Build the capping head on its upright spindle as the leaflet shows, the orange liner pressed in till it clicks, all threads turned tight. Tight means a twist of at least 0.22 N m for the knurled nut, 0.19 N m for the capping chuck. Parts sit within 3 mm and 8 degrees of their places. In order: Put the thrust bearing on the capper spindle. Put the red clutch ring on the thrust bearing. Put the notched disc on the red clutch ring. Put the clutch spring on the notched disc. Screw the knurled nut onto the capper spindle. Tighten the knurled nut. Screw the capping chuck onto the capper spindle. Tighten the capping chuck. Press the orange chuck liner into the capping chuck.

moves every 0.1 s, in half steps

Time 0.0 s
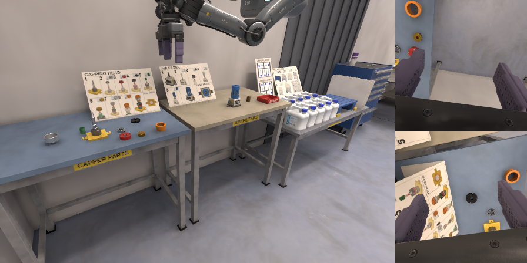C527 R450535558500600500554500416094e465437624 L472529459500600500554500416094e553501486

hold
B500500502
B501499508
B501497516
B502495524
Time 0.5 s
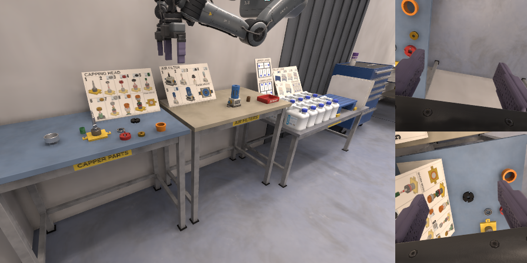C527 R449535554500600500557500418094e463437621 L475529456500600500557500418094e554502486

B502494531
B503493539
B503492546
B504490552
B504489557
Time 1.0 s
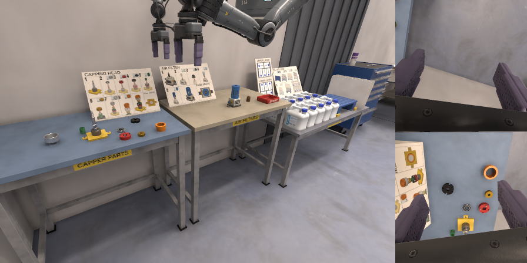C527 R447535533500600500570500429094e451437602 L490529440500600500570500429094e563502484

B505489562
B506488567
B506487572
B506487575
B506486577
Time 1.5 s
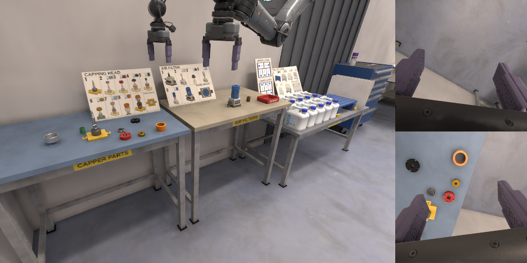C527 R453535498500600500587500451094e437437568 L519529421500600500587500451094e577502483

B506486579
B506486580
B506485580
B507485580
B507486579
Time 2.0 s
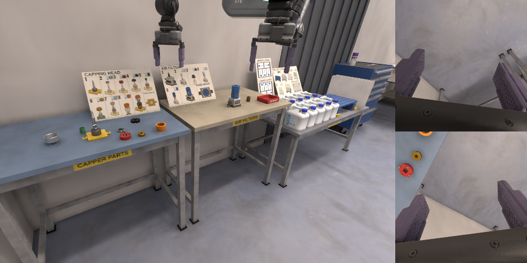C527 R470535463500600500598500480094e434437525 L557529410500600500598500480094e593502487

B506487576
B506487573
B505487570
B505488566
B505489561
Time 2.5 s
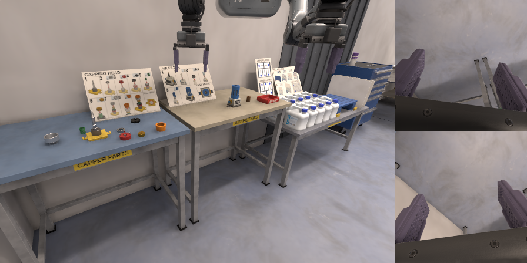C527 R493535438500600500600500508094e442437486 L592529411500600500600500508094e605502494

B504490556
B502494549
B501498542
B500500536
B500501529
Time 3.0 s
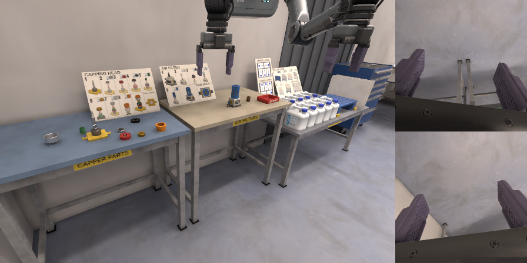C527 R513535427500600500597500524094e455437465 L615529417500600500597500524094e614502502

B500501521
B500500513
hold
hold
hold
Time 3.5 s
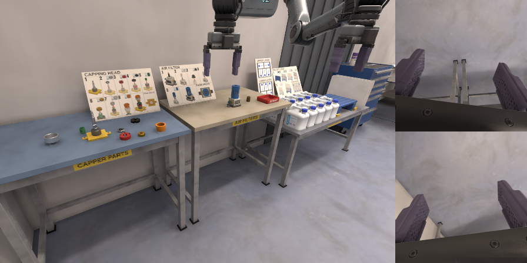C527 R518535426500600500596500528094e460437460 L619529419500600500596500528094e617502504

hold
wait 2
R501504504502500499500
R500508510505500497500
R500512514507500495500
R501516519508500494500e489522505
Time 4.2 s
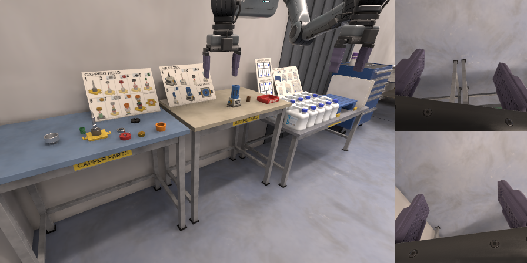C527 R518537428503600504596496528094e459438461 L619529419500600500596500528094e617501504

R500520524510500493500e486528508
R498524528513500491500e485530510
R498524531515500490500e482532513
R494526536516500488500e477538516
R492528540515500487500e474536519
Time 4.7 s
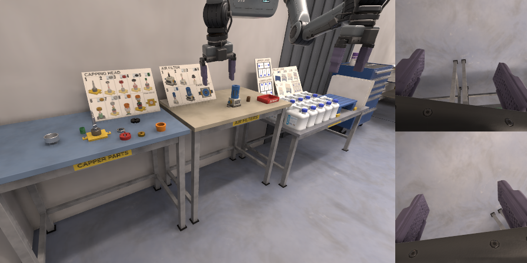C527 R517544437512598517595484526094e454447464 L619529419500600500596500528094e617502504

R490528541517502486500e471536525
R486528542517504486500e469536529
R481528546518504484500e469536532
R477526546517504483500e465530537
R471522545516504484500e465530540
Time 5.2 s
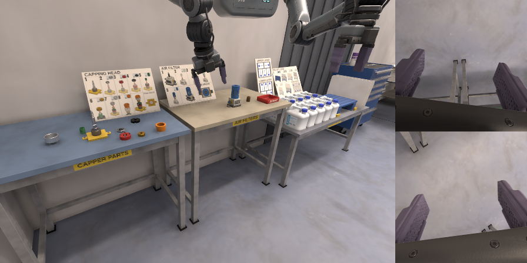C527 R511552450527591532592466519094e445456472 L619529419500600500596500528094e617501504

R465520547516506484500e464528543
R459518546516508484500e463522548
R454514545514508485500e465516547
R447512546512506486500e466508549
R443508544511508487500e466500552
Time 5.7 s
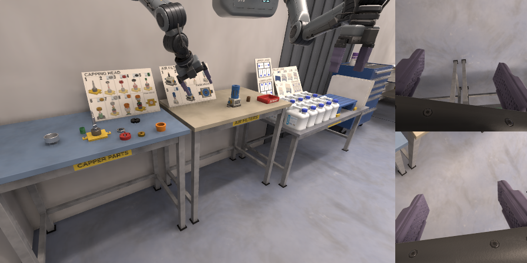C527 R498556462541581542587452507094e435462485 L619529419500600500596500528094e617501504

R438504544510508490500e467494550
R432504556512510496500e469486549
R428506578519514509500e471478548
R427508594524516520500e474472546
R429504600526516523500e478468541
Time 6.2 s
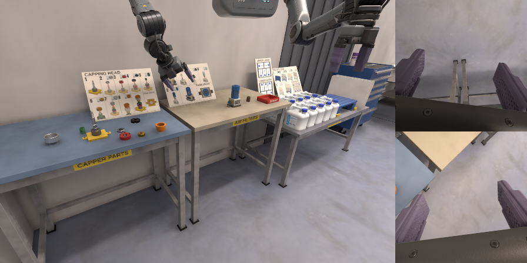C527 R478557483542576549590458488094e426457499 L619529419500600500596500528094e617501504

R425496598523512525500e481462536
R405498588509496526500
R369508572487466524500
R345508555476442522500e493426525
R348498535477434519500e499424516
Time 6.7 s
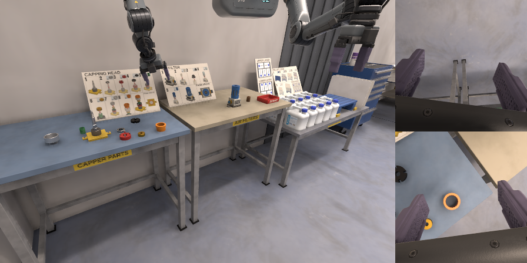C527 R444558502510586551597480514094e421441508 L619529419500600500596500528094e617501504

R367492514479432515500
R391490492484434512500
R408490482487440509500
R419490477489444508500
R427486476493446510500
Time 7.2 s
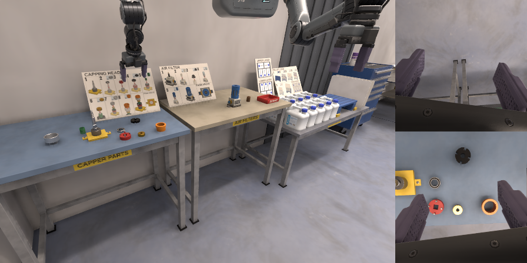C527 R416555499476591534573494568094e423428510 L619529419500600500596500528094e617502504

R433482479497450512500e501480509
R439480480498456511500
R443480482500462510500
R450480484501466512500
R459480487503470510500
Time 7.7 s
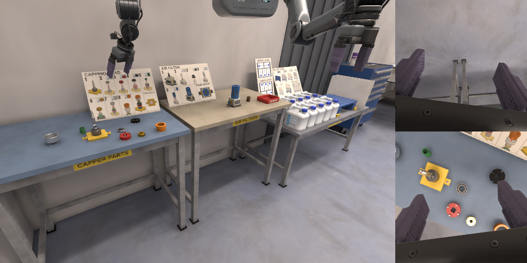C527 R400549494456587520542500591094e423422511 L619529419500600500596500528094e617501504

R466482490504474509500
R471484491501480509500e500496507
R478488494502484506500
R485492496503490505500
R490494497501494504500
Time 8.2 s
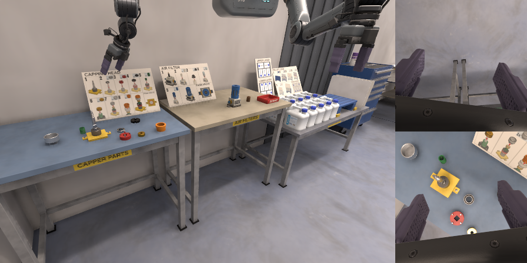C527 R394546492448584515527500596094e424420512 L619529419500600500596500528094e617501504

hold
R500500500500500500500
R500500500
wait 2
R500504500 L500504500
R500512500e500512500 L500512500e500514500
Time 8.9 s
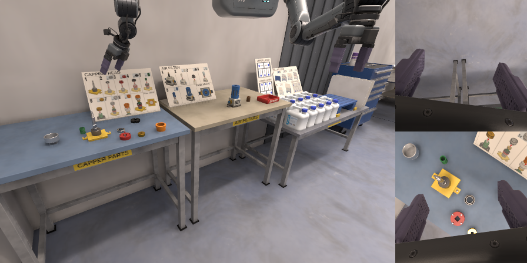C527 R394546492447584514526500597094e424419512 L619529419500600500596500528094e617501504

R500522500e501522502 L500522500e500524500
R501530502e501530502 L500530500e499532498
R500536500e500538500 L500536500e500538500
R500546500e499546498 L500546500e501542502
R500552500e498550497 L500552500e502544503
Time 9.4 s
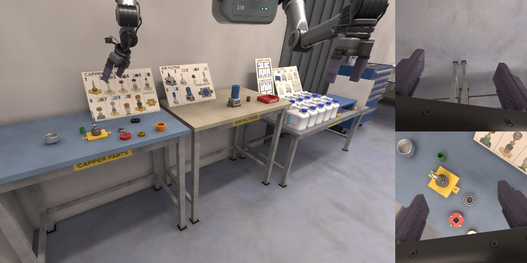C527 R394556492447584514526500597094e424429512 L619539419500600500596500528094e617511505

R500546500e499546498 L500546500e501542502
R500542500e500542500 L501542502e498540501
R500538500e500538500 L500538500e499538498
R500538500e500538500 L500540500e500540500
R500540500e500540500 L500540500e500540500
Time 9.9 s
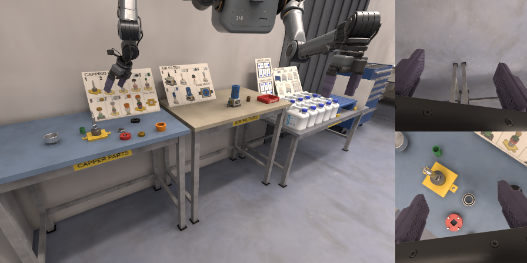C527 R394568492447584514526500597094e424441512 L619551419500600500596500528094e617522505

R500540500e500540500 L500538500e500540500
R500540500e500540500 L500540500e500540500
R500538500e500538500 L500538500e500540500
R500540500e500540500 L500540500e500540500
R500538500e500538500 L500540500e500540500
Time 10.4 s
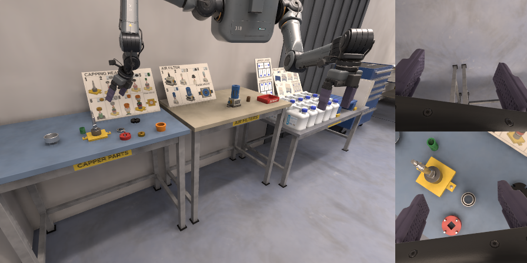C527 R394579492447584514526500597094e424452512 L619562419500600500596500528094e617534505

R500540500e500540500 L500540500e500540500
R500538500e500540500 L500538500e500540500
R500540500e500540500 L500540500e500540500
R500540500e500540500 L500540500e500540500
R500540500e500540500 L500540500e500540500
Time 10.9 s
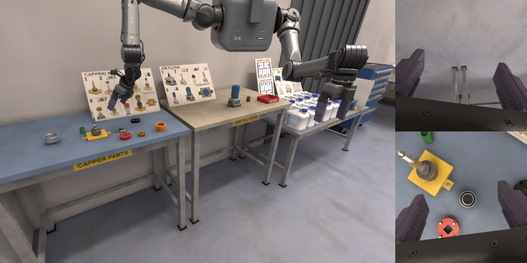C527 R394590492447584514526500597094e424464512 L619573419500600500596500528094e617545505

R500540500e500540500 L500540500e500540500
R500538500e500538500 L500538500e500540500
R500540500e500540500 L500540500e500540500
R500540500e500540500 L500540500e500540500
R500540500e500540500 L500540500e500540500
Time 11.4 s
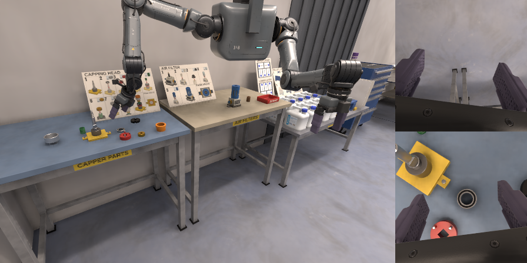C527 R394602492447584514526500597094e424475512 L619585419500600500596500528094e617556505

R500536500e501538502 L500536500e499540498
R500530500e502532503 L500530500e498538497
R500522500e502524503 L500522500e498530497
R500514500 L500512500e500516500
hold
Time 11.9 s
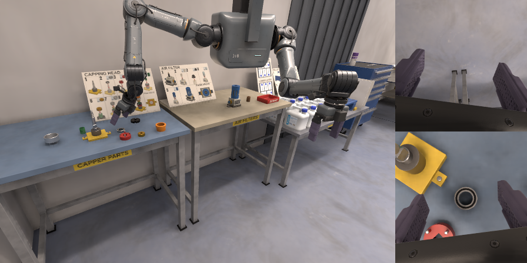C527 R394609492447584514526500597094e424482512 L619592419500600500596500528094e617565504

hold
L500504500
hold
hold
R498506501499490496472
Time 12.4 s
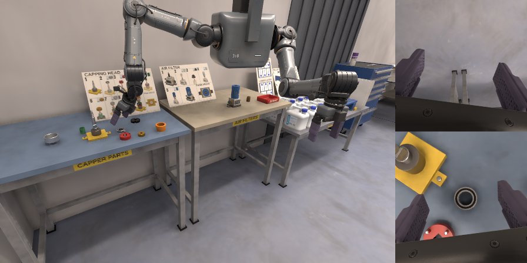C527 R394609492447584514526500597094e424483512 L619592419500600500596500528094e617565504

R495516503497480490500
R493528507498474487500
R493536507498472487500
R497538502499482491478
R500532500
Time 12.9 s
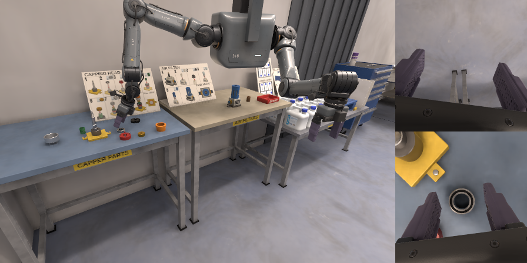C527 R392617493454589503506499600057e424482513 L619592419500600500596500528094e617565505

R502522499
R500512500
R500506500
hold
hold
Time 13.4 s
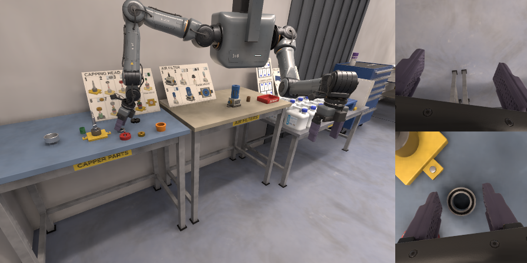C527 R392620493454589503506500600057e423485512 L619592419500600500596500528094e617565505

R500500500499500498460
R500500500499500498460
R498500501500500500460
hold
R500500500500500500460
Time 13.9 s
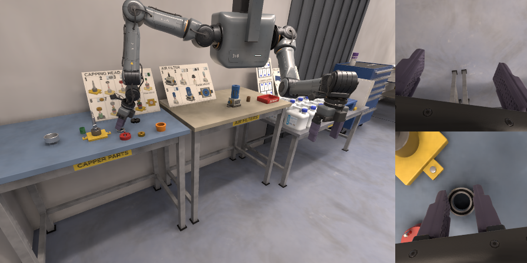C527 R392620493455589502506500600027e423485512 L619592419500600500596500528094e617565505

R500500500500500500466
hold
hold
hold
hold
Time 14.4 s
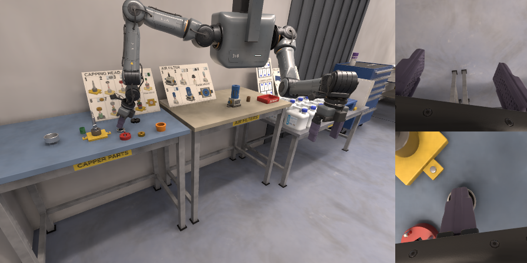C527 R392620493455589502506500600000e423485512 L619592419500600500596500528094e617565505

R500498500
R500482500
R499458498
R490426493
R478400486500498500500
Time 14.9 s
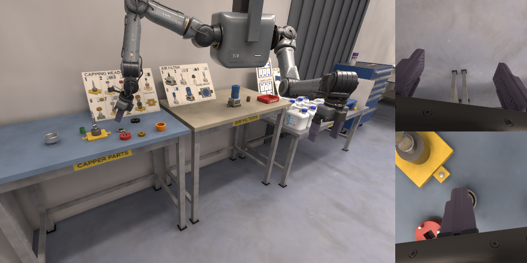C527 R391608492455589502505500600000e426476514 L619592419500600500596500528094e617565505

R461390476
R446394470500498500500
R432402460
R427414456500498500500
R431440458500496500500
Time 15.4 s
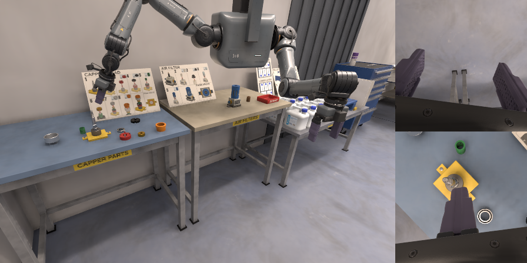C527 R374581482455589501503500600000e433460519 L619592419500600500596500528094e617565505

R443468465
R466500480
R486520490
R496520498
hold
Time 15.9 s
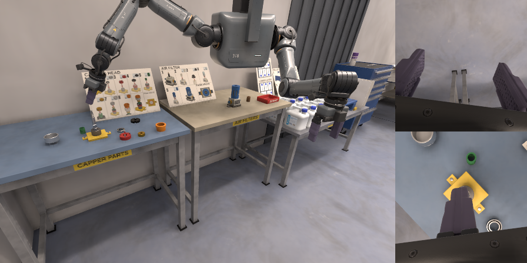C527 R368581478455589501502500600000e432464517 L619592419500600500596500528094e617565505

hold
hold
R512510506501502502540
R525520514500506503540
R545540525501512504540
R560556536502518506540
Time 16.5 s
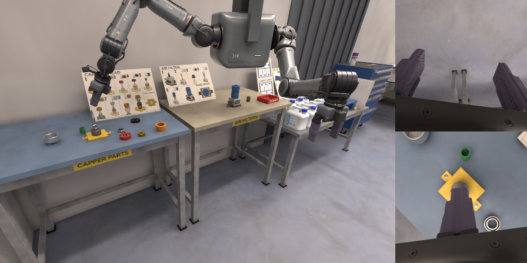C527 R373586481453588503507500600000e431465516 L619592419500600500596500528094e617565505

R571568540501520509540
R572574542501520509540
R565580539501518509540
R552578532502514506531
R531560519502508503500
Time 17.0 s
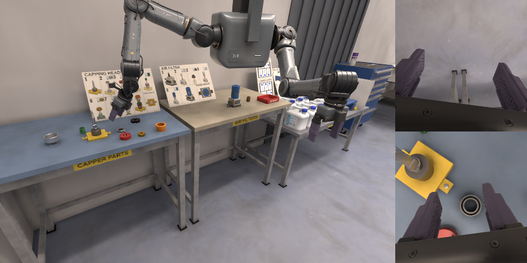C527 R391607492448584513524500597064e426479511 L619592419500600500596500528094e617565504

R512540506501504502500
R503520500
hold
hold
hold
R498518501500500500490
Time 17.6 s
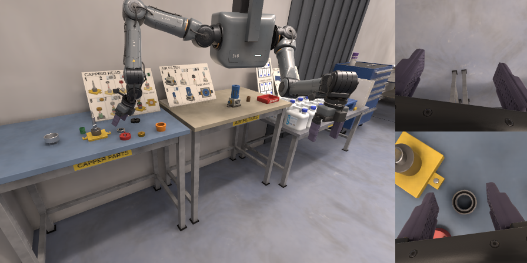C527 R392612493447584514526500597066e424484510 L619592419500600500596500528094e617565505

R498536501
R500544500
R500544500
R500532500
R500516500
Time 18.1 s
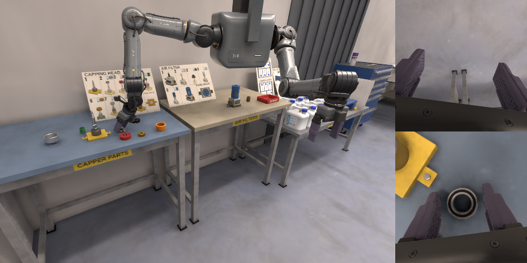C527 R392623493447584514526500597056e422494508 L619592419500600500596500528094e617565505

hold
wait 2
R500500500500500500460
R500500500500500500460
R500500500500500500460
hold
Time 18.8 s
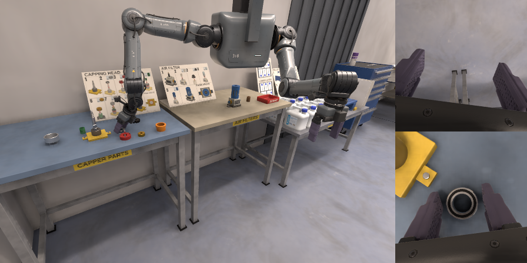C527 R392624493447584514526500597048e422494508 L619592419500600500596500528094e617565505

R500500500500500500460
R500500500500500500490
R500490500500500500490
R500472500500500500490
R492442496500498500500
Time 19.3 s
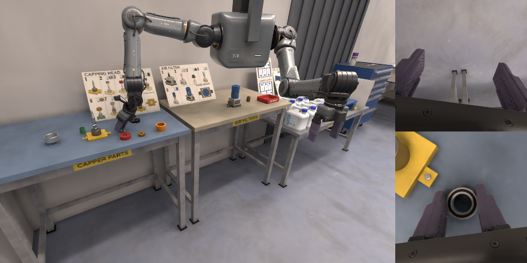C527 R392621493447584514526500597041e423492509 L619592419500600500596500528094e617565505

R483408490500496500500
R467390482500492500500
R450390472500488500500
R437398464500484500500
R425406458500480500500
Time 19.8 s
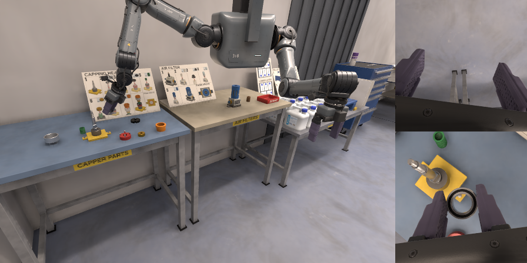C527 R382593486446584509516500599041e430468514 L619592419500600500596500528094e617565505

R424426456500480500500
R432452460500482500500
R450482472498486501500
R474512484
R491524494500498500500
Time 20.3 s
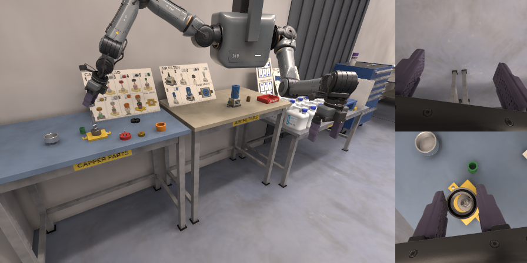C527 R366583477446584501502500600041e431466515 L619592419500600500596500528094e617565505

hold
R500502500
hold
hold
R502520499
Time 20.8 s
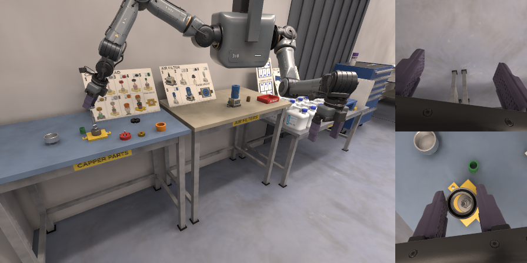C527 R366585477446584501502500600041e430467514 L619592419500600500596500528094e617565505

R502540499
R503558500
R501570502
R500576500
R500574500
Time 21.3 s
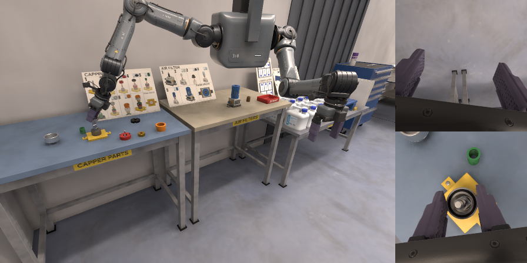C527 R366604477446584501502500600041e425480511 L619592419500600500596500528094e617565505

R502560499
R502542499
R500528500
R500522500
R500514500
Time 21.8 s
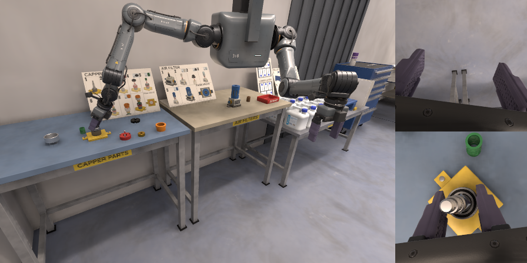C527 R366614477445584501502500600041e423490509 L619592419500600500596500528094e617565505

hold
hold
R500502500500498500516
hold
hold
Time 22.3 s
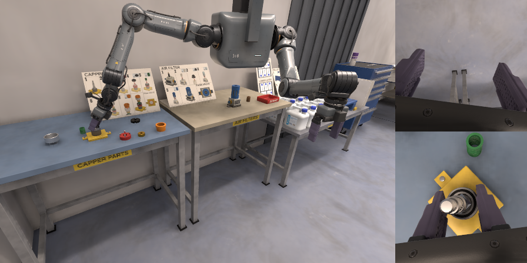C527 R366614477445584501501500600042e423490509 L619592419500600500596500528094e617565505

hold
hold
hold
R504492499
R512478499
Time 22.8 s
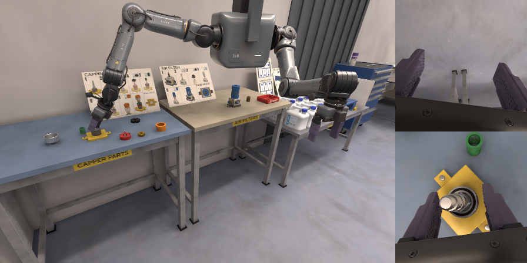C527 R367613477445584501501500600057e423489509 L619592419500600500596500528094e617565505

R535470497500502500500
R570470494
R597480492500502500524
R613494490500504500500
R615504489
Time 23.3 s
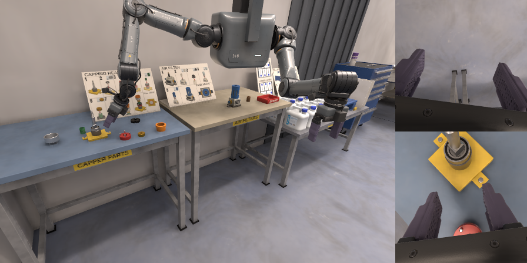C527 R391607475445584502504500600064e425482510 L619592419500600500596500528094e617565504

R606510490500504500500
R579518493
R544522496
R517518500
R504508499
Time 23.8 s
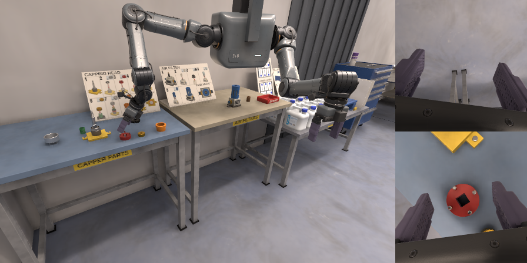C527 R405611474445584502505500600081e423490508 L619592419500600500596500528094e617565504

hold
hold
hold
R499518498502500499490
R498538497
R499546498
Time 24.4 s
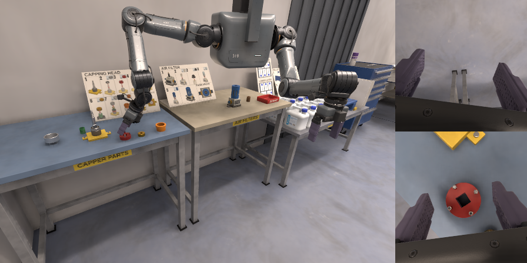C527 R405616474446584503505500600081e423494507 L619592419500600500596500528094e617565505

R500544500
R500530500
R500516500
hold
hold
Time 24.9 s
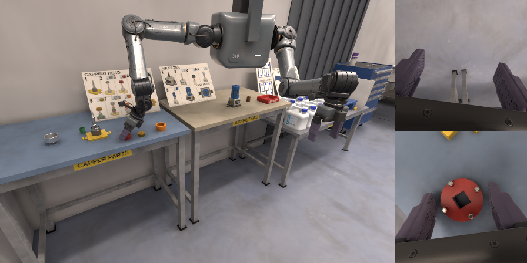C527 R405623474446584503505500600071e422501506 L619592419500600500596500528094e617565505

hold
R500500500500500500460
R500500500500500500460
R500500500500500500460
hold
R500500500500500500460
R500500500500500500490
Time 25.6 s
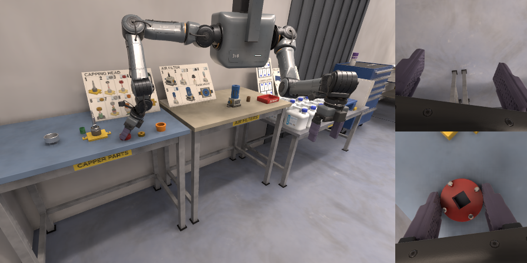C527 R405623474446584503505500600055e422501506 L619592419500600500596500528094e617565505

R500488500500500500490
R499468498500500500490
R487436499
R471402501500496500500
R449386504500492500500
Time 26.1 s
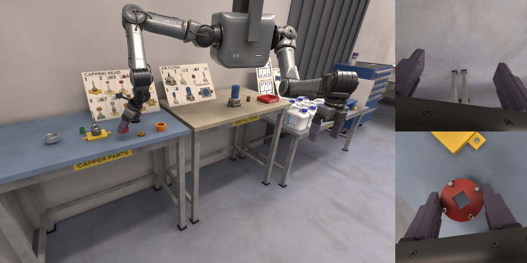C527 R403609474446584502504500600055e424487508 L620592419500600500596500528094e617565505

R427390505500488500500
R410400508500486500500
R397410510500484500500
R397428510500482500500
R404452510498484501500
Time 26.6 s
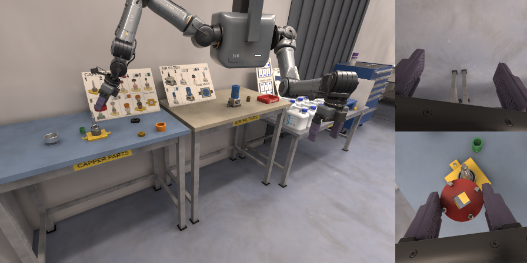C527 R378584476447584495490500599055e432463518 L619592419500600500596500528094e617565505

R430480508498488501500
R462510505
R487522502501498502500
R497512500
hold
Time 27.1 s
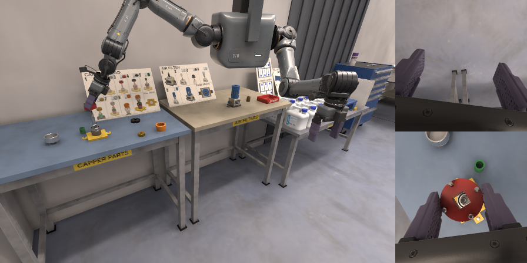C527 R367584477446584492484500599055e430465519 L620592419500600500596500528094e617565505

R500498500
hold
R500508500
R500524500
R500542500498498501500
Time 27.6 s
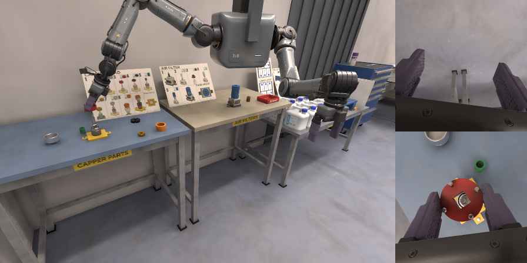C527 R367587477446584492484500599055e430467518 L619592419500600500596500528094e617565505

R502558499
R502566499
R500568500
R500558500
R500542500
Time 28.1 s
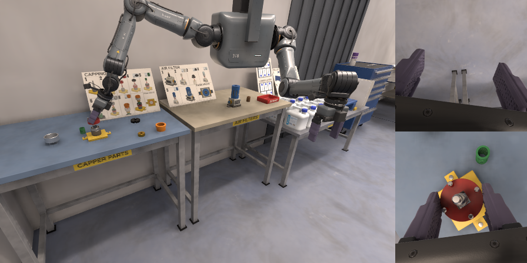C527 R367604477446584491483500599055e425480514 L619592419500600500596500528094e617565505

R500528500
R500522500
R500514500
hold
hold
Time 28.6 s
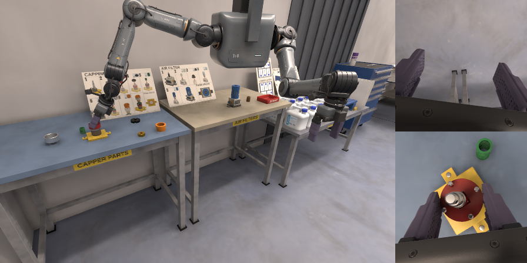C527 R367610477446584491483500599055e423484513 L619592419500600500596500528094e617565505

R500502500500500500515
hold
hold
hold
hold
hold
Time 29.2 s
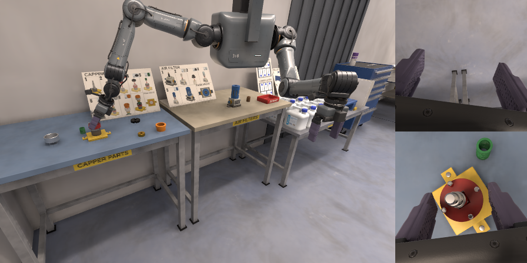C527 R367610477446584491483500599070e423484513 L619592419500600500596500528094e617565505

R504492499
R511476502
R527456510499504498500
R545438525499508498500
R559444549500516500510
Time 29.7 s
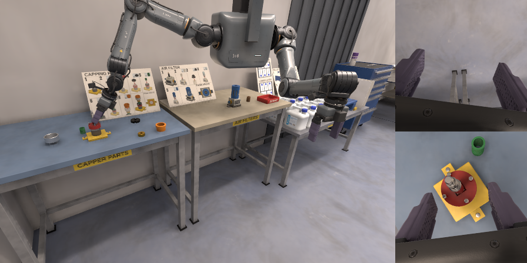C527 R373601479446584492486501599070e426474516 L619592419500600500596500528094e617565505

R569468576502528499500
R570496598502536499500
R566520605500540500500
R561536609500540500500
R560542607502540499500
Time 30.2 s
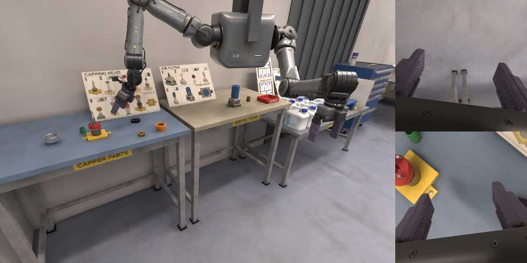C527 R391601506446584509519501598080e428469519 L619592419500600500596500528094e617565505

R554544599502538499500
R548544588500534500500
R537538565500526500500
R518530536502514499500
R506520515502506499500
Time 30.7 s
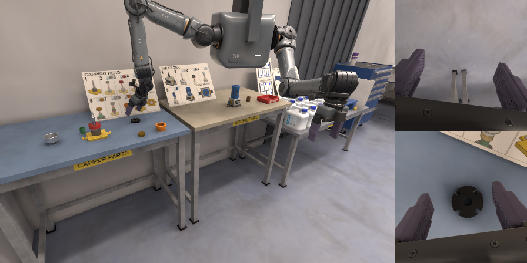C527 R402612526451584524545501590080e425478517 L619592419500600500596500528094e617565505

hold
hold
hold
R502518499500500500490
R503536500501500502500
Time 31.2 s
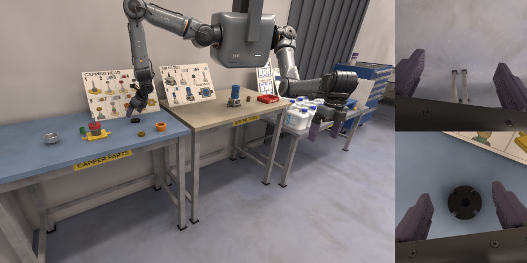C527 R402615527452584525546500589080e424480516 L619592419500600500596500528094e617565505

R503546500
R500544500
R498530501
R500516500
hold
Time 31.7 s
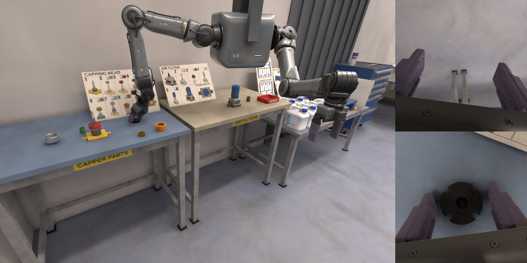C527 R403624527451584525546500589070e422490513 L619592419500600500596500528094e617565505

hold
hold
R500500500500500500460
R500500500500500500460
R500500500500500500460
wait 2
R500500500500500500460
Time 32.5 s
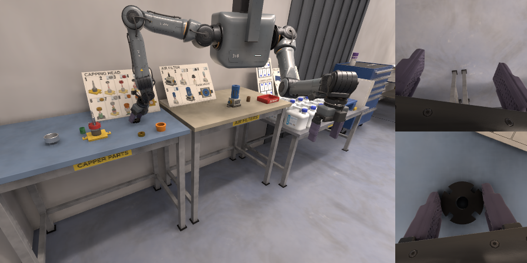C527 R403624527451584525546500589055e422490513 L619592419500600500596500528094e617565505

R500500500500500500490
R500500500500500500490
R498490497500500500490
R495474493
R484452477500496500500
R462432451500490500500
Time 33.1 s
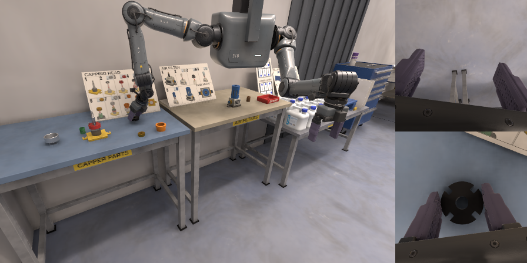C527 R401618525451584524544500590055e423485515 L619592419500600500596500528094e617565505

R444420429500484500500e520428525
R436420418500482500500e520438525
R434422415500482500500e518450519
R433424410500482500500
R431428407500480500500
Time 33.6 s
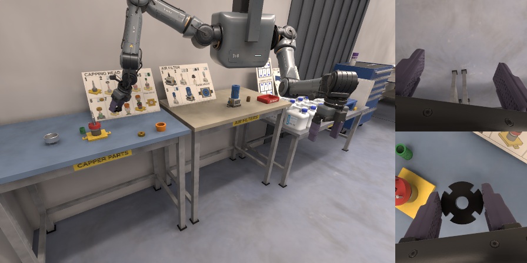C527 R384596502448584516529500596055e428469520 L619592419500600500596500528094e617565505

R431432407500480500500
R433440413500482500500
R438456417500482500500
R453482438498486501500
R476510466498492501500
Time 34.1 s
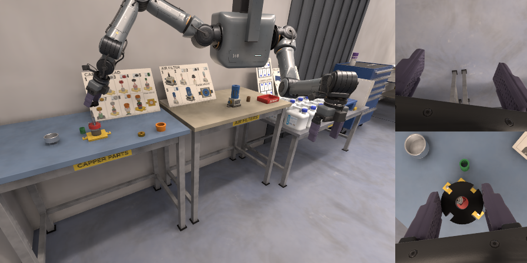C527 R367582478446584507512500599055e429468517 L619592419500600500596500528094e617565505

R491520487
R498512497
hold
hold
hold
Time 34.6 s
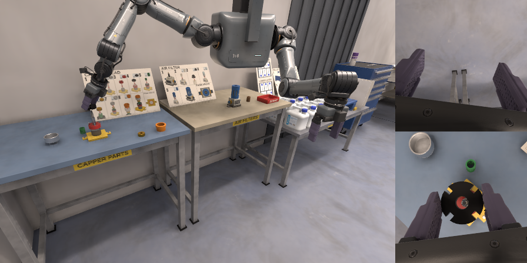C527 R366585477446584506511500599055e428471516 L619592419500600500596500528094e617565505

R501520502
R501542502
R501562502
R501570502
R500560500
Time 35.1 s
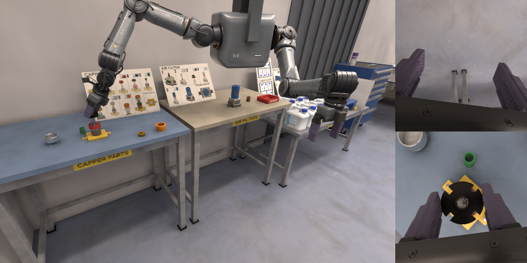C527 R366598477446584506511500599055e425480513 L619592419500600500596500528094e617565505

R500546500
R500534500
R500524500
R500512500
hold
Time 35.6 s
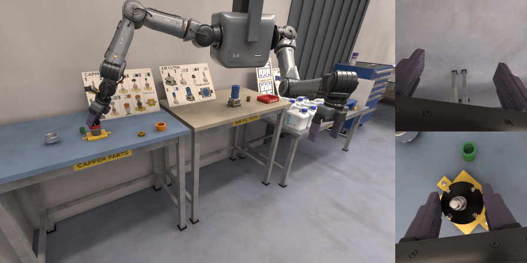C527 R366606477446584506511500599055e423486511 L619592419500600500596500528094e617565505

hold
R500502500500500500515
hold
hold
hold
R500500500
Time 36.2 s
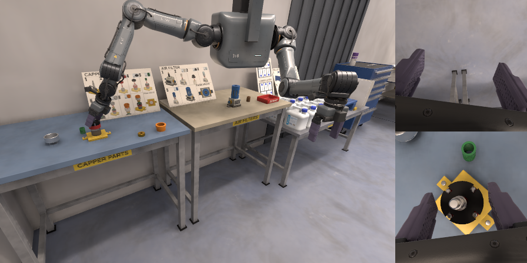C527 R366607477446584506511500599070e423486511 L619592419500600500596500528094e617565505

hold
R500492500
R498480501
R486472505497504490500
R469474512496512474500
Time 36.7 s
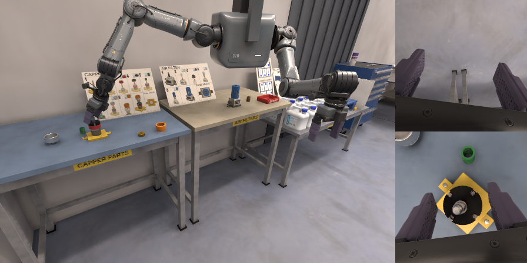C527 R364602478451587506514500599070e424483512 L620592419500600500596500528094e617565505

R451486521493518463492
R443500524490522455500
R441510525488524452500 L500500500
R448522520487520458500
R459532512488516469500
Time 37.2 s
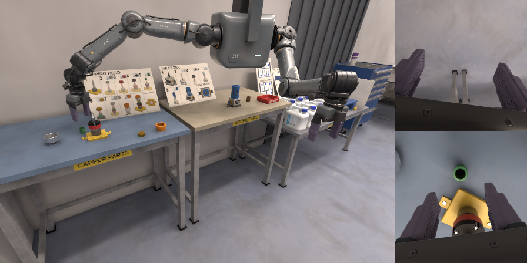C527 R349605484491600503533500594062e421497511 L619592419500600500596500528094e617565504

R470538509491514477500
R481536508495508486500
R492532503497502495500
R496516498
R497504500
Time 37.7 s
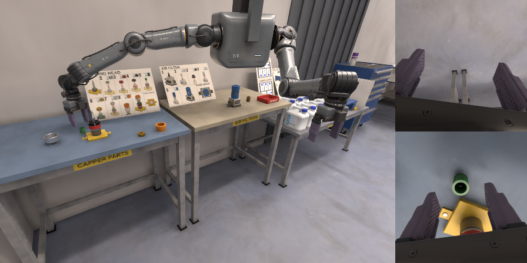C527 R346612485500600500538500593062e422517508 L619592419500600500596500528094e617565504

hold
hold
R500518500500500500478
R498538501
R500548500
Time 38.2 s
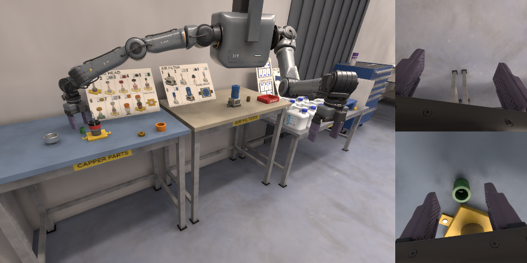C527 R346618485500600500537500593062e423523507 L619592419500600500596500528094e617565504

R499542498
R499530498
R500516500e504514502
hold
R497500500
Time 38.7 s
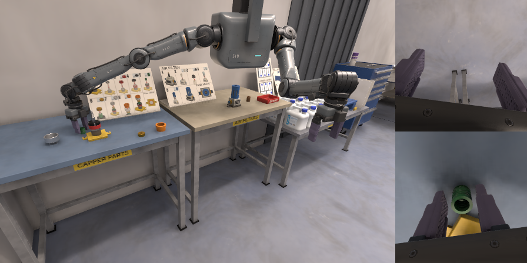C527 R346623485500600500538500593040e426533507 L619592419500600500596500528094e617565504

hold
hold
R500502500500500500460
hold
R500500500
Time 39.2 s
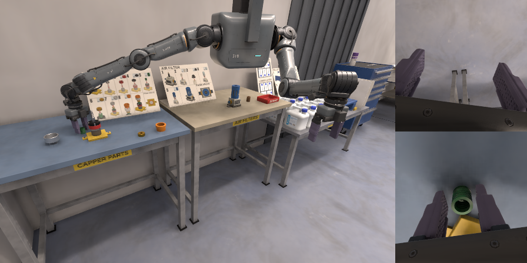C527 R346623485500600500537500593040e426534507 L619592419500600500596500528094e617565504

hold
hold
hold
R500496500
R500482500
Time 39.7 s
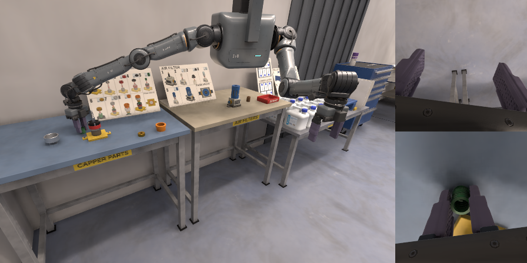C527 R346623485500600500538500593025e426533507 L619592419500600500596500528094e617565504

R499462498
R505432497500494500500
R515408494500486500500
R530394491500474500500
R546390485502460499500
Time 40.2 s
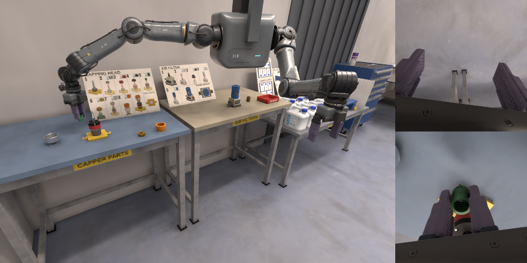C527 R350600483499600500523500597025e421503510 L619592419500600500596500528094e617565504

R561396479502448499500e520360515
R569404473500440497500e532372507
R566430475500442497500
R556462479500450497500
R538494488500468497500
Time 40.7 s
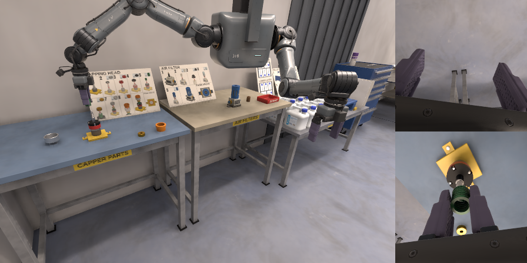C527 R367581477499600500473500596025e428473513 L619592419500600500596500528094e617565504

R517518493499486498500
R505520497500494500500
R500508500500498500500
hold
hold
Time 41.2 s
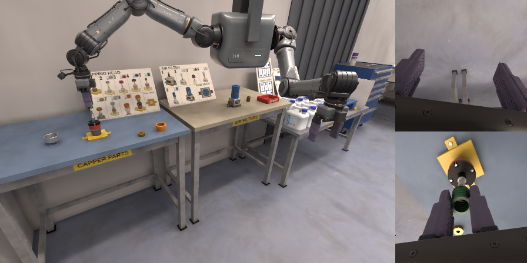C527 R368584476500600500469500595025e428473512 L619592419500600500596500528094e617565504

R498518501
R498536501
R501554502
R500562500
R500554500
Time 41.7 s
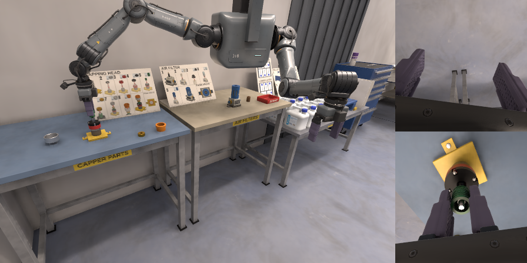C527 R368597477500600500469500595025e425481511 L619592419500600500596500528094e617565504

R500536500
R497526500
R500522500
hold
R500502500
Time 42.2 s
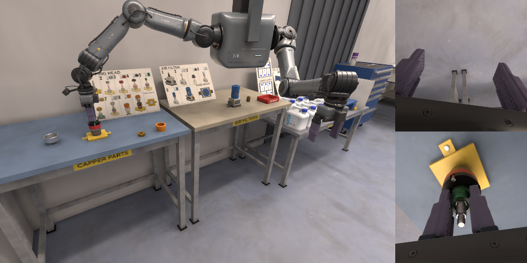C527 R368603477500600500469500595025e424486510 L619592419500600500596500528094e617565504

hold
hold
R500500500500500500515
hold
hold
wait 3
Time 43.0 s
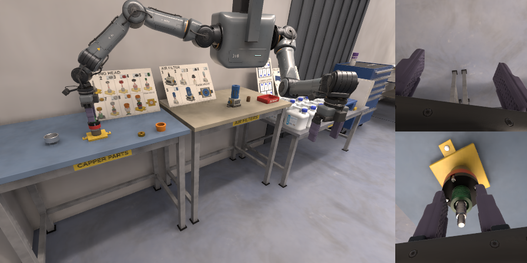C527 R368603477500600500469500595040e424486510 L619592419500600500596500528094e617565504

R500496500
R500482500
R500462500500498500500
R504428499500492500500
R512406499500484500500
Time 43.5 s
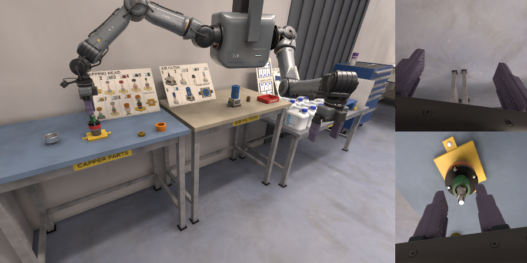C527 R369591477499600500465500594040e426479511 L619592419500600500596500528094e617565504

R528412502500462500500
R547434503502438499522
R562468505502416499500
R575500505499400498500
R581526506499394498500
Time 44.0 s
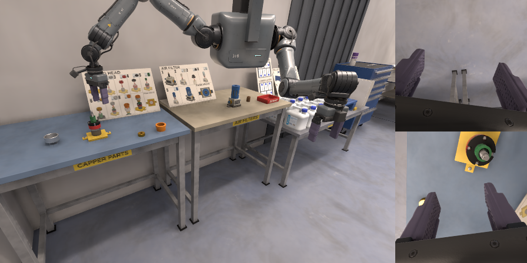C527 R385580478499600500411500545062e436460511 L619592419500600500596500528094e617565504

R578542506502394499500
R578552503502394499500
R580558505500392500500
R578562506500392500500
R578564506500394500500
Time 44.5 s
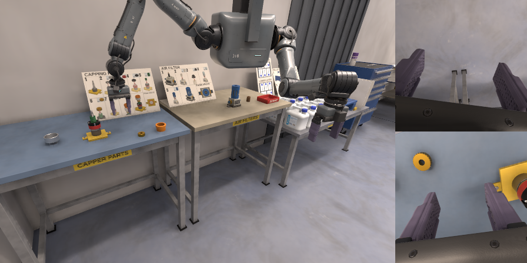C527 R407596480499600500416499446062e442459498 L619592419500600500596500528094e617565504

R578564506499394498500
R575562505500398497500e508534450
R564556503502414499500
R551548503500432500500
R531536502500456500500
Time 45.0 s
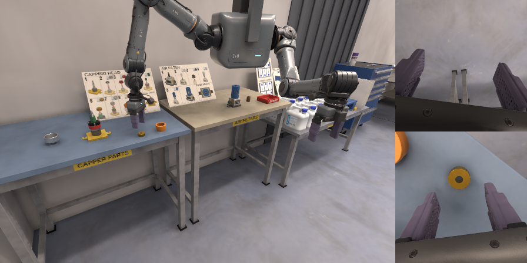C527 R424612481500600500482500402062e444468487 L619592419500600500596500528094e617565504

R514526502500480500500
R503514500500494500500
hold
hold
hold
R500516497499500498488
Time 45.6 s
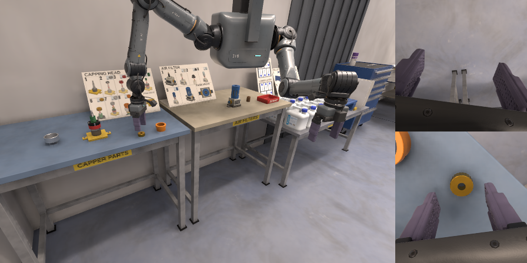C527 R425614481500600500487500401062e443471486 L619592419500600500596500528094e617565504

R500534497
R500544500
R500544500
R500530500498500501500
R500516500
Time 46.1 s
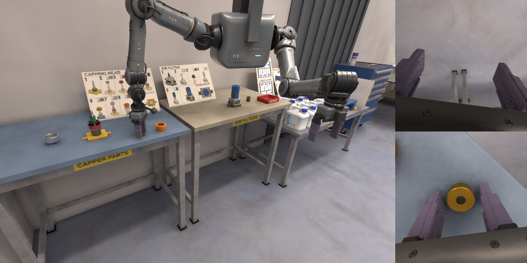C527 R425625481500600499487499401050e437480486 L619592419500600500596500528094e617565504

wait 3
R500500500500500500460
R500500500500500500460
R500500500500500500460
hold
hold
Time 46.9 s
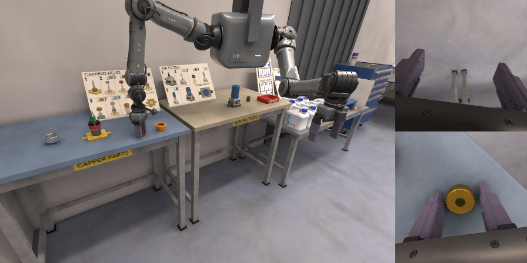C527 R425625481500600499488499401042e437481487 L619592419500600500596500528094e617565504

R500500500500500500460
hold
hold
R497490500500498500500
R494474499
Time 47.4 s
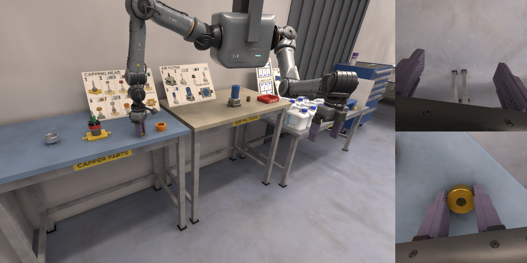C527 R425624481500600499488499401035e437480486 L619592419500600500596500528094e617565504

R476454497500490500500
R446432497500476500500
R419420497500464500500
R403418495500458500500e524466495
R398420495500456500500
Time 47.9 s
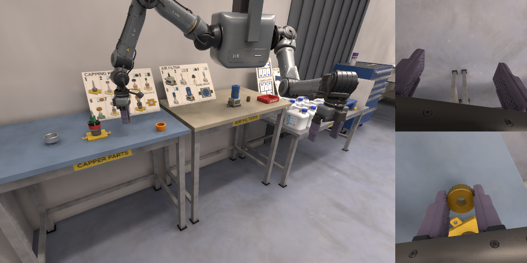C527 R405604480500600499518499402035e444469486 L619592419500600500596500528094e617565504

R395424494500454500500
R392426494500452500500
R389430493500452500500e489520498
R395440494500454503500e485542486
R408460495500458503500e474556491
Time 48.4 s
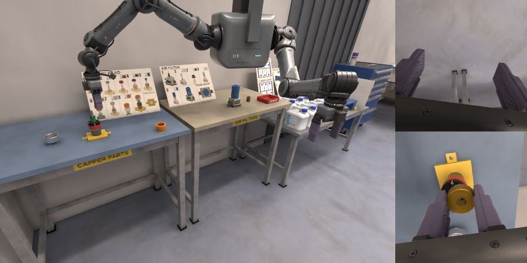C527 R376585477500600500559500420035e442472485 L619592419500600500596500528094e617565504

R432486497500470500500e470558499
R463510500500484500500e477544502
R487518499
R498512497
R499502498
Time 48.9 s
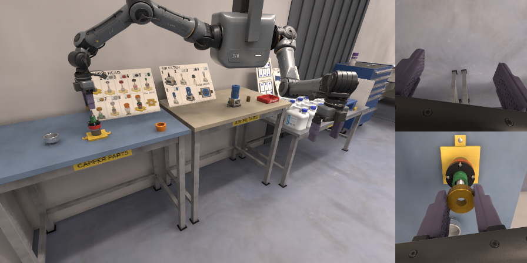C527 R369587477500600500568499427035e437481485 L619592419500600500596500528094e617565504

hold
hold
R500514500
R498526501
R498528501
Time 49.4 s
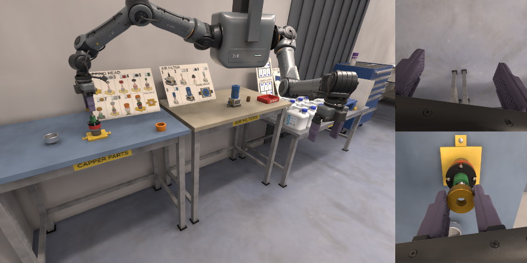C527 R369590477500600500568499427035e436483486 L619592419500600500596500528094e617565504

R500524500
R500520500
R499516498500498500500
hold
R500502500
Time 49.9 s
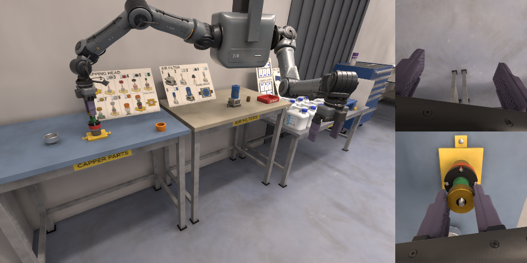C527 R368595477500600500568499427035e435486486 L619592419500600500596500528094e617565504

hold
hold
R500506500
R500512500500506500500
R500508500500528500500
R497504500500554500500
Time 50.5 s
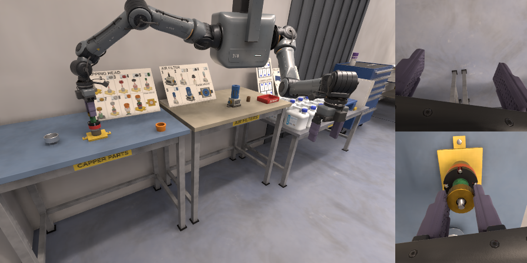C527 R369596477501600500561499421035e435486486 L619592419500600500596500528094e617565504

R497504500500582500500
R497504500500600500500
R499504498500608500500
R497504500500608500500
R497504500500608500500
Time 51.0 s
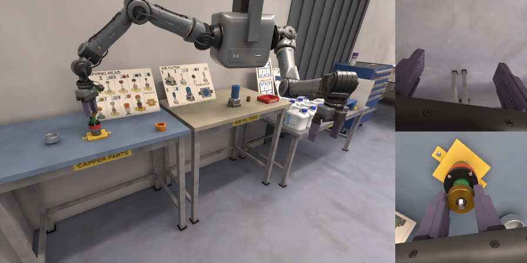C527 R369596477501600500475500403035e433481492 L619592419500600500596500528094e617565504

R497504500500610500500
R497504500500610500500
R497504500500608500500
R497504500500608500500
R497504500500610500500
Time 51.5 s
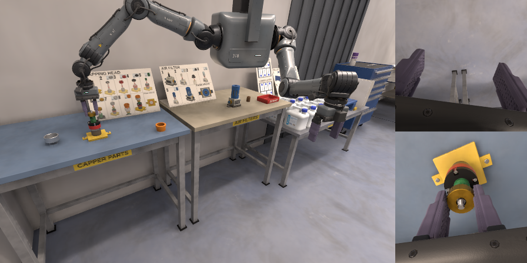C527 R369596477500600499404500473035e430479500 L619592419500600500596500528094e617565504

R497504500500610500500
R498504501500608500500
R498504501500608500500
R498504501500610497500
R498504501499610498500
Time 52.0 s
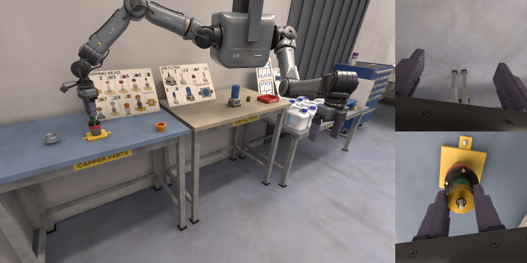C527 R368596477500600500428500570035e426480508 L619592419500600500596500528094e617565504

R500504500500608500500
R500504500500608500500
R498504501499608498500
R498504501499610498500
R500504500500608500500
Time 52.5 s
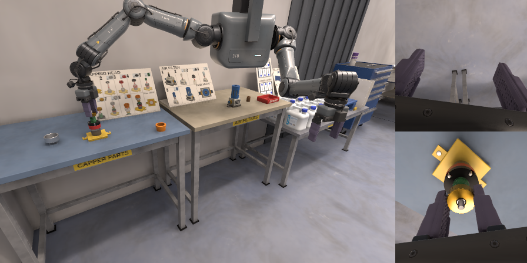C527 R368596477500600500524500597035e423483515 L619592419500600500596500528094e617565504

R500504500500604500500
R500504500500594500500
R500504500500568500500
R500504500500540500513
R500504500500522500500
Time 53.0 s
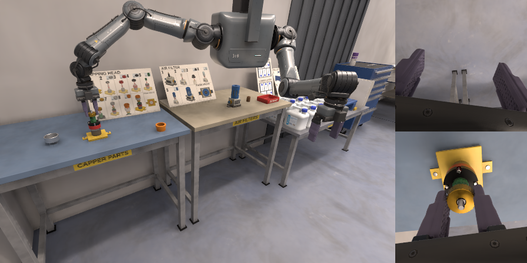C527 R368596477500600500582500557035e421487518 L619592419500600500596500528094e617565504

R500504500500510500500
R500504500500504500500
hold
hold
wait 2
R500500500500468500500
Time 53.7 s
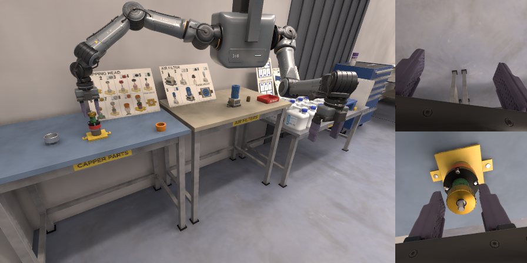C527 R368597477500600500585500553048e421487518 L619592419500600500596500528094e617565504

R500500500500436500500
R499500498500414500500
R498500501500400500500
R500498500498396501500
R500498500500394500500
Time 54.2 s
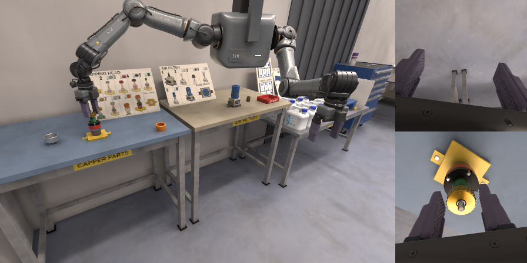C527 R368597477500600500518500598048e423483514 L619592419500600500596500528094e617565504

R500500500500394500500
R499500498498394501500
R500500500500394500500
R501500502500392500500
R500500500500394500500
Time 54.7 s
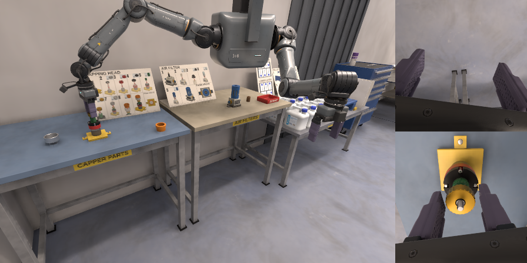C527 R368597477500600500424500565048e426480508 L619592419500600500596500528094e617565504

R499500498500394500500
R499500498499394498500
R500498500499394498500
R500500503498394501500
R500500500498394501500
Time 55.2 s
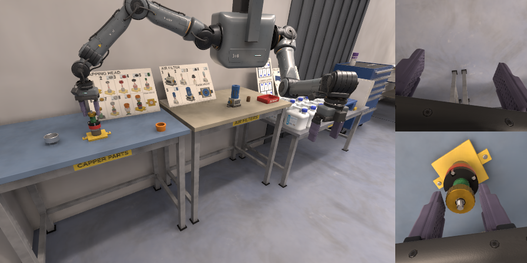C527 R368597477500600500405500468048e430479500 L619592419500600500596500528094e617565504

R500500500500394500500
R500500500500394500500
R500500500500396500500
R500500500500396500500
R500500500500394500500
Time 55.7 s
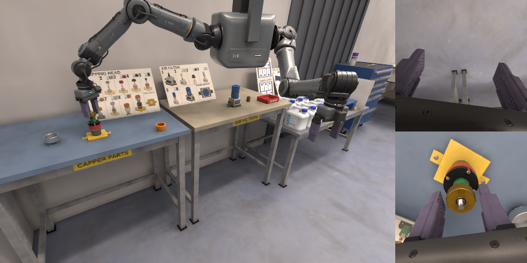C527 R368597477500600500478500402048e433482492 L619592419500600500596500528094e617565504

R500500500500394500500
R499500498500400500500
R500500500500410500500
R500500500499434498500
R500500500499462498460
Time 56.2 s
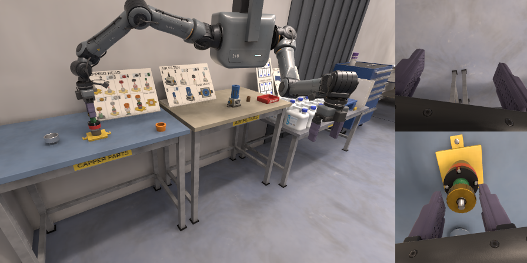C527 R368597477500600500561500421048e435487487 L619592419500600500596500528094e617565504

R498500501500482500460
R500500500500492500460
R500500500500496500460
R500500503500500500490
R500500503500502500490
R500500503500500500490
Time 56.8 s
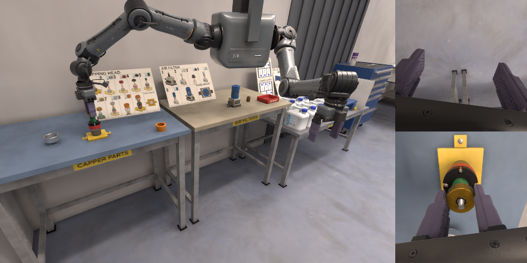C527 R368597477501600499568499427035e435487486 L619592419500600500596500528094e617565504

hold
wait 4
R500500503500534500500
R500500503500572500500
R498500501500594500500
R498500501500608500500
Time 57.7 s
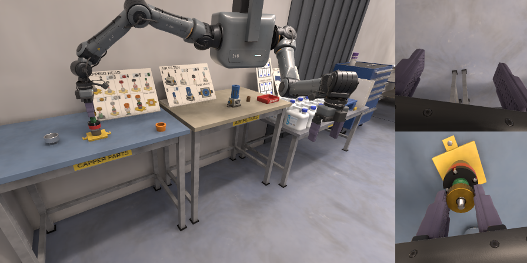C527 R368597477500600499528499404035e434484489 L619592419500600500596500528094e617565504

R498500501500614500500
R500500500502614499500
R500500500502612499500
R500500500500612500500
R500500500500614500500
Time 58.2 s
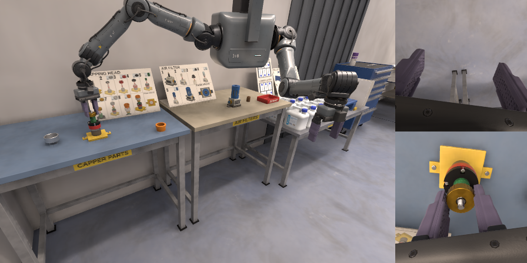C527 R368597477500600500427500431035e431480497 L619592419500600500596500528094e617565504

R500500500500614500500
R499500498500614500500
R499500498499614498500
R499500498499614498500
R497500500500614500500
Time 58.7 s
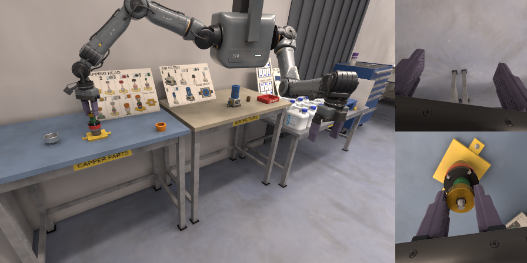C527 R369597477500600500406500534035e428479505 L619592419500600500596500528094e617565504

R497500500499614498500
R497500500499612498500
R497500500500612500500
R497500500500614500500
R497500500500614500500
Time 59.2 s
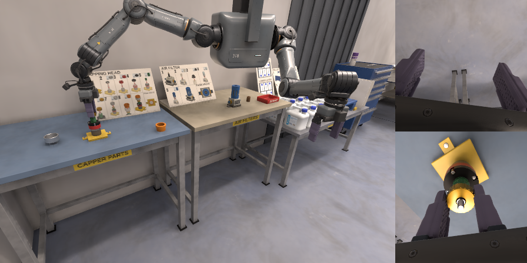C527 R369597477500600500488500599035e424482513 L619592419500600500596500528094e617565504

R496500501500614500500
R496500501499610498500
R496500501500600500500
R497500502500572500500
R497500502500544500512
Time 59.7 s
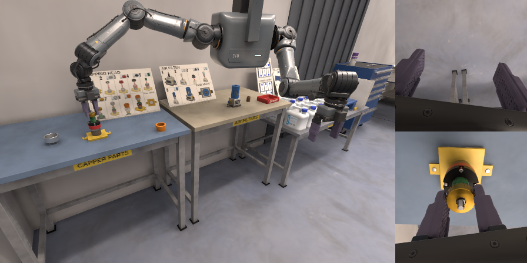C527 R369597477500600499574500568035e422487518 L619592419500600500596500528094e617565504

R497500502500522500500
R497498502500510500500
hold
hold
hold
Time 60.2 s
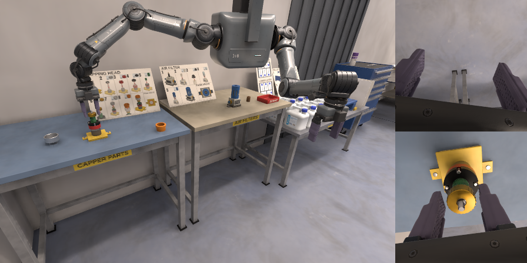C527 R368597477500600499581500558047e421487519 L619592419500600500596500528094e617565504

hold
hold
hold
hold
R500502500500466500500
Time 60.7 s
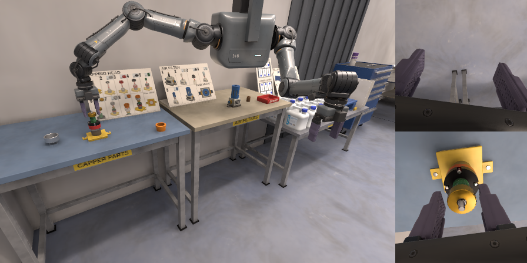C527 R368597477500600499579500562047e421487518 L619592419500600500596500528094e617565504

R500502500500428500500
R500500500500406500500
R500498500498394501500
R500498500498388501500
R500500500500386500500
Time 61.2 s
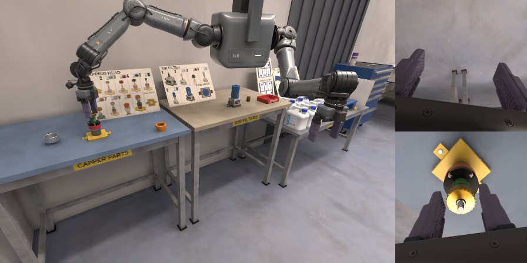C527 R368597477501600500493500600047e423483514 L619592419500600500596500528094e617565504

R500500500500386500500
R500500500498386501500
R500500500498386501500
R500500500500388500500
R499500498500388500500
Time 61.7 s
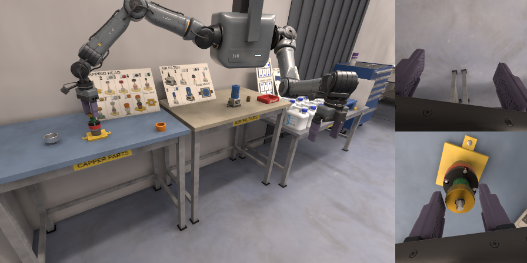C527 R368597477500600500408500539047e427480506 L619592419500600500596500528094e617565504

R499500498498386501500
R500500500498386501500
R501500502500386500500
R500500500500386500500
R500498500500388500500
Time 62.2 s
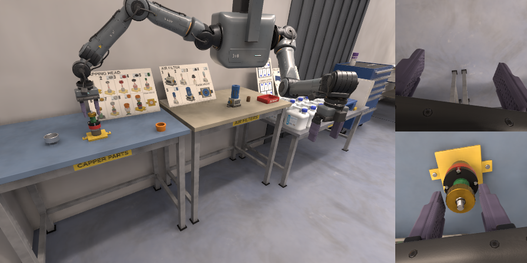C527 R368597477500600500424500434047e430480498 L619592419500600500596500528094e617565504

R500500500500388500500
R500500500500386500500
R500500500500386500500
R500500500499388498500
R500500500499392498500
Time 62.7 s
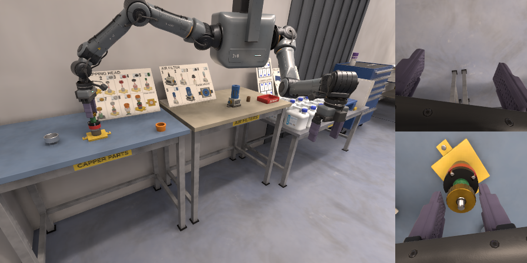C527 R368597477500600500524500403047e433484490 L619592419500600500596500528094e617565504

R498500501500400500500
R500500500500428500500
R499500498500458500460
R500500500500478500460
R500500500500490500460
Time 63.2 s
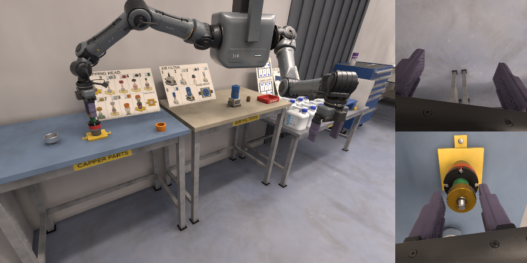C527 R368597477500600500568500427047e435487486 L619592419500600500596500528094e617565504

hold
hold
R500500500500500500463
hold
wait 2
R500500503500534500500
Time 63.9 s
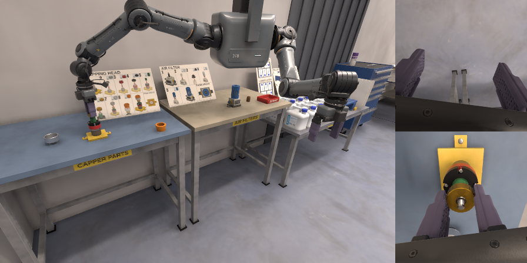C527 R368597477500600500568500427035e435487486 L619592419500600500596500528094e617565504

R498500501500572500500
R498500501500594500500
R498500501500606500500
R500500500500612500500
R500500500500614500500
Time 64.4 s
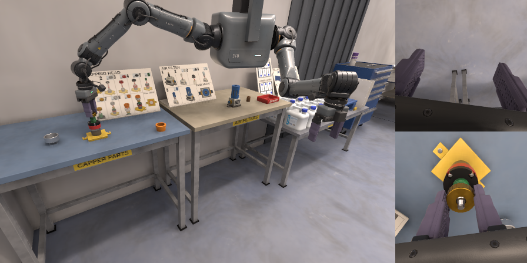C527 R368597477500600500485500401035e433482492 L619592419500600500596500528094e617565504

R500500500500614500500
R500500500500614500500
R500500500500614500500
R499500498500614500500
R499500498500614500500
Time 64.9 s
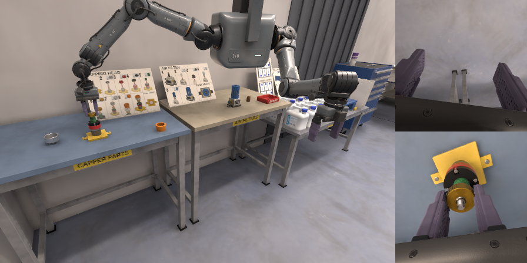C527 R368597477500600500405500469035e430479500 L619592419500600500596500528094e617565504

R499500498499612498500
R499500498499612498500
R497500500500614500500
R497500500500614500500
R497500500500612500500
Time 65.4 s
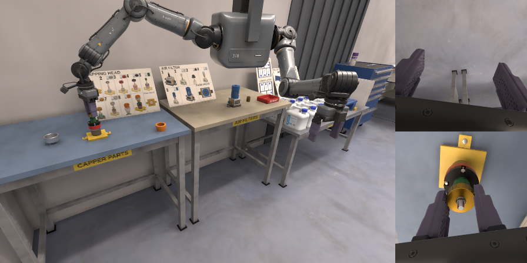C527 R369597477500600500430500571035e426480508 L619592419500600500596500528094e617565504

R497500500500614500500
R497500500500614500500
R497500500500614500500
R496500501500614500500
R496500501500610500500
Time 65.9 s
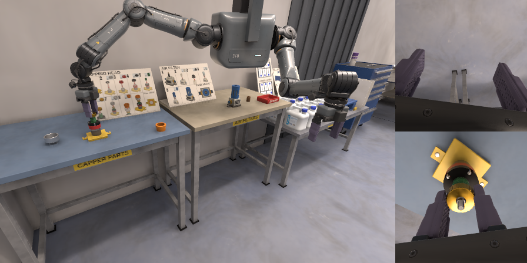C527 R369597477500600500532500595035e423484515 L619592419500600500596500528094e617565504

R496500501500600500500
R497500502500572500500
R497500502500542500512
R497500502500522500500
R497500502500510500500
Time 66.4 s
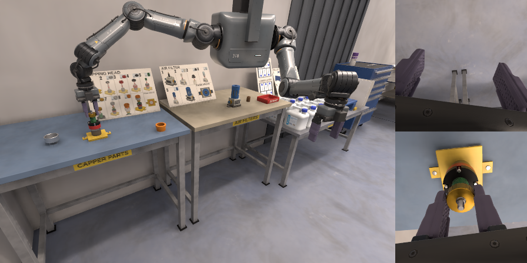C527 R369597477500600500580500560035e421487518 L619592419500600500596500528094e617565504

hold
hold
hold
hold
hold
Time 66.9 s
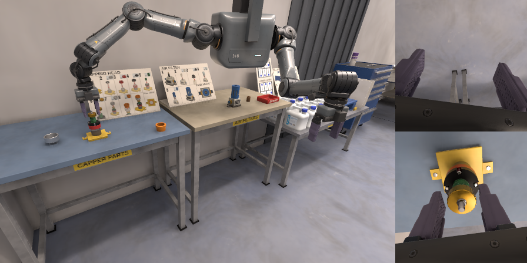C527 R368597477500600500581500559047e421488518 L619592419500600500596500528094e617565504

hold
R500500500500466500500
R500500500500430500500
R500500500500406500500
R500500500498392501500
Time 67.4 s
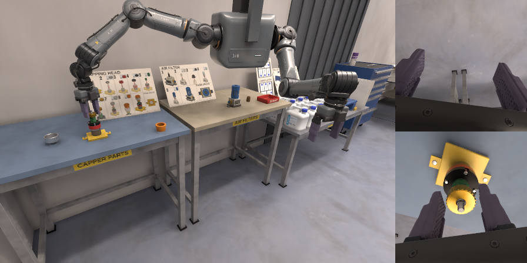C527 R368597477500600500536500593047e422485516 L619592419500600500596500528094e617565504

R499498498498388501500
R500500500500386500500
R500500500500386500500
R502500499500386500500
R500500500498388501500
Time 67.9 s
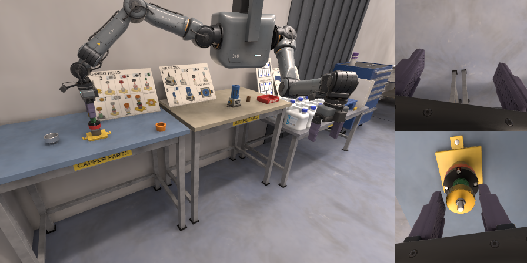C527 R368597477500600500433500574047e425481509 L619592419500600500596500528094e617565504

R500500500498388501500
R500500500500386500500
R500500500500386500500
R500500500500388500500
R498500501500388500500
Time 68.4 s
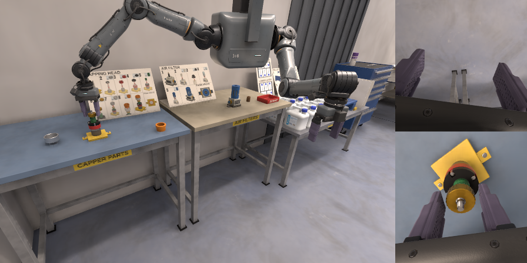C527 R368597477500600500404500474047e429479501 L619592419500600500596500528094e617565504

R500500500500386500500
R499498498500386500500
R499498498499386498500
R500500500499386498500
R501502502498388501500
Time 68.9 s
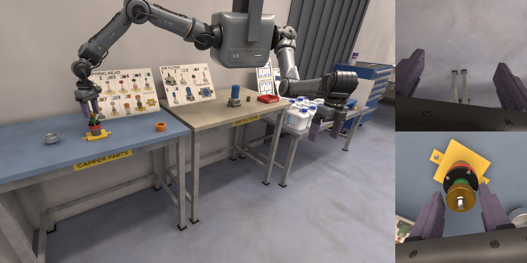C527 R368597477500600500481500402047e432482493 L619592419500600500596500528094e617565504

R500500500498388501500
R500500500500392500500
R500500500500400500500
R500500500500428500500
R500500500500458500460
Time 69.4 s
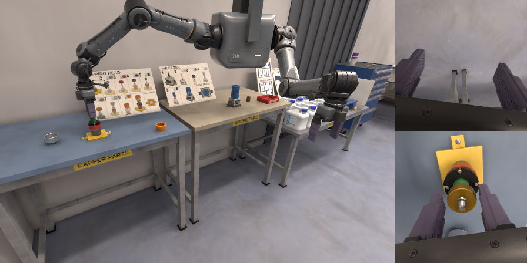C527 R368597477500600500563500422047e434486487 L619592419500600500596500528094e617565504

R500500500500478500460
R500500500500490500460
hold
hold
R498500501500500500465
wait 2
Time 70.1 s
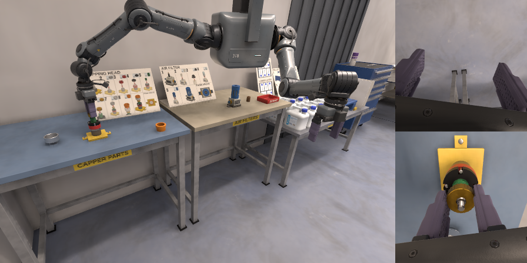C527 R369597477500600500569500427035e435487486 L619592419500600500596500528094e617565504

hold
R498500501500534500500
R498500501500572500500
R498500501500594500500
R498500501500608500500
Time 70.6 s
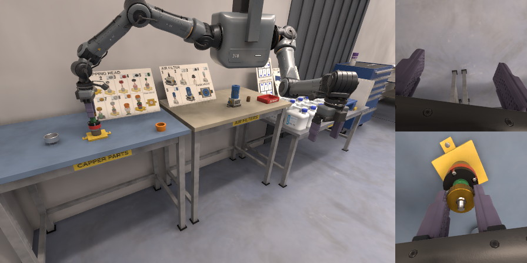C527 R368597477500600500518500402035e434484489 L619592419500600500596500528094e617565504

R498500501500614500500
R498500501500614500500
R498500501500614500500
R498500501500614500500
R498500501500614500500
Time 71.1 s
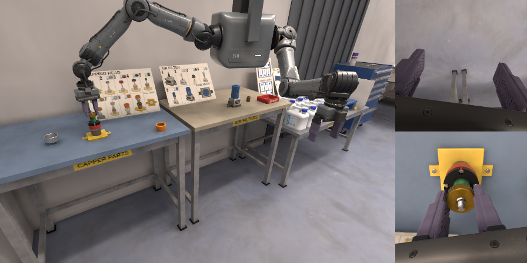C527 R368597477500600500420500440035e431480497 L619592419500600500596500528094e617565504

R498500501499614498500
R497500500499614498500
R497500500500614500500
R497500500500614500500
R497500500500612500500
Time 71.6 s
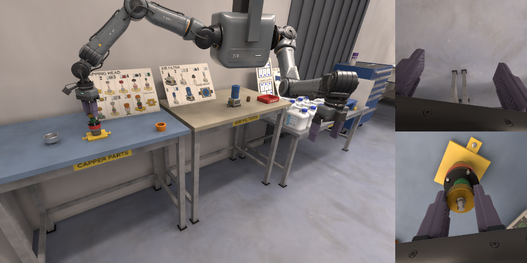C527 R369597477500600500410500545035e427480505 L619592419500600500596500528094e617565504

R497500500500612500500
R497500500500614500500
R497500500500614500500
R497500500500614500500
R498500501500612500500
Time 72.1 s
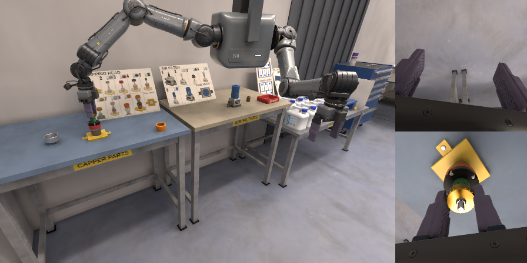C527 R369597477500600500499500600035e424483513 L619592419500600500596500528094e617565504

R498500501500606500500
R498500501500588500500
R498500501500570500500
R498500501500558500500
R498500501500552500500
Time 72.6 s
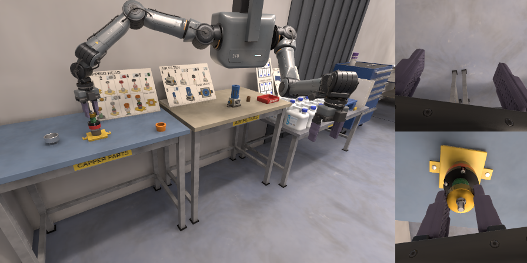C527 R369597477500600500566500575035e422486517 L619592419500600500596500528094e617565504

R498500501500546500500
R498500501500536500500
R498500501500520500500
hold
hold
R498500501500502500516
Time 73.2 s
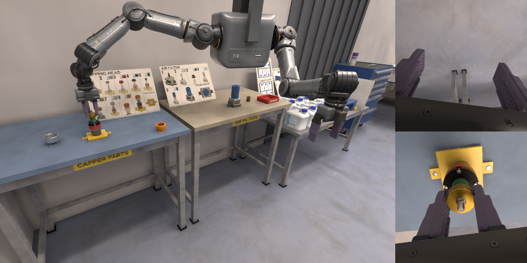C527 R369597477500600499580500560035e421488518 L619592419500600500596500528094e617565504

hold
hold
R498500501500502500500
hold
hold
R502498499
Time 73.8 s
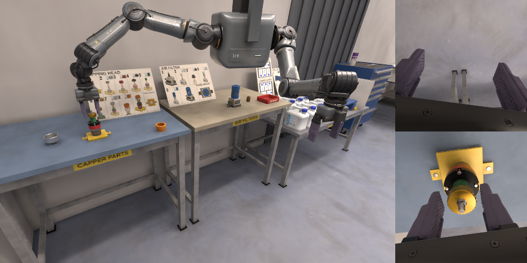C527 R368597477500600500581500559051e421488518 L619592419500600500596500528094e617565504

R502480499
R497460500500498500500
R488444497504490502500
R474440491509476506533
R448460483514452517500e507504455
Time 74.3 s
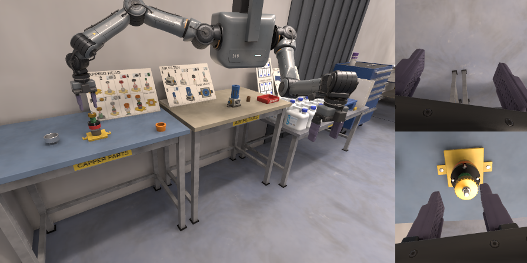C527 R365586476498600503575500566051e423482517 L619592419500600500596500528094e617565504

R425488475520430525500e506528444
R409516469522416534500
R394534462519404543500
R389548454509398547500
R389556449499398550500
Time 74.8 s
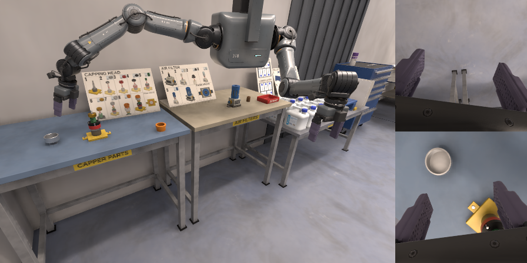C527 R340590466460592500502500600084e424492505 L619592419500600500596500528094e617565504

R406562452491410543500
R427566456487426534500
R453560469487450524500
R482548486492476513500
R494528495496492505500
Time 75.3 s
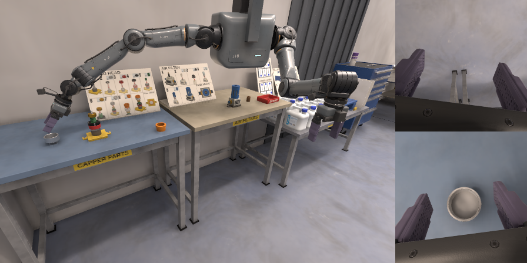C527 R323606457447577466446500584084e422515508 L619592419500600500596500528094e617565504

hold
R499502498
hold
hold
hold
R502520499501500502490
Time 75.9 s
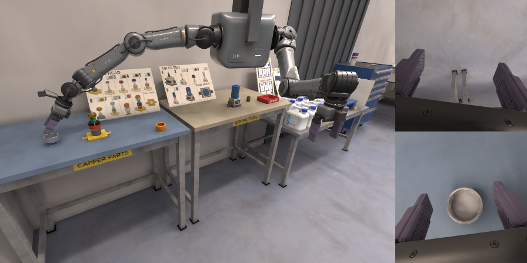C527 R323608457446577465446501584084e422517508 L619592419500600500596500528094e617565504

R503540498
R504550499
R500544500
R500530500
R500516500
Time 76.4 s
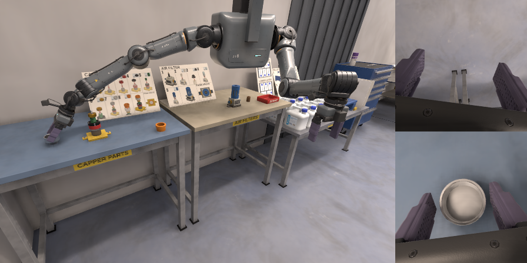C527 R323618456446577465446500584074e425532507 L619592419500600500596500528094e617565504

hold
hold
hold
hold
hold
R500500500498500501460
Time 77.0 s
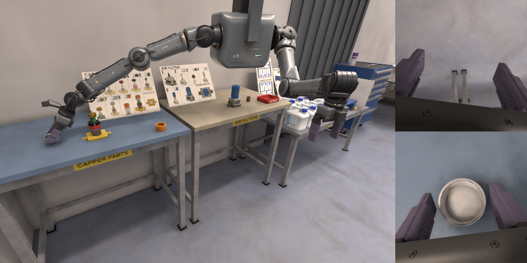C527 R323619456446576465446500584074e426534507 L619592419500600500596500528094e617565504

R500500500500498500460
R500500500500498500460
R502502499500500500500
R500500500500502500460
R500500500500500500490
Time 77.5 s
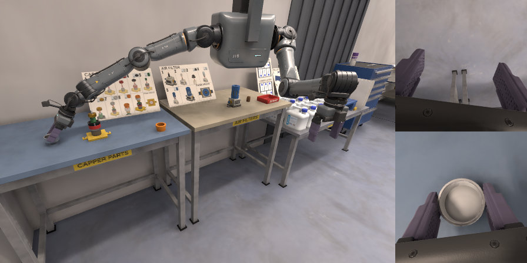C527 R323619456446576465445500584058e426534507 L619592419500600500596500528094e617565504

R500500500500500500490
R500500500500500500490
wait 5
R500496500 L500496500
R500486500e500486500 L500484500e500486500
R499470498e502474499 L500470500e500468500
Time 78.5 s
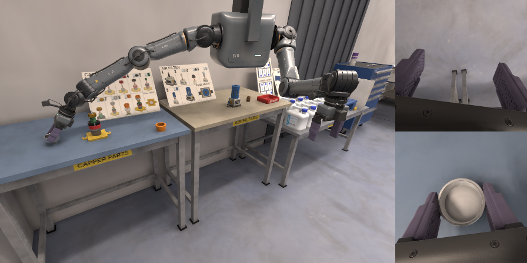C527 R323618456446576465445500584058e426532507 L619590419500600500596500528094e617564504

R499456498e497452502 L499458498e499458498
R500450500e491438504 L499452498e499458498
R498450501e493442505 L498454501e499458498
R500458500e498456501 L500460500e500460500
R501462502e500458500 L500460500e500462500
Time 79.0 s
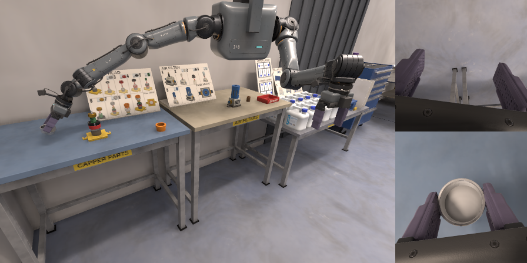C527 R323605456446576465445500584058e425518508 L619578419500600500596500528094e617552504

R500462500e500460500 L500462500e500462500
R499462498e502466499 L500466500e501464502
R500462500e500462500 L500464500e501462502
R500462500e500462500 L500462500e500460500
R500468500e506476498 L500468500e501462502
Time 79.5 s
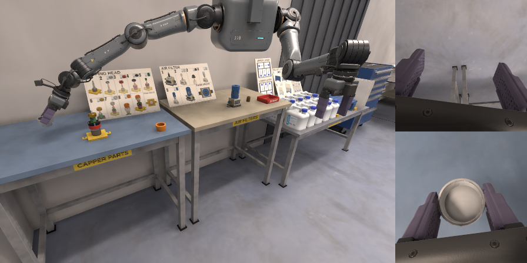C527 R323594456446576465445500584058e425507508 L619567419500600500596500528094e617541504

R500482500e509496496 L500484500e502474503
Re505504497 L500496500
hold
hold
hold
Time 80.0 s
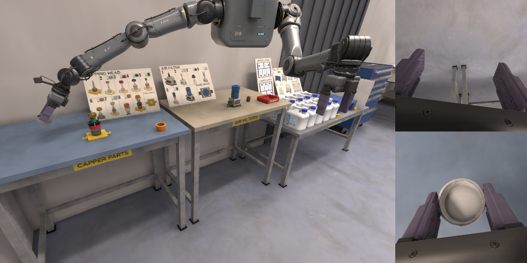C527 R323592456446576465445500584058e426507507 L619565419500600500596500528094e617538504

R500498500
R512492506500496500500
R528484512500490500500
R549474517500484500500
R569470524500480500500 L500500500
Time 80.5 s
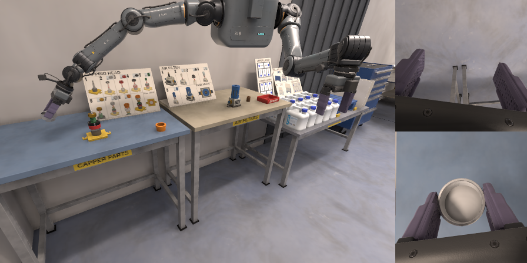C527 R329589459448576461440500580058e421490509 L619565419500600500596500528094e617538504

R578468530500478500500
R594462538500472497500
R611456546500468497500e519404479
R613462547500466500500
R607476544500468500500
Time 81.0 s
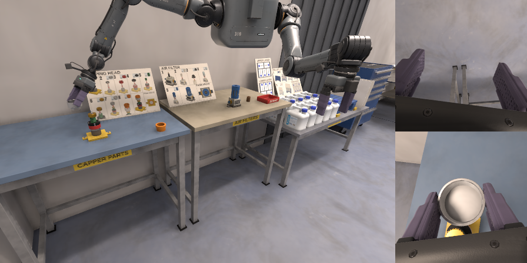C527 R357579470460576449421499561058e425463503 L619565419500600500596500528094e617538504

R577496531500476497500
R538516515499486498500
R513518505
hold
hold
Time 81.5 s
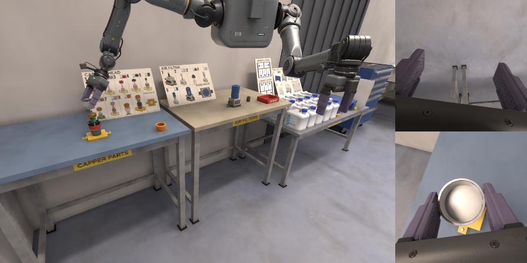C527 R367580475467576444414500551058e426462503 L619565419500600500596500528094e617538504

R500500500
hold
R501508502
R500516500502500499500
R500520500
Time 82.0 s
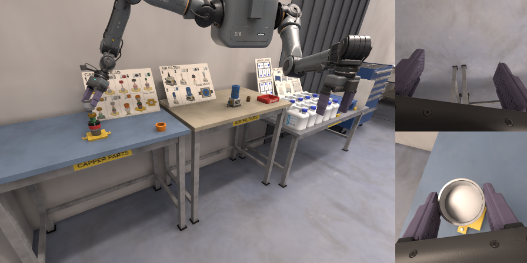C527 R368582475467577445414500551058e425463503 L619565419500600500596500528094e617538504

R500516500
R500510500
hold
hold
hold
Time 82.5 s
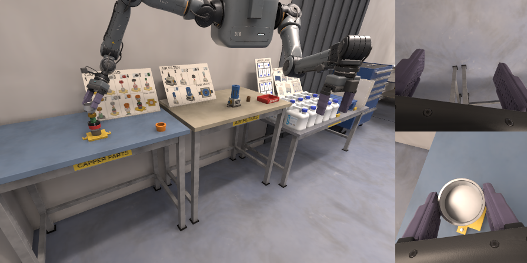C527 R368585475467577445414500551058e424465504 L619565419500600500596500528094e617538504

R500504500
R498508501500506500500
R497506502500538500500
R495506503500568500500
R497504502500564500500
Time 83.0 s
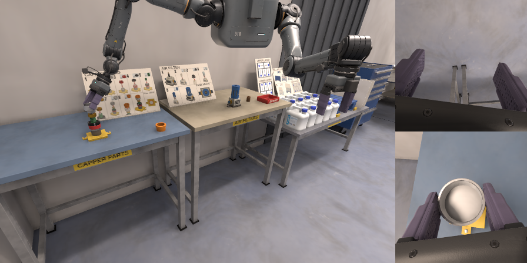C527 R367585475453577456431500573058e426460503 L619565419500600500596500528094e617538504

R498506501500548500512
R498504501500530500500
R498504501500514500500
hold
R500504500
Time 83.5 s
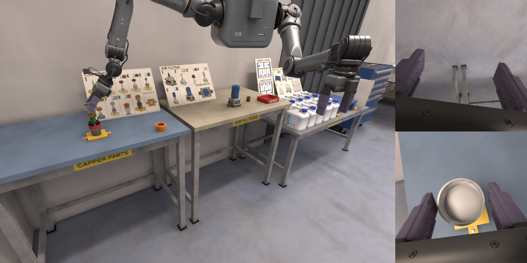C527 R367586476444577469452500588070e426458503 L619565419500600500596500528094e617538504

hold
hold
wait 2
R503500500507474490500
R504500499516444478500
R503498500526424474500
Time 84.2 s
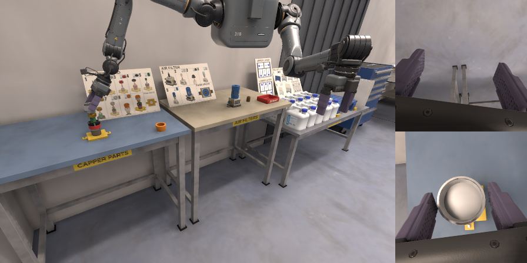C527 R367586476457583464435499576070e427458502 L619565419500600500596500528094e617538504

R506502501533412474500
R507504503538408478500
R503504505540408484500
R502504503543408491500
R501504502543408499500
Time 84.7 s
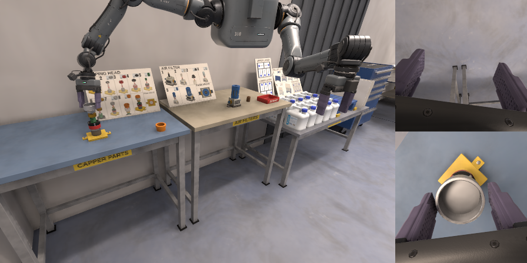C527 R368587477499598482400499498070e426466499 L619565419500600500596500528094e617538504

R501504502533408506500
R501502502520406508500
R501502502511402505500e515504472
R500500500504400502500e504500492
R498500501500398500500e500500500
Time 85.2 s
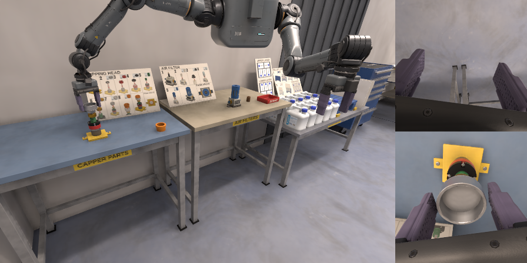C527 R369588477500600501442500418070e429469492 L619565419500600500596500528094e617538504

R500500500500398500500e500502497
R500500500500404500500e502498499
R500500500500414500500
R500500500500438500500
R499500498500464500460
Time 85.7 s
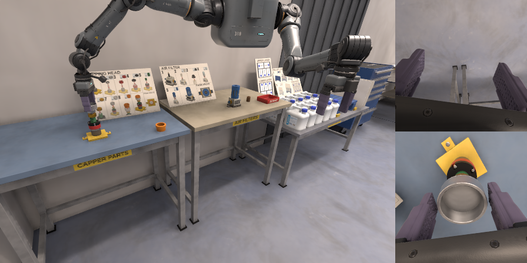C527 R369588477500600500522501402070e430470490 L619565419500600500596500528094e617538504

R499500498500482500460
R500500500500492500460
R500500500500498500460
R500500500500500500490
R501500502500500500490
R500500500500500500490
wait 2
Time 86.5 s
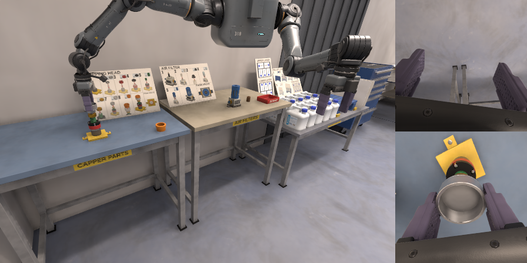C527 R368588477500600500531500405058e430470490 L619565419500600500596500528094e617538504

hold
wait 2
R500500500500534500500
R500500500500570500500
R500500500500592500500
R500500500500606500500
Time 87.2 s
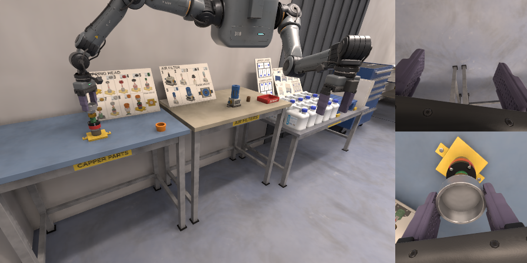C527 R368588477500600501475501403058e429469493 L619565419500600500596500528094e617538504

R500500500500612500500
R500500500498614501500
R500500500498614501500
R500500500500612500500
R500500500500612500500
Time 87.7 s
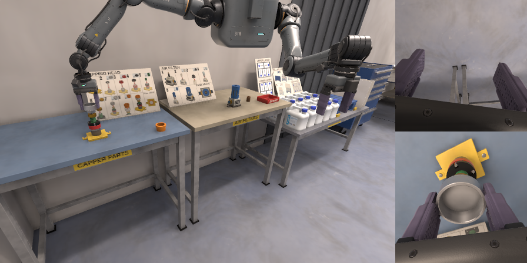C527 R369588477500600500402501479058e426467499 L619565419500600500596500528094e617538504

R500500500501614502500
R500500500501614502500
R500500500501614502500
R500500500501612502500
R500500500501612502500
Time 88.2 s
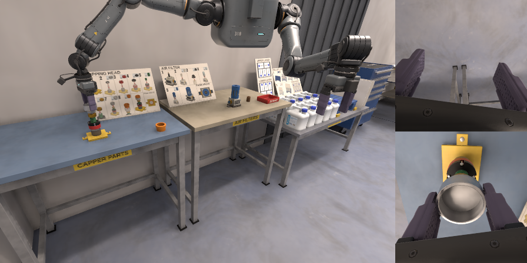C527 R369588477501600500437500577058e423467506 L619565419500600500596500528094e617538504

R500500500501614502500
R500500500501614502500
R498500501501612502500
R498500501501614502500
R498500501501614502500
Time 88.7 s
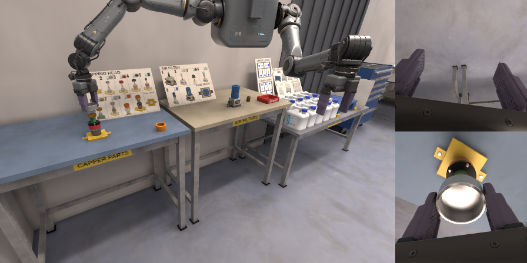C527 R369588477500600500541500591058e422469510 L619565419500600500596500528094e617538504

R498500501502614499500
R498500501502614499500
R498500501502612499500
R500500500502612499500
R501500502502614499500
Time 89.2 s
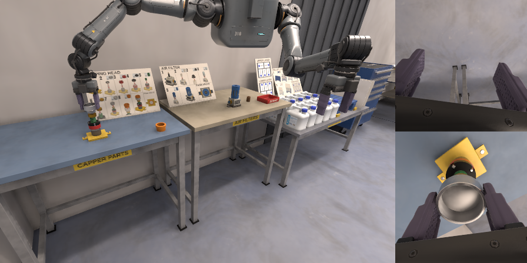C527 R368588477500600500600500505058e420472513 L619565419500600500596500528094e617538504

R501500502502614499500
R501500502502612499500
R501500502500608500500
R501500502500600500500
R501500502500574500500
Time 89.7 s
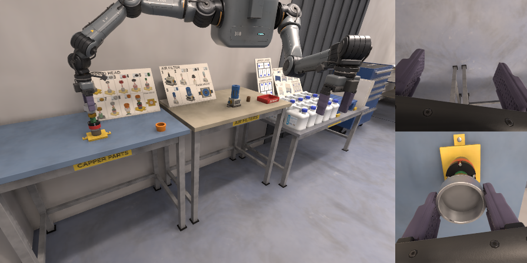C527 R368588477500600500558500418058e420474515 L619565419500600500596500528094e617538504

R501500502500544500512
R501500502500522500500
R501500502500510500500
hold
hold
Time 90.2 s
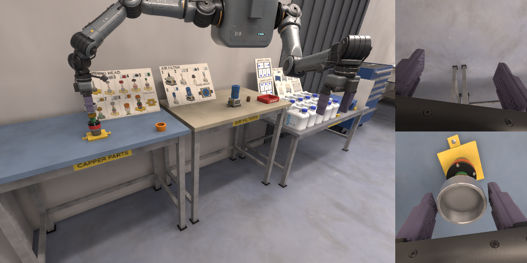C527 R369588477500600500544500410070e419475516 L619565419500600500596500528094e617538504

hold
hold
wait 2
R499500498500466500500
R499500498500428500500
R500500500500406500500
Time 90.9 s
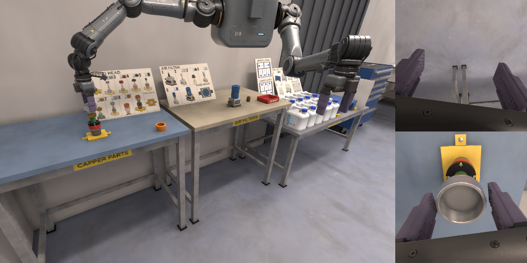C527 R368588477500600500573500432070e420474515 L619565419500600500596500528094e617538504

R500500500500394500500
R500500500500388500500
R502500499502386499500
R500500500502386499500
R500500500500386500500
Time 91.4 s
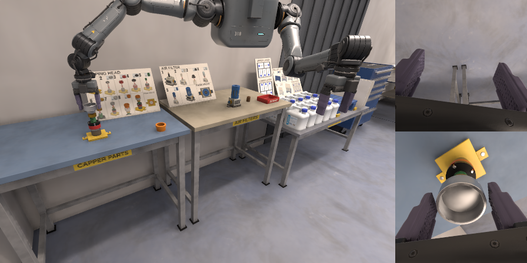C527 R368588477500600501594500533070e420472513 L619565419500600500596500528094e617538504

R500498500500386500500
R500500500500388500500
R500500500499388498500
R500500500499386498500
R500500500500386500500
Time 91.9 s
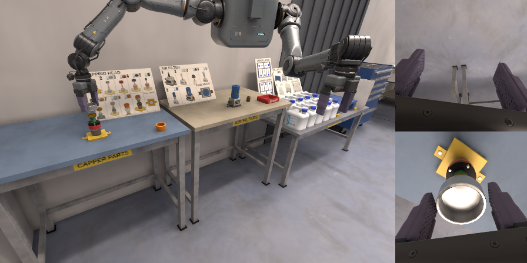C527 R368588477500600500513500599070e422469510 L619565419500600500596500528094e617538504

R500500500500388500500
R500500500500388500500
R500500500500386500500
R500500500500386500500
R500500500500388500500
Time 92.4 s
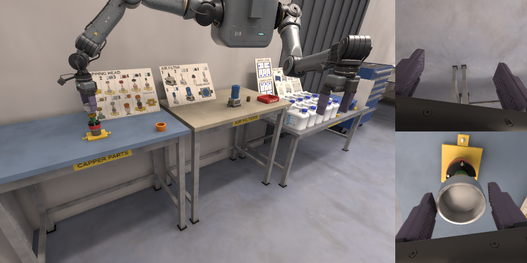C527 R369588477500600501417499556070e424467505 L619565419500600500596500528094e617538504

R500500500499388498500
R500500500499386498500
R500500500500386500500
R500500500500388500500
R500500500500388500500
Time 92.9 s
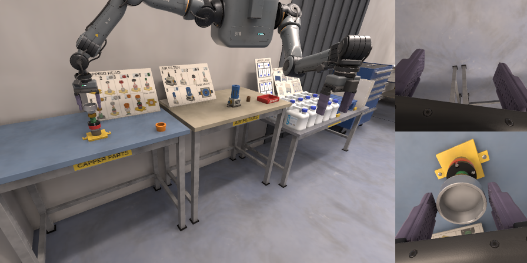C527 R369588477500600500412500452070e426467499 L619565419500600500596500528094e617538504

R499498498500386500500
R500500500499386498500
R500500500499388498500
R498500501500392500500
R499500498500400500500
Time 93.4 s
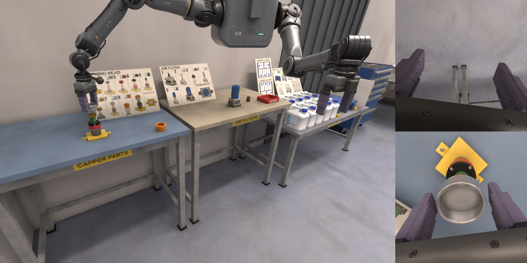C527 R368588477500600500501500400070e429469493 L619565419500600500596500528094e617538504

R500500500500428500500
R501500502500458500460
R500500500500478500460
R499500498500492500460
R500500500500498500500
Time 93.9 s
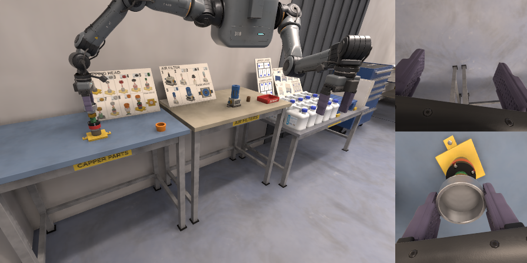C527 R368588477500600500531500405058e430470490 L619565419500600500596500528094e617538504

R500500500500500500460
R500500500500500500490
R500500500500500500490
R500500500500500500490
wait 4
R500500500500534500500
R500500500500570500500
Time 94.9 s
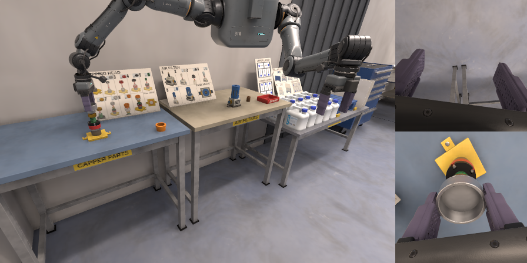C527 R368588477500600500513500401058e430470491 L619565419500600500596500528094e617538504

R500500500500594500500
R500500500500608500500
R500500500500612500500
R500500500500612500500
R500500500500614500500
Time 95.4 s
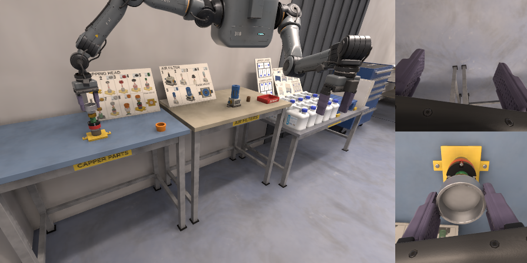C527 R368588477500600500421500439058e427467497 L619565419500600500596500528094e617538504

R500500500500614500500
R500500500500614500500
R500500500500612500500
R500500500500612500500
R500500500500614500500
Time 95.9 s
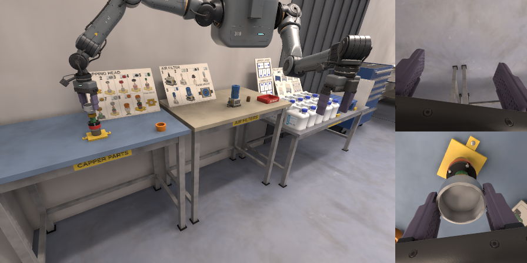C527 R369588477500600500410500543058e424467503 L619565419500600500596500528094e617538504

R500500500500614500500
R500500500500614500500
R500500500500612500500
R500500500500612500500
R500500500500612500500
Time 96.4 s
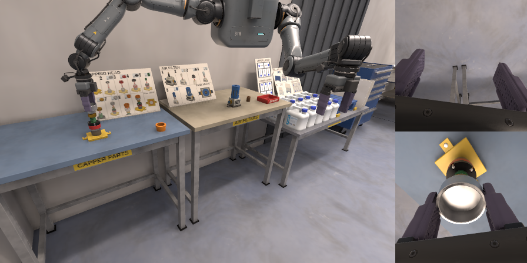C527 R369588477500600500497500600058e422469509 L619565419500600500596500528094e617538504

R500500500500614500500
R500500500500614500500
R500500500500614500500
R500500500500614500500
R500500500500614500500
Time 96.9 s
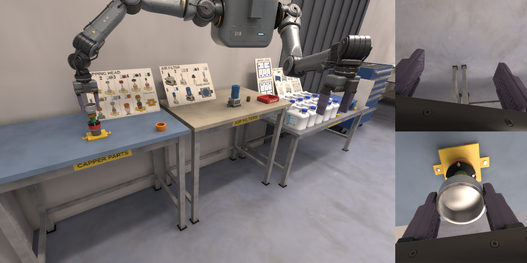C527 R369588477500600500588500547058e421471512 L619565419500600500596500528094e617538504

R500500500500614500500
R500500500500612500500
R500500500500612500500
R500500500500612500500
R500500500500608500500
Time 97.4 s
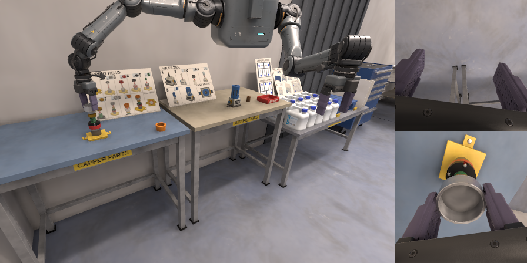C527 R368588477500600500583500444058e420474515 L619565419500600500596500528094e617538504

R500500500500600500500
R500500500500574500500
R500500500500544500512
R500500500500522500500
R500500500500510500500
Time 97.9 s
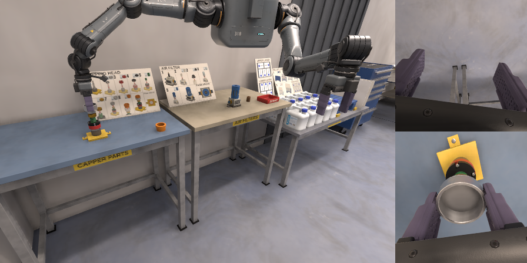C527 R368588477500600500545500411058e419475516 L619565419500600500596500528094e617538504

hold
hold
hold
hold
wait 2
R500500500500466500500
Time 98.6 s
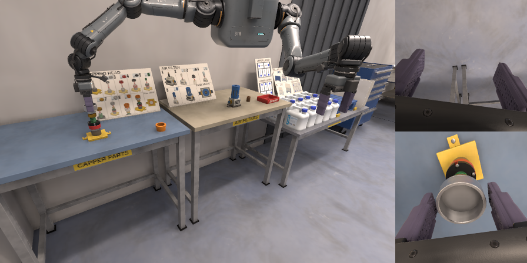C527 R368588477500600500548500412070e419475516 L619565419500600500596500528094e617538504

R500500500500430500500
R500500500500406500500
R500500500500392500500
R500500500500388500500
R500500500500388500500
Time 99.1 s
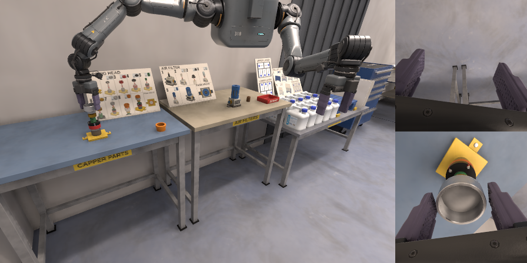C527 R368588477500600500599500490070e420473514 L619565419500600500596500528094e617538504

R500500500500388500500
R500500500500386500500
R500500500500386500500
R500500500500386500500
R500500500500386500500
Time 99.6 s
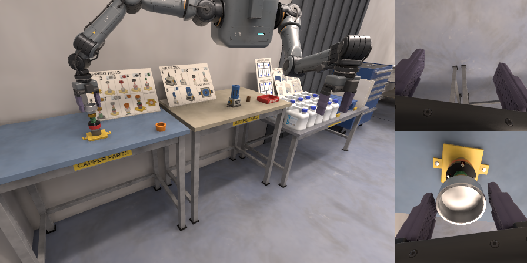C527 R368588477500600500554500584070e421471511 L619565419500600500596500528094e617538504

R500500500500388500500
R500500500500388500500
R500500500500386500500
R500500500500386500500
R500498500500388500500
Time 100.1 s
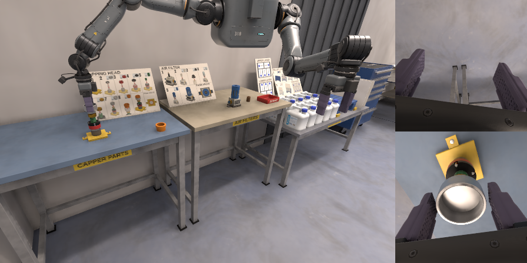C527 R369588477500600500449500586070e423468507 L619565419500600500596500528094e617538504

R500498500500388500500
R500500500500386500500
R500502500499386498500
R500500500499388498500
R500498500500388500500
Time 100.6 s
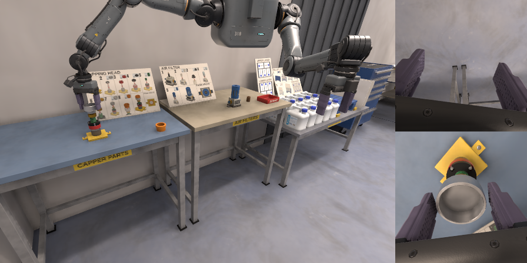C527 R369588477500600500400500494070e425467502 L619565419500600500596500528094e617538504

R500500500500386500500
R500502500500386500500
R500500500500388500500
R500498500500388500500
R500500500500388500500
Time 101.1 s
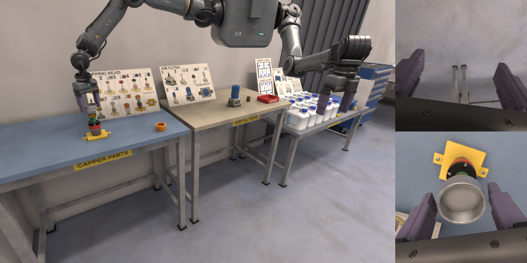C527 R369588477500600500460500408070e428467495 L619565419500600500596500528094e617538504

R499500498500392500500
R499500498499400498500
R500500500500428497500
R501500502500458500460
R500500500500478500460
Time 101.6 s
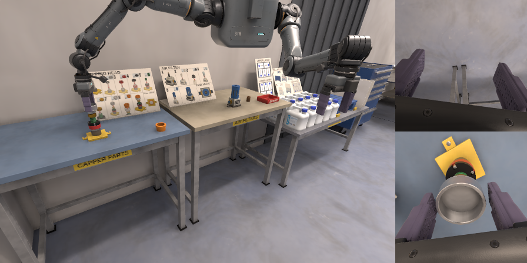C527 R369588477500600500529500404070e430470491 L619565419500600500596500528094e617538504

R498500501500492500460
R500500500500498500500
R500500500500500500490
R500500500500500500490
R500500500500500500490
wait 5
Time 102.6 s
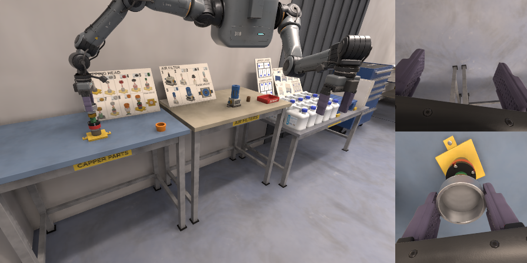C527 R369588477500600500531500405058e430470491 L619565419500600500596500528094e617538504

R500500500500534500500
R500500500500570500500
R500500500500592500500
R500500500500606500500
R500500500500614500500
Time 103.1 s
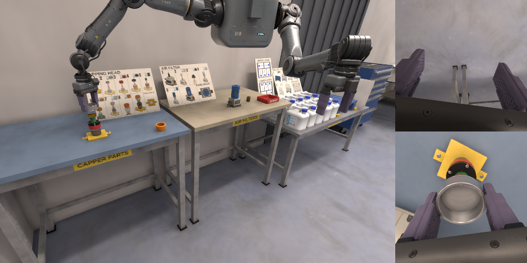C527 R369588477500600500454500411058e428468495 L619565419500600500596500528094e617538504

R500500500500614500500
R500500500501612502500
R500500500501612502500
R500500500500614500500
R500500500500614500500
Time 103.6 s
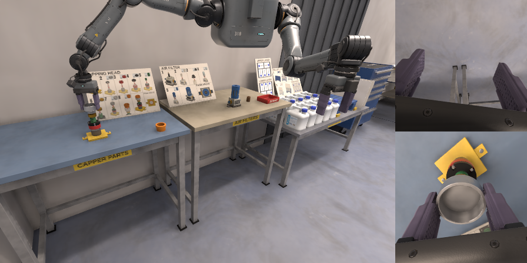C527 R369588477500600500400500501058e425467501 L619565419500600500596500528094e617538504

R500500500500612500500
R500500500500612500500
R500500500500614500500
R500500500500614500500
R500500500500612500500
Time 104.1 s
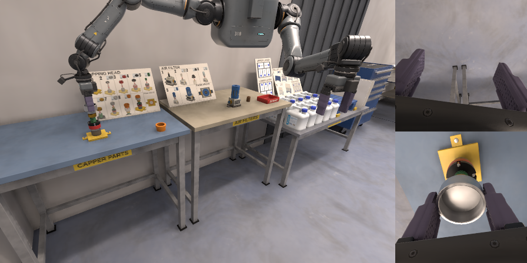C527 R369588477500600500455500589058e423468507 L619565419500600500596500528094e617538504

R500500500500614500500
R500500500500614500500
R500500500500612500500
R500500500500612500500
R500500500500614500500
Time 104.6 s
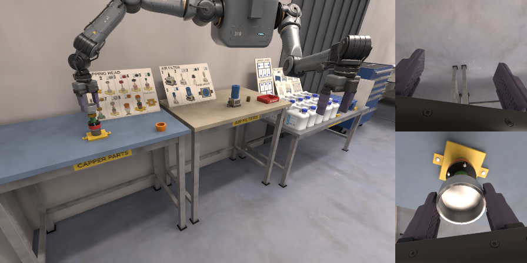C527 R369588477500600500559500580058e421470511 L619565419500600500596500528094e617538504

R500500500500614500500
R500500500500614500500
R500500500500614500500
R500500500500612500500
R500500500500612500500
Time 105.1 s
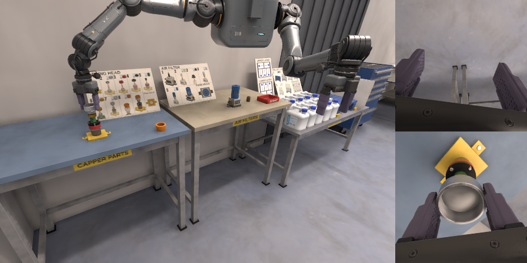C527 R368589477500600500599500484058e420473514 L619565419500600500596500528094e617538504

R500500500500606500500
R500500500500588500500
R500500500500570500500
R500500500500558500500
R500500500500552500500
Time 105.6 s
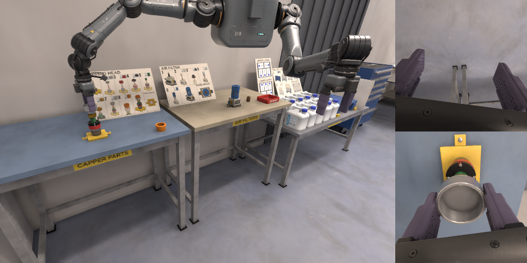C527 R368589477500600500562500422058e420475515 L619565419500600500596500528094e617538504

R500500500500544500500
R500500500500536500500
R500500500500520500500
hold
hold
R500500500500504500515
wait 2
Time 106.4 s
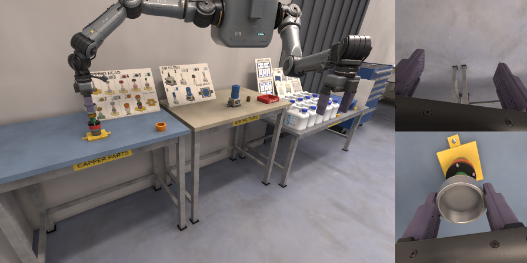C527 R368589477500600500546500411058e419475516 L619565419500600500596500528094e617538504

hold
hold
hold
R500490500
R503474500
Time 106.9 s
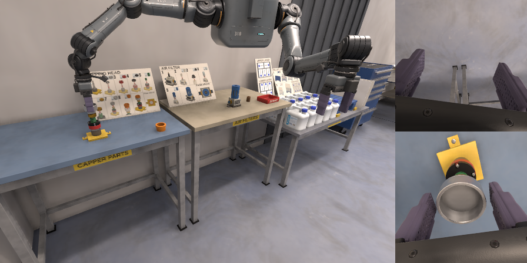C527 R369588477500600500545500411073e419475516 L619565419500600500596500528094e617538504

R515460504500498500500
R537450510500494500500
R567462518500490500509
R595488526502484499500
R613514530502482499500
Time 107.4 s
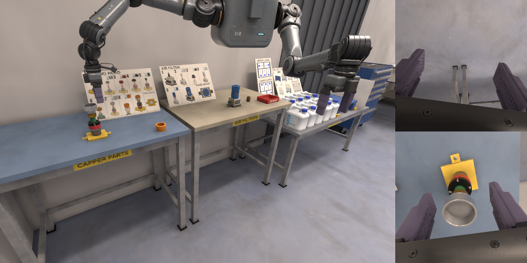C527 R383579481499600500552501414073e420462528 L619565419500600500596500528094e617538504

R615530531499480498500
R613540530499480498500
R610546530502482499500
R609548528502482499500
R609550528499482498500
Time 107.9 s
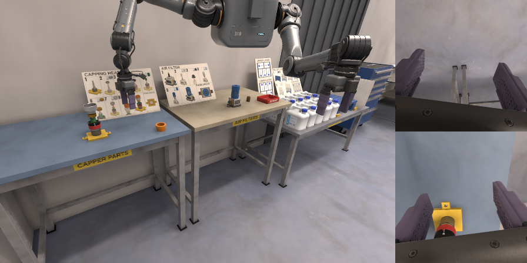C527 R414590490499600501567501425082e420459533 L619565419500600500596500528094e617538504

R607552529499482498500
R607552529500482500500
R603550527500484500500
R592550525500484500500
R568542520500488500500
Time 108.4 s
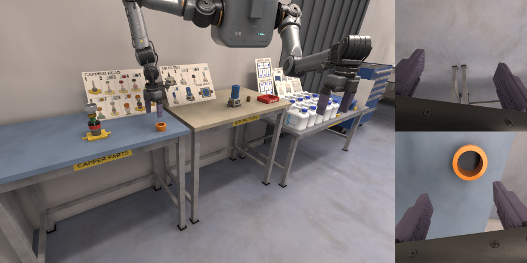C527 R442604498499600500578500438082e419468524 L619565419500600500596500528094e617538504

R539532509502494499500
R515520504
hold
hold
hold
hold
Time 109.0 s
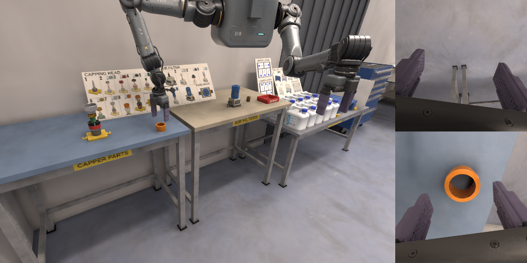C527 R448609500500600501580501440082e419472520 L619565419500600500596500528094e617538504

R500518497497500500490
R499536496
R498544497
R499542498
R500530500
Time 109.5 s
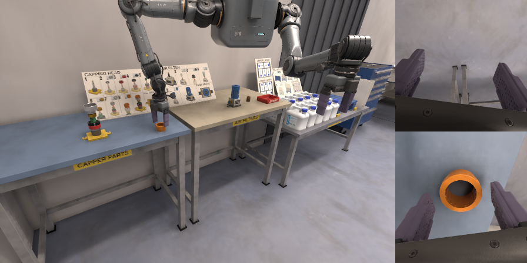C527 R448618499500600500580500440072e420479515 L619565419500600500596500528094e617538504

R500516500
hold
hold
hold
R500500500499498498460
R500500500499498498460
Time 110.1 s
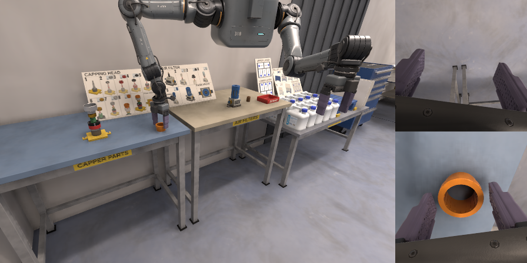C527 R448620499501600499580499440072e420481514 L619565419500600500596500528094e617538504

R500500500500500500460
R502500499500500500460
R502500499500500500460
R500500500500500500490
R500490500500500500490
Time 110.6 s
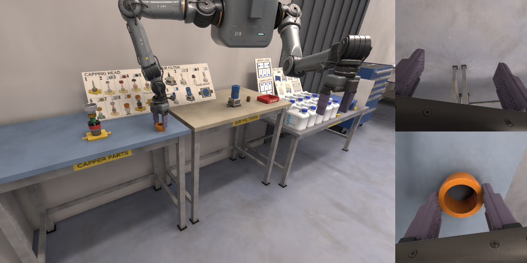C527 R448620499501600499580499440055e420481514 L619565419500600500596500528094e617538504

R498472501500500500490
R485446496
R463418490e497436564
R438408485
R419414479
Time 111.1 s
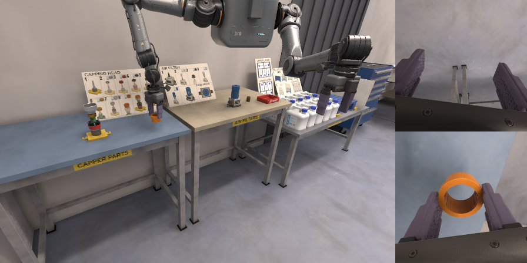C527 R440603497500600499580499440055e419466526 L619565419500600500596500528094e617538504

R404422475
R397432473
R391440472
R390444470
R387448470
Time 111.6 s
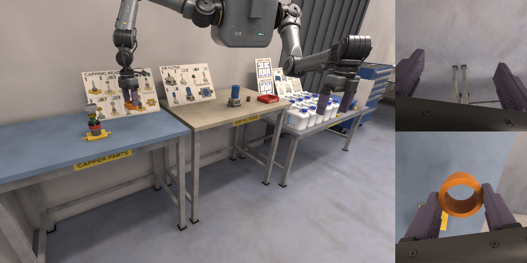C527 R411584489501600499580499440055e421455535 L619565419500600500596500528094e617538504

R386452471
R386454468
R386458468
R389468469
R397480473
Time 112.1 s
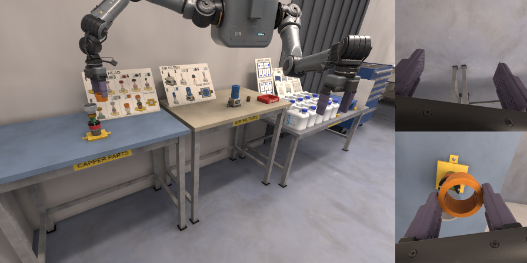C527 R380572480501600499580498440055e421458527 L619565419500600500596500528094e617538504

R422498480
R456518490
R482522496
hold
hold
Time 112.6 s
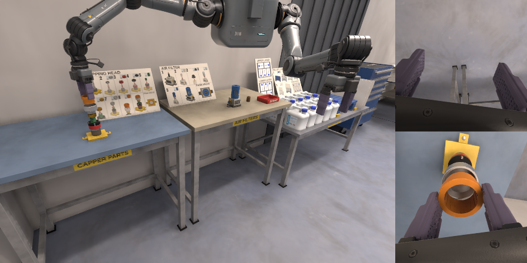C527 R368574476501600499580499440055e420466519 L619565419500600500596500528094e617538504

hold
R501506502493502507500
R501512502488502514500
R502514503490502510500
R501512502493500505500
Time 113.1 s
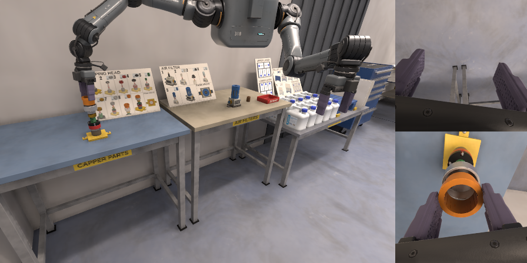C527 R368576477494600493579500439055e420463524 L619565419500600500596500528094e617538504

R502508503
R503504505500500500500
R501504502505500497500
R499506498510500490500
R498506497511500492500
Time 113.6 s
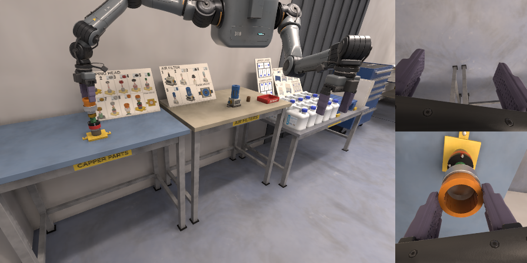C527 R369578477497600496580500440055e420465522 L619565419500600500596500528094e617538504

R498508497508500494500
R499516498505500497500
R499522498
R500522500
R500520500
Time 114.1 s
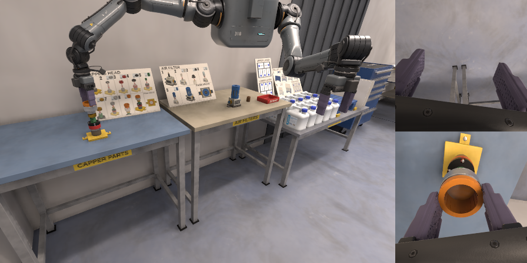C527 R368582477500600500580500440055e420470517 L619565419500600500596500528094e617538504

R500520500
R500526500
R500528500
R500526500
hold
hold
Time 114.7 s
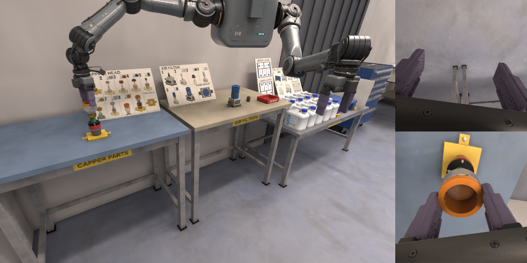C527 R368583477501600499580499439055e420470517 L619565419500600500596500528094e617538504

R500516500
R500508500
R500502500
R500496500
R500494500
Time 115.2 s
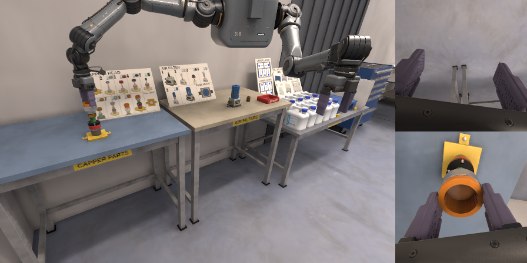C527 R368583477500600499580499439055e420470517 L619565419500600500596500528094e617538504

R497492500
hold
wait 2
R500492500501500502517
hold
hold
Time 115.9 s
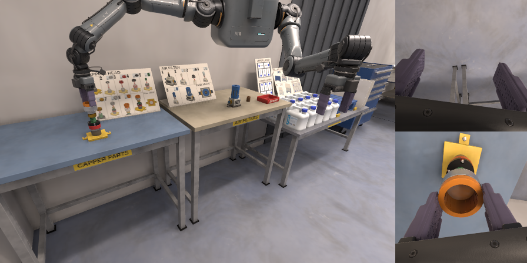C527 R368583477500600499580499439056e420470517 L619565419500600500596500528094e617538504

hold
hold
hold
R500492500502500499522
R500474500
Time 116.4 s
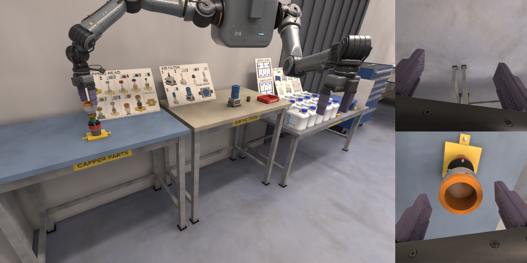C527 R368580476500600500580500439093e420469517 L619565419500600500596500528094e617538504

R507450503
R521426509
R542416517
R563422526
R566442527
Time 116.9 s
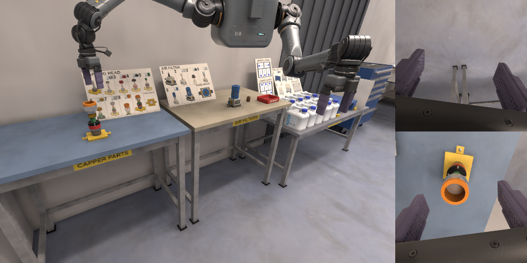C527 R379560481499600500580500439094e422453529 L619565419500600500596500528094e617538504

R551464520
R530482511
R511494505
hold
hold
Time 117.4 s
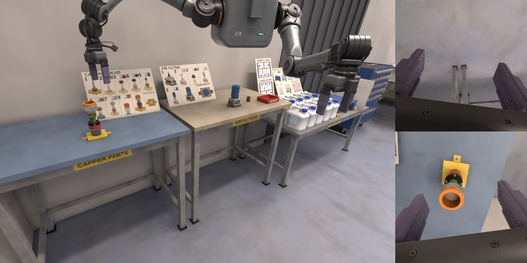C527 R384557483500600500580500439094e424448535 L619565419500600500596500528094e617538504

hold
hold
hold
hold
hold
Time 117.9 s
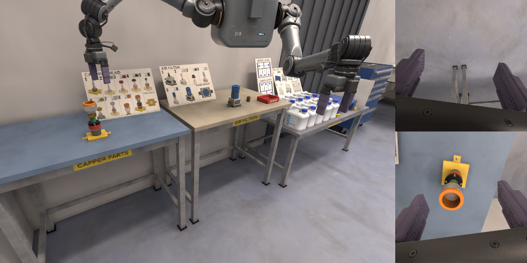C527 R384557483500600500580500439094e424448535 L619565419500600500596500528094e617538504

done
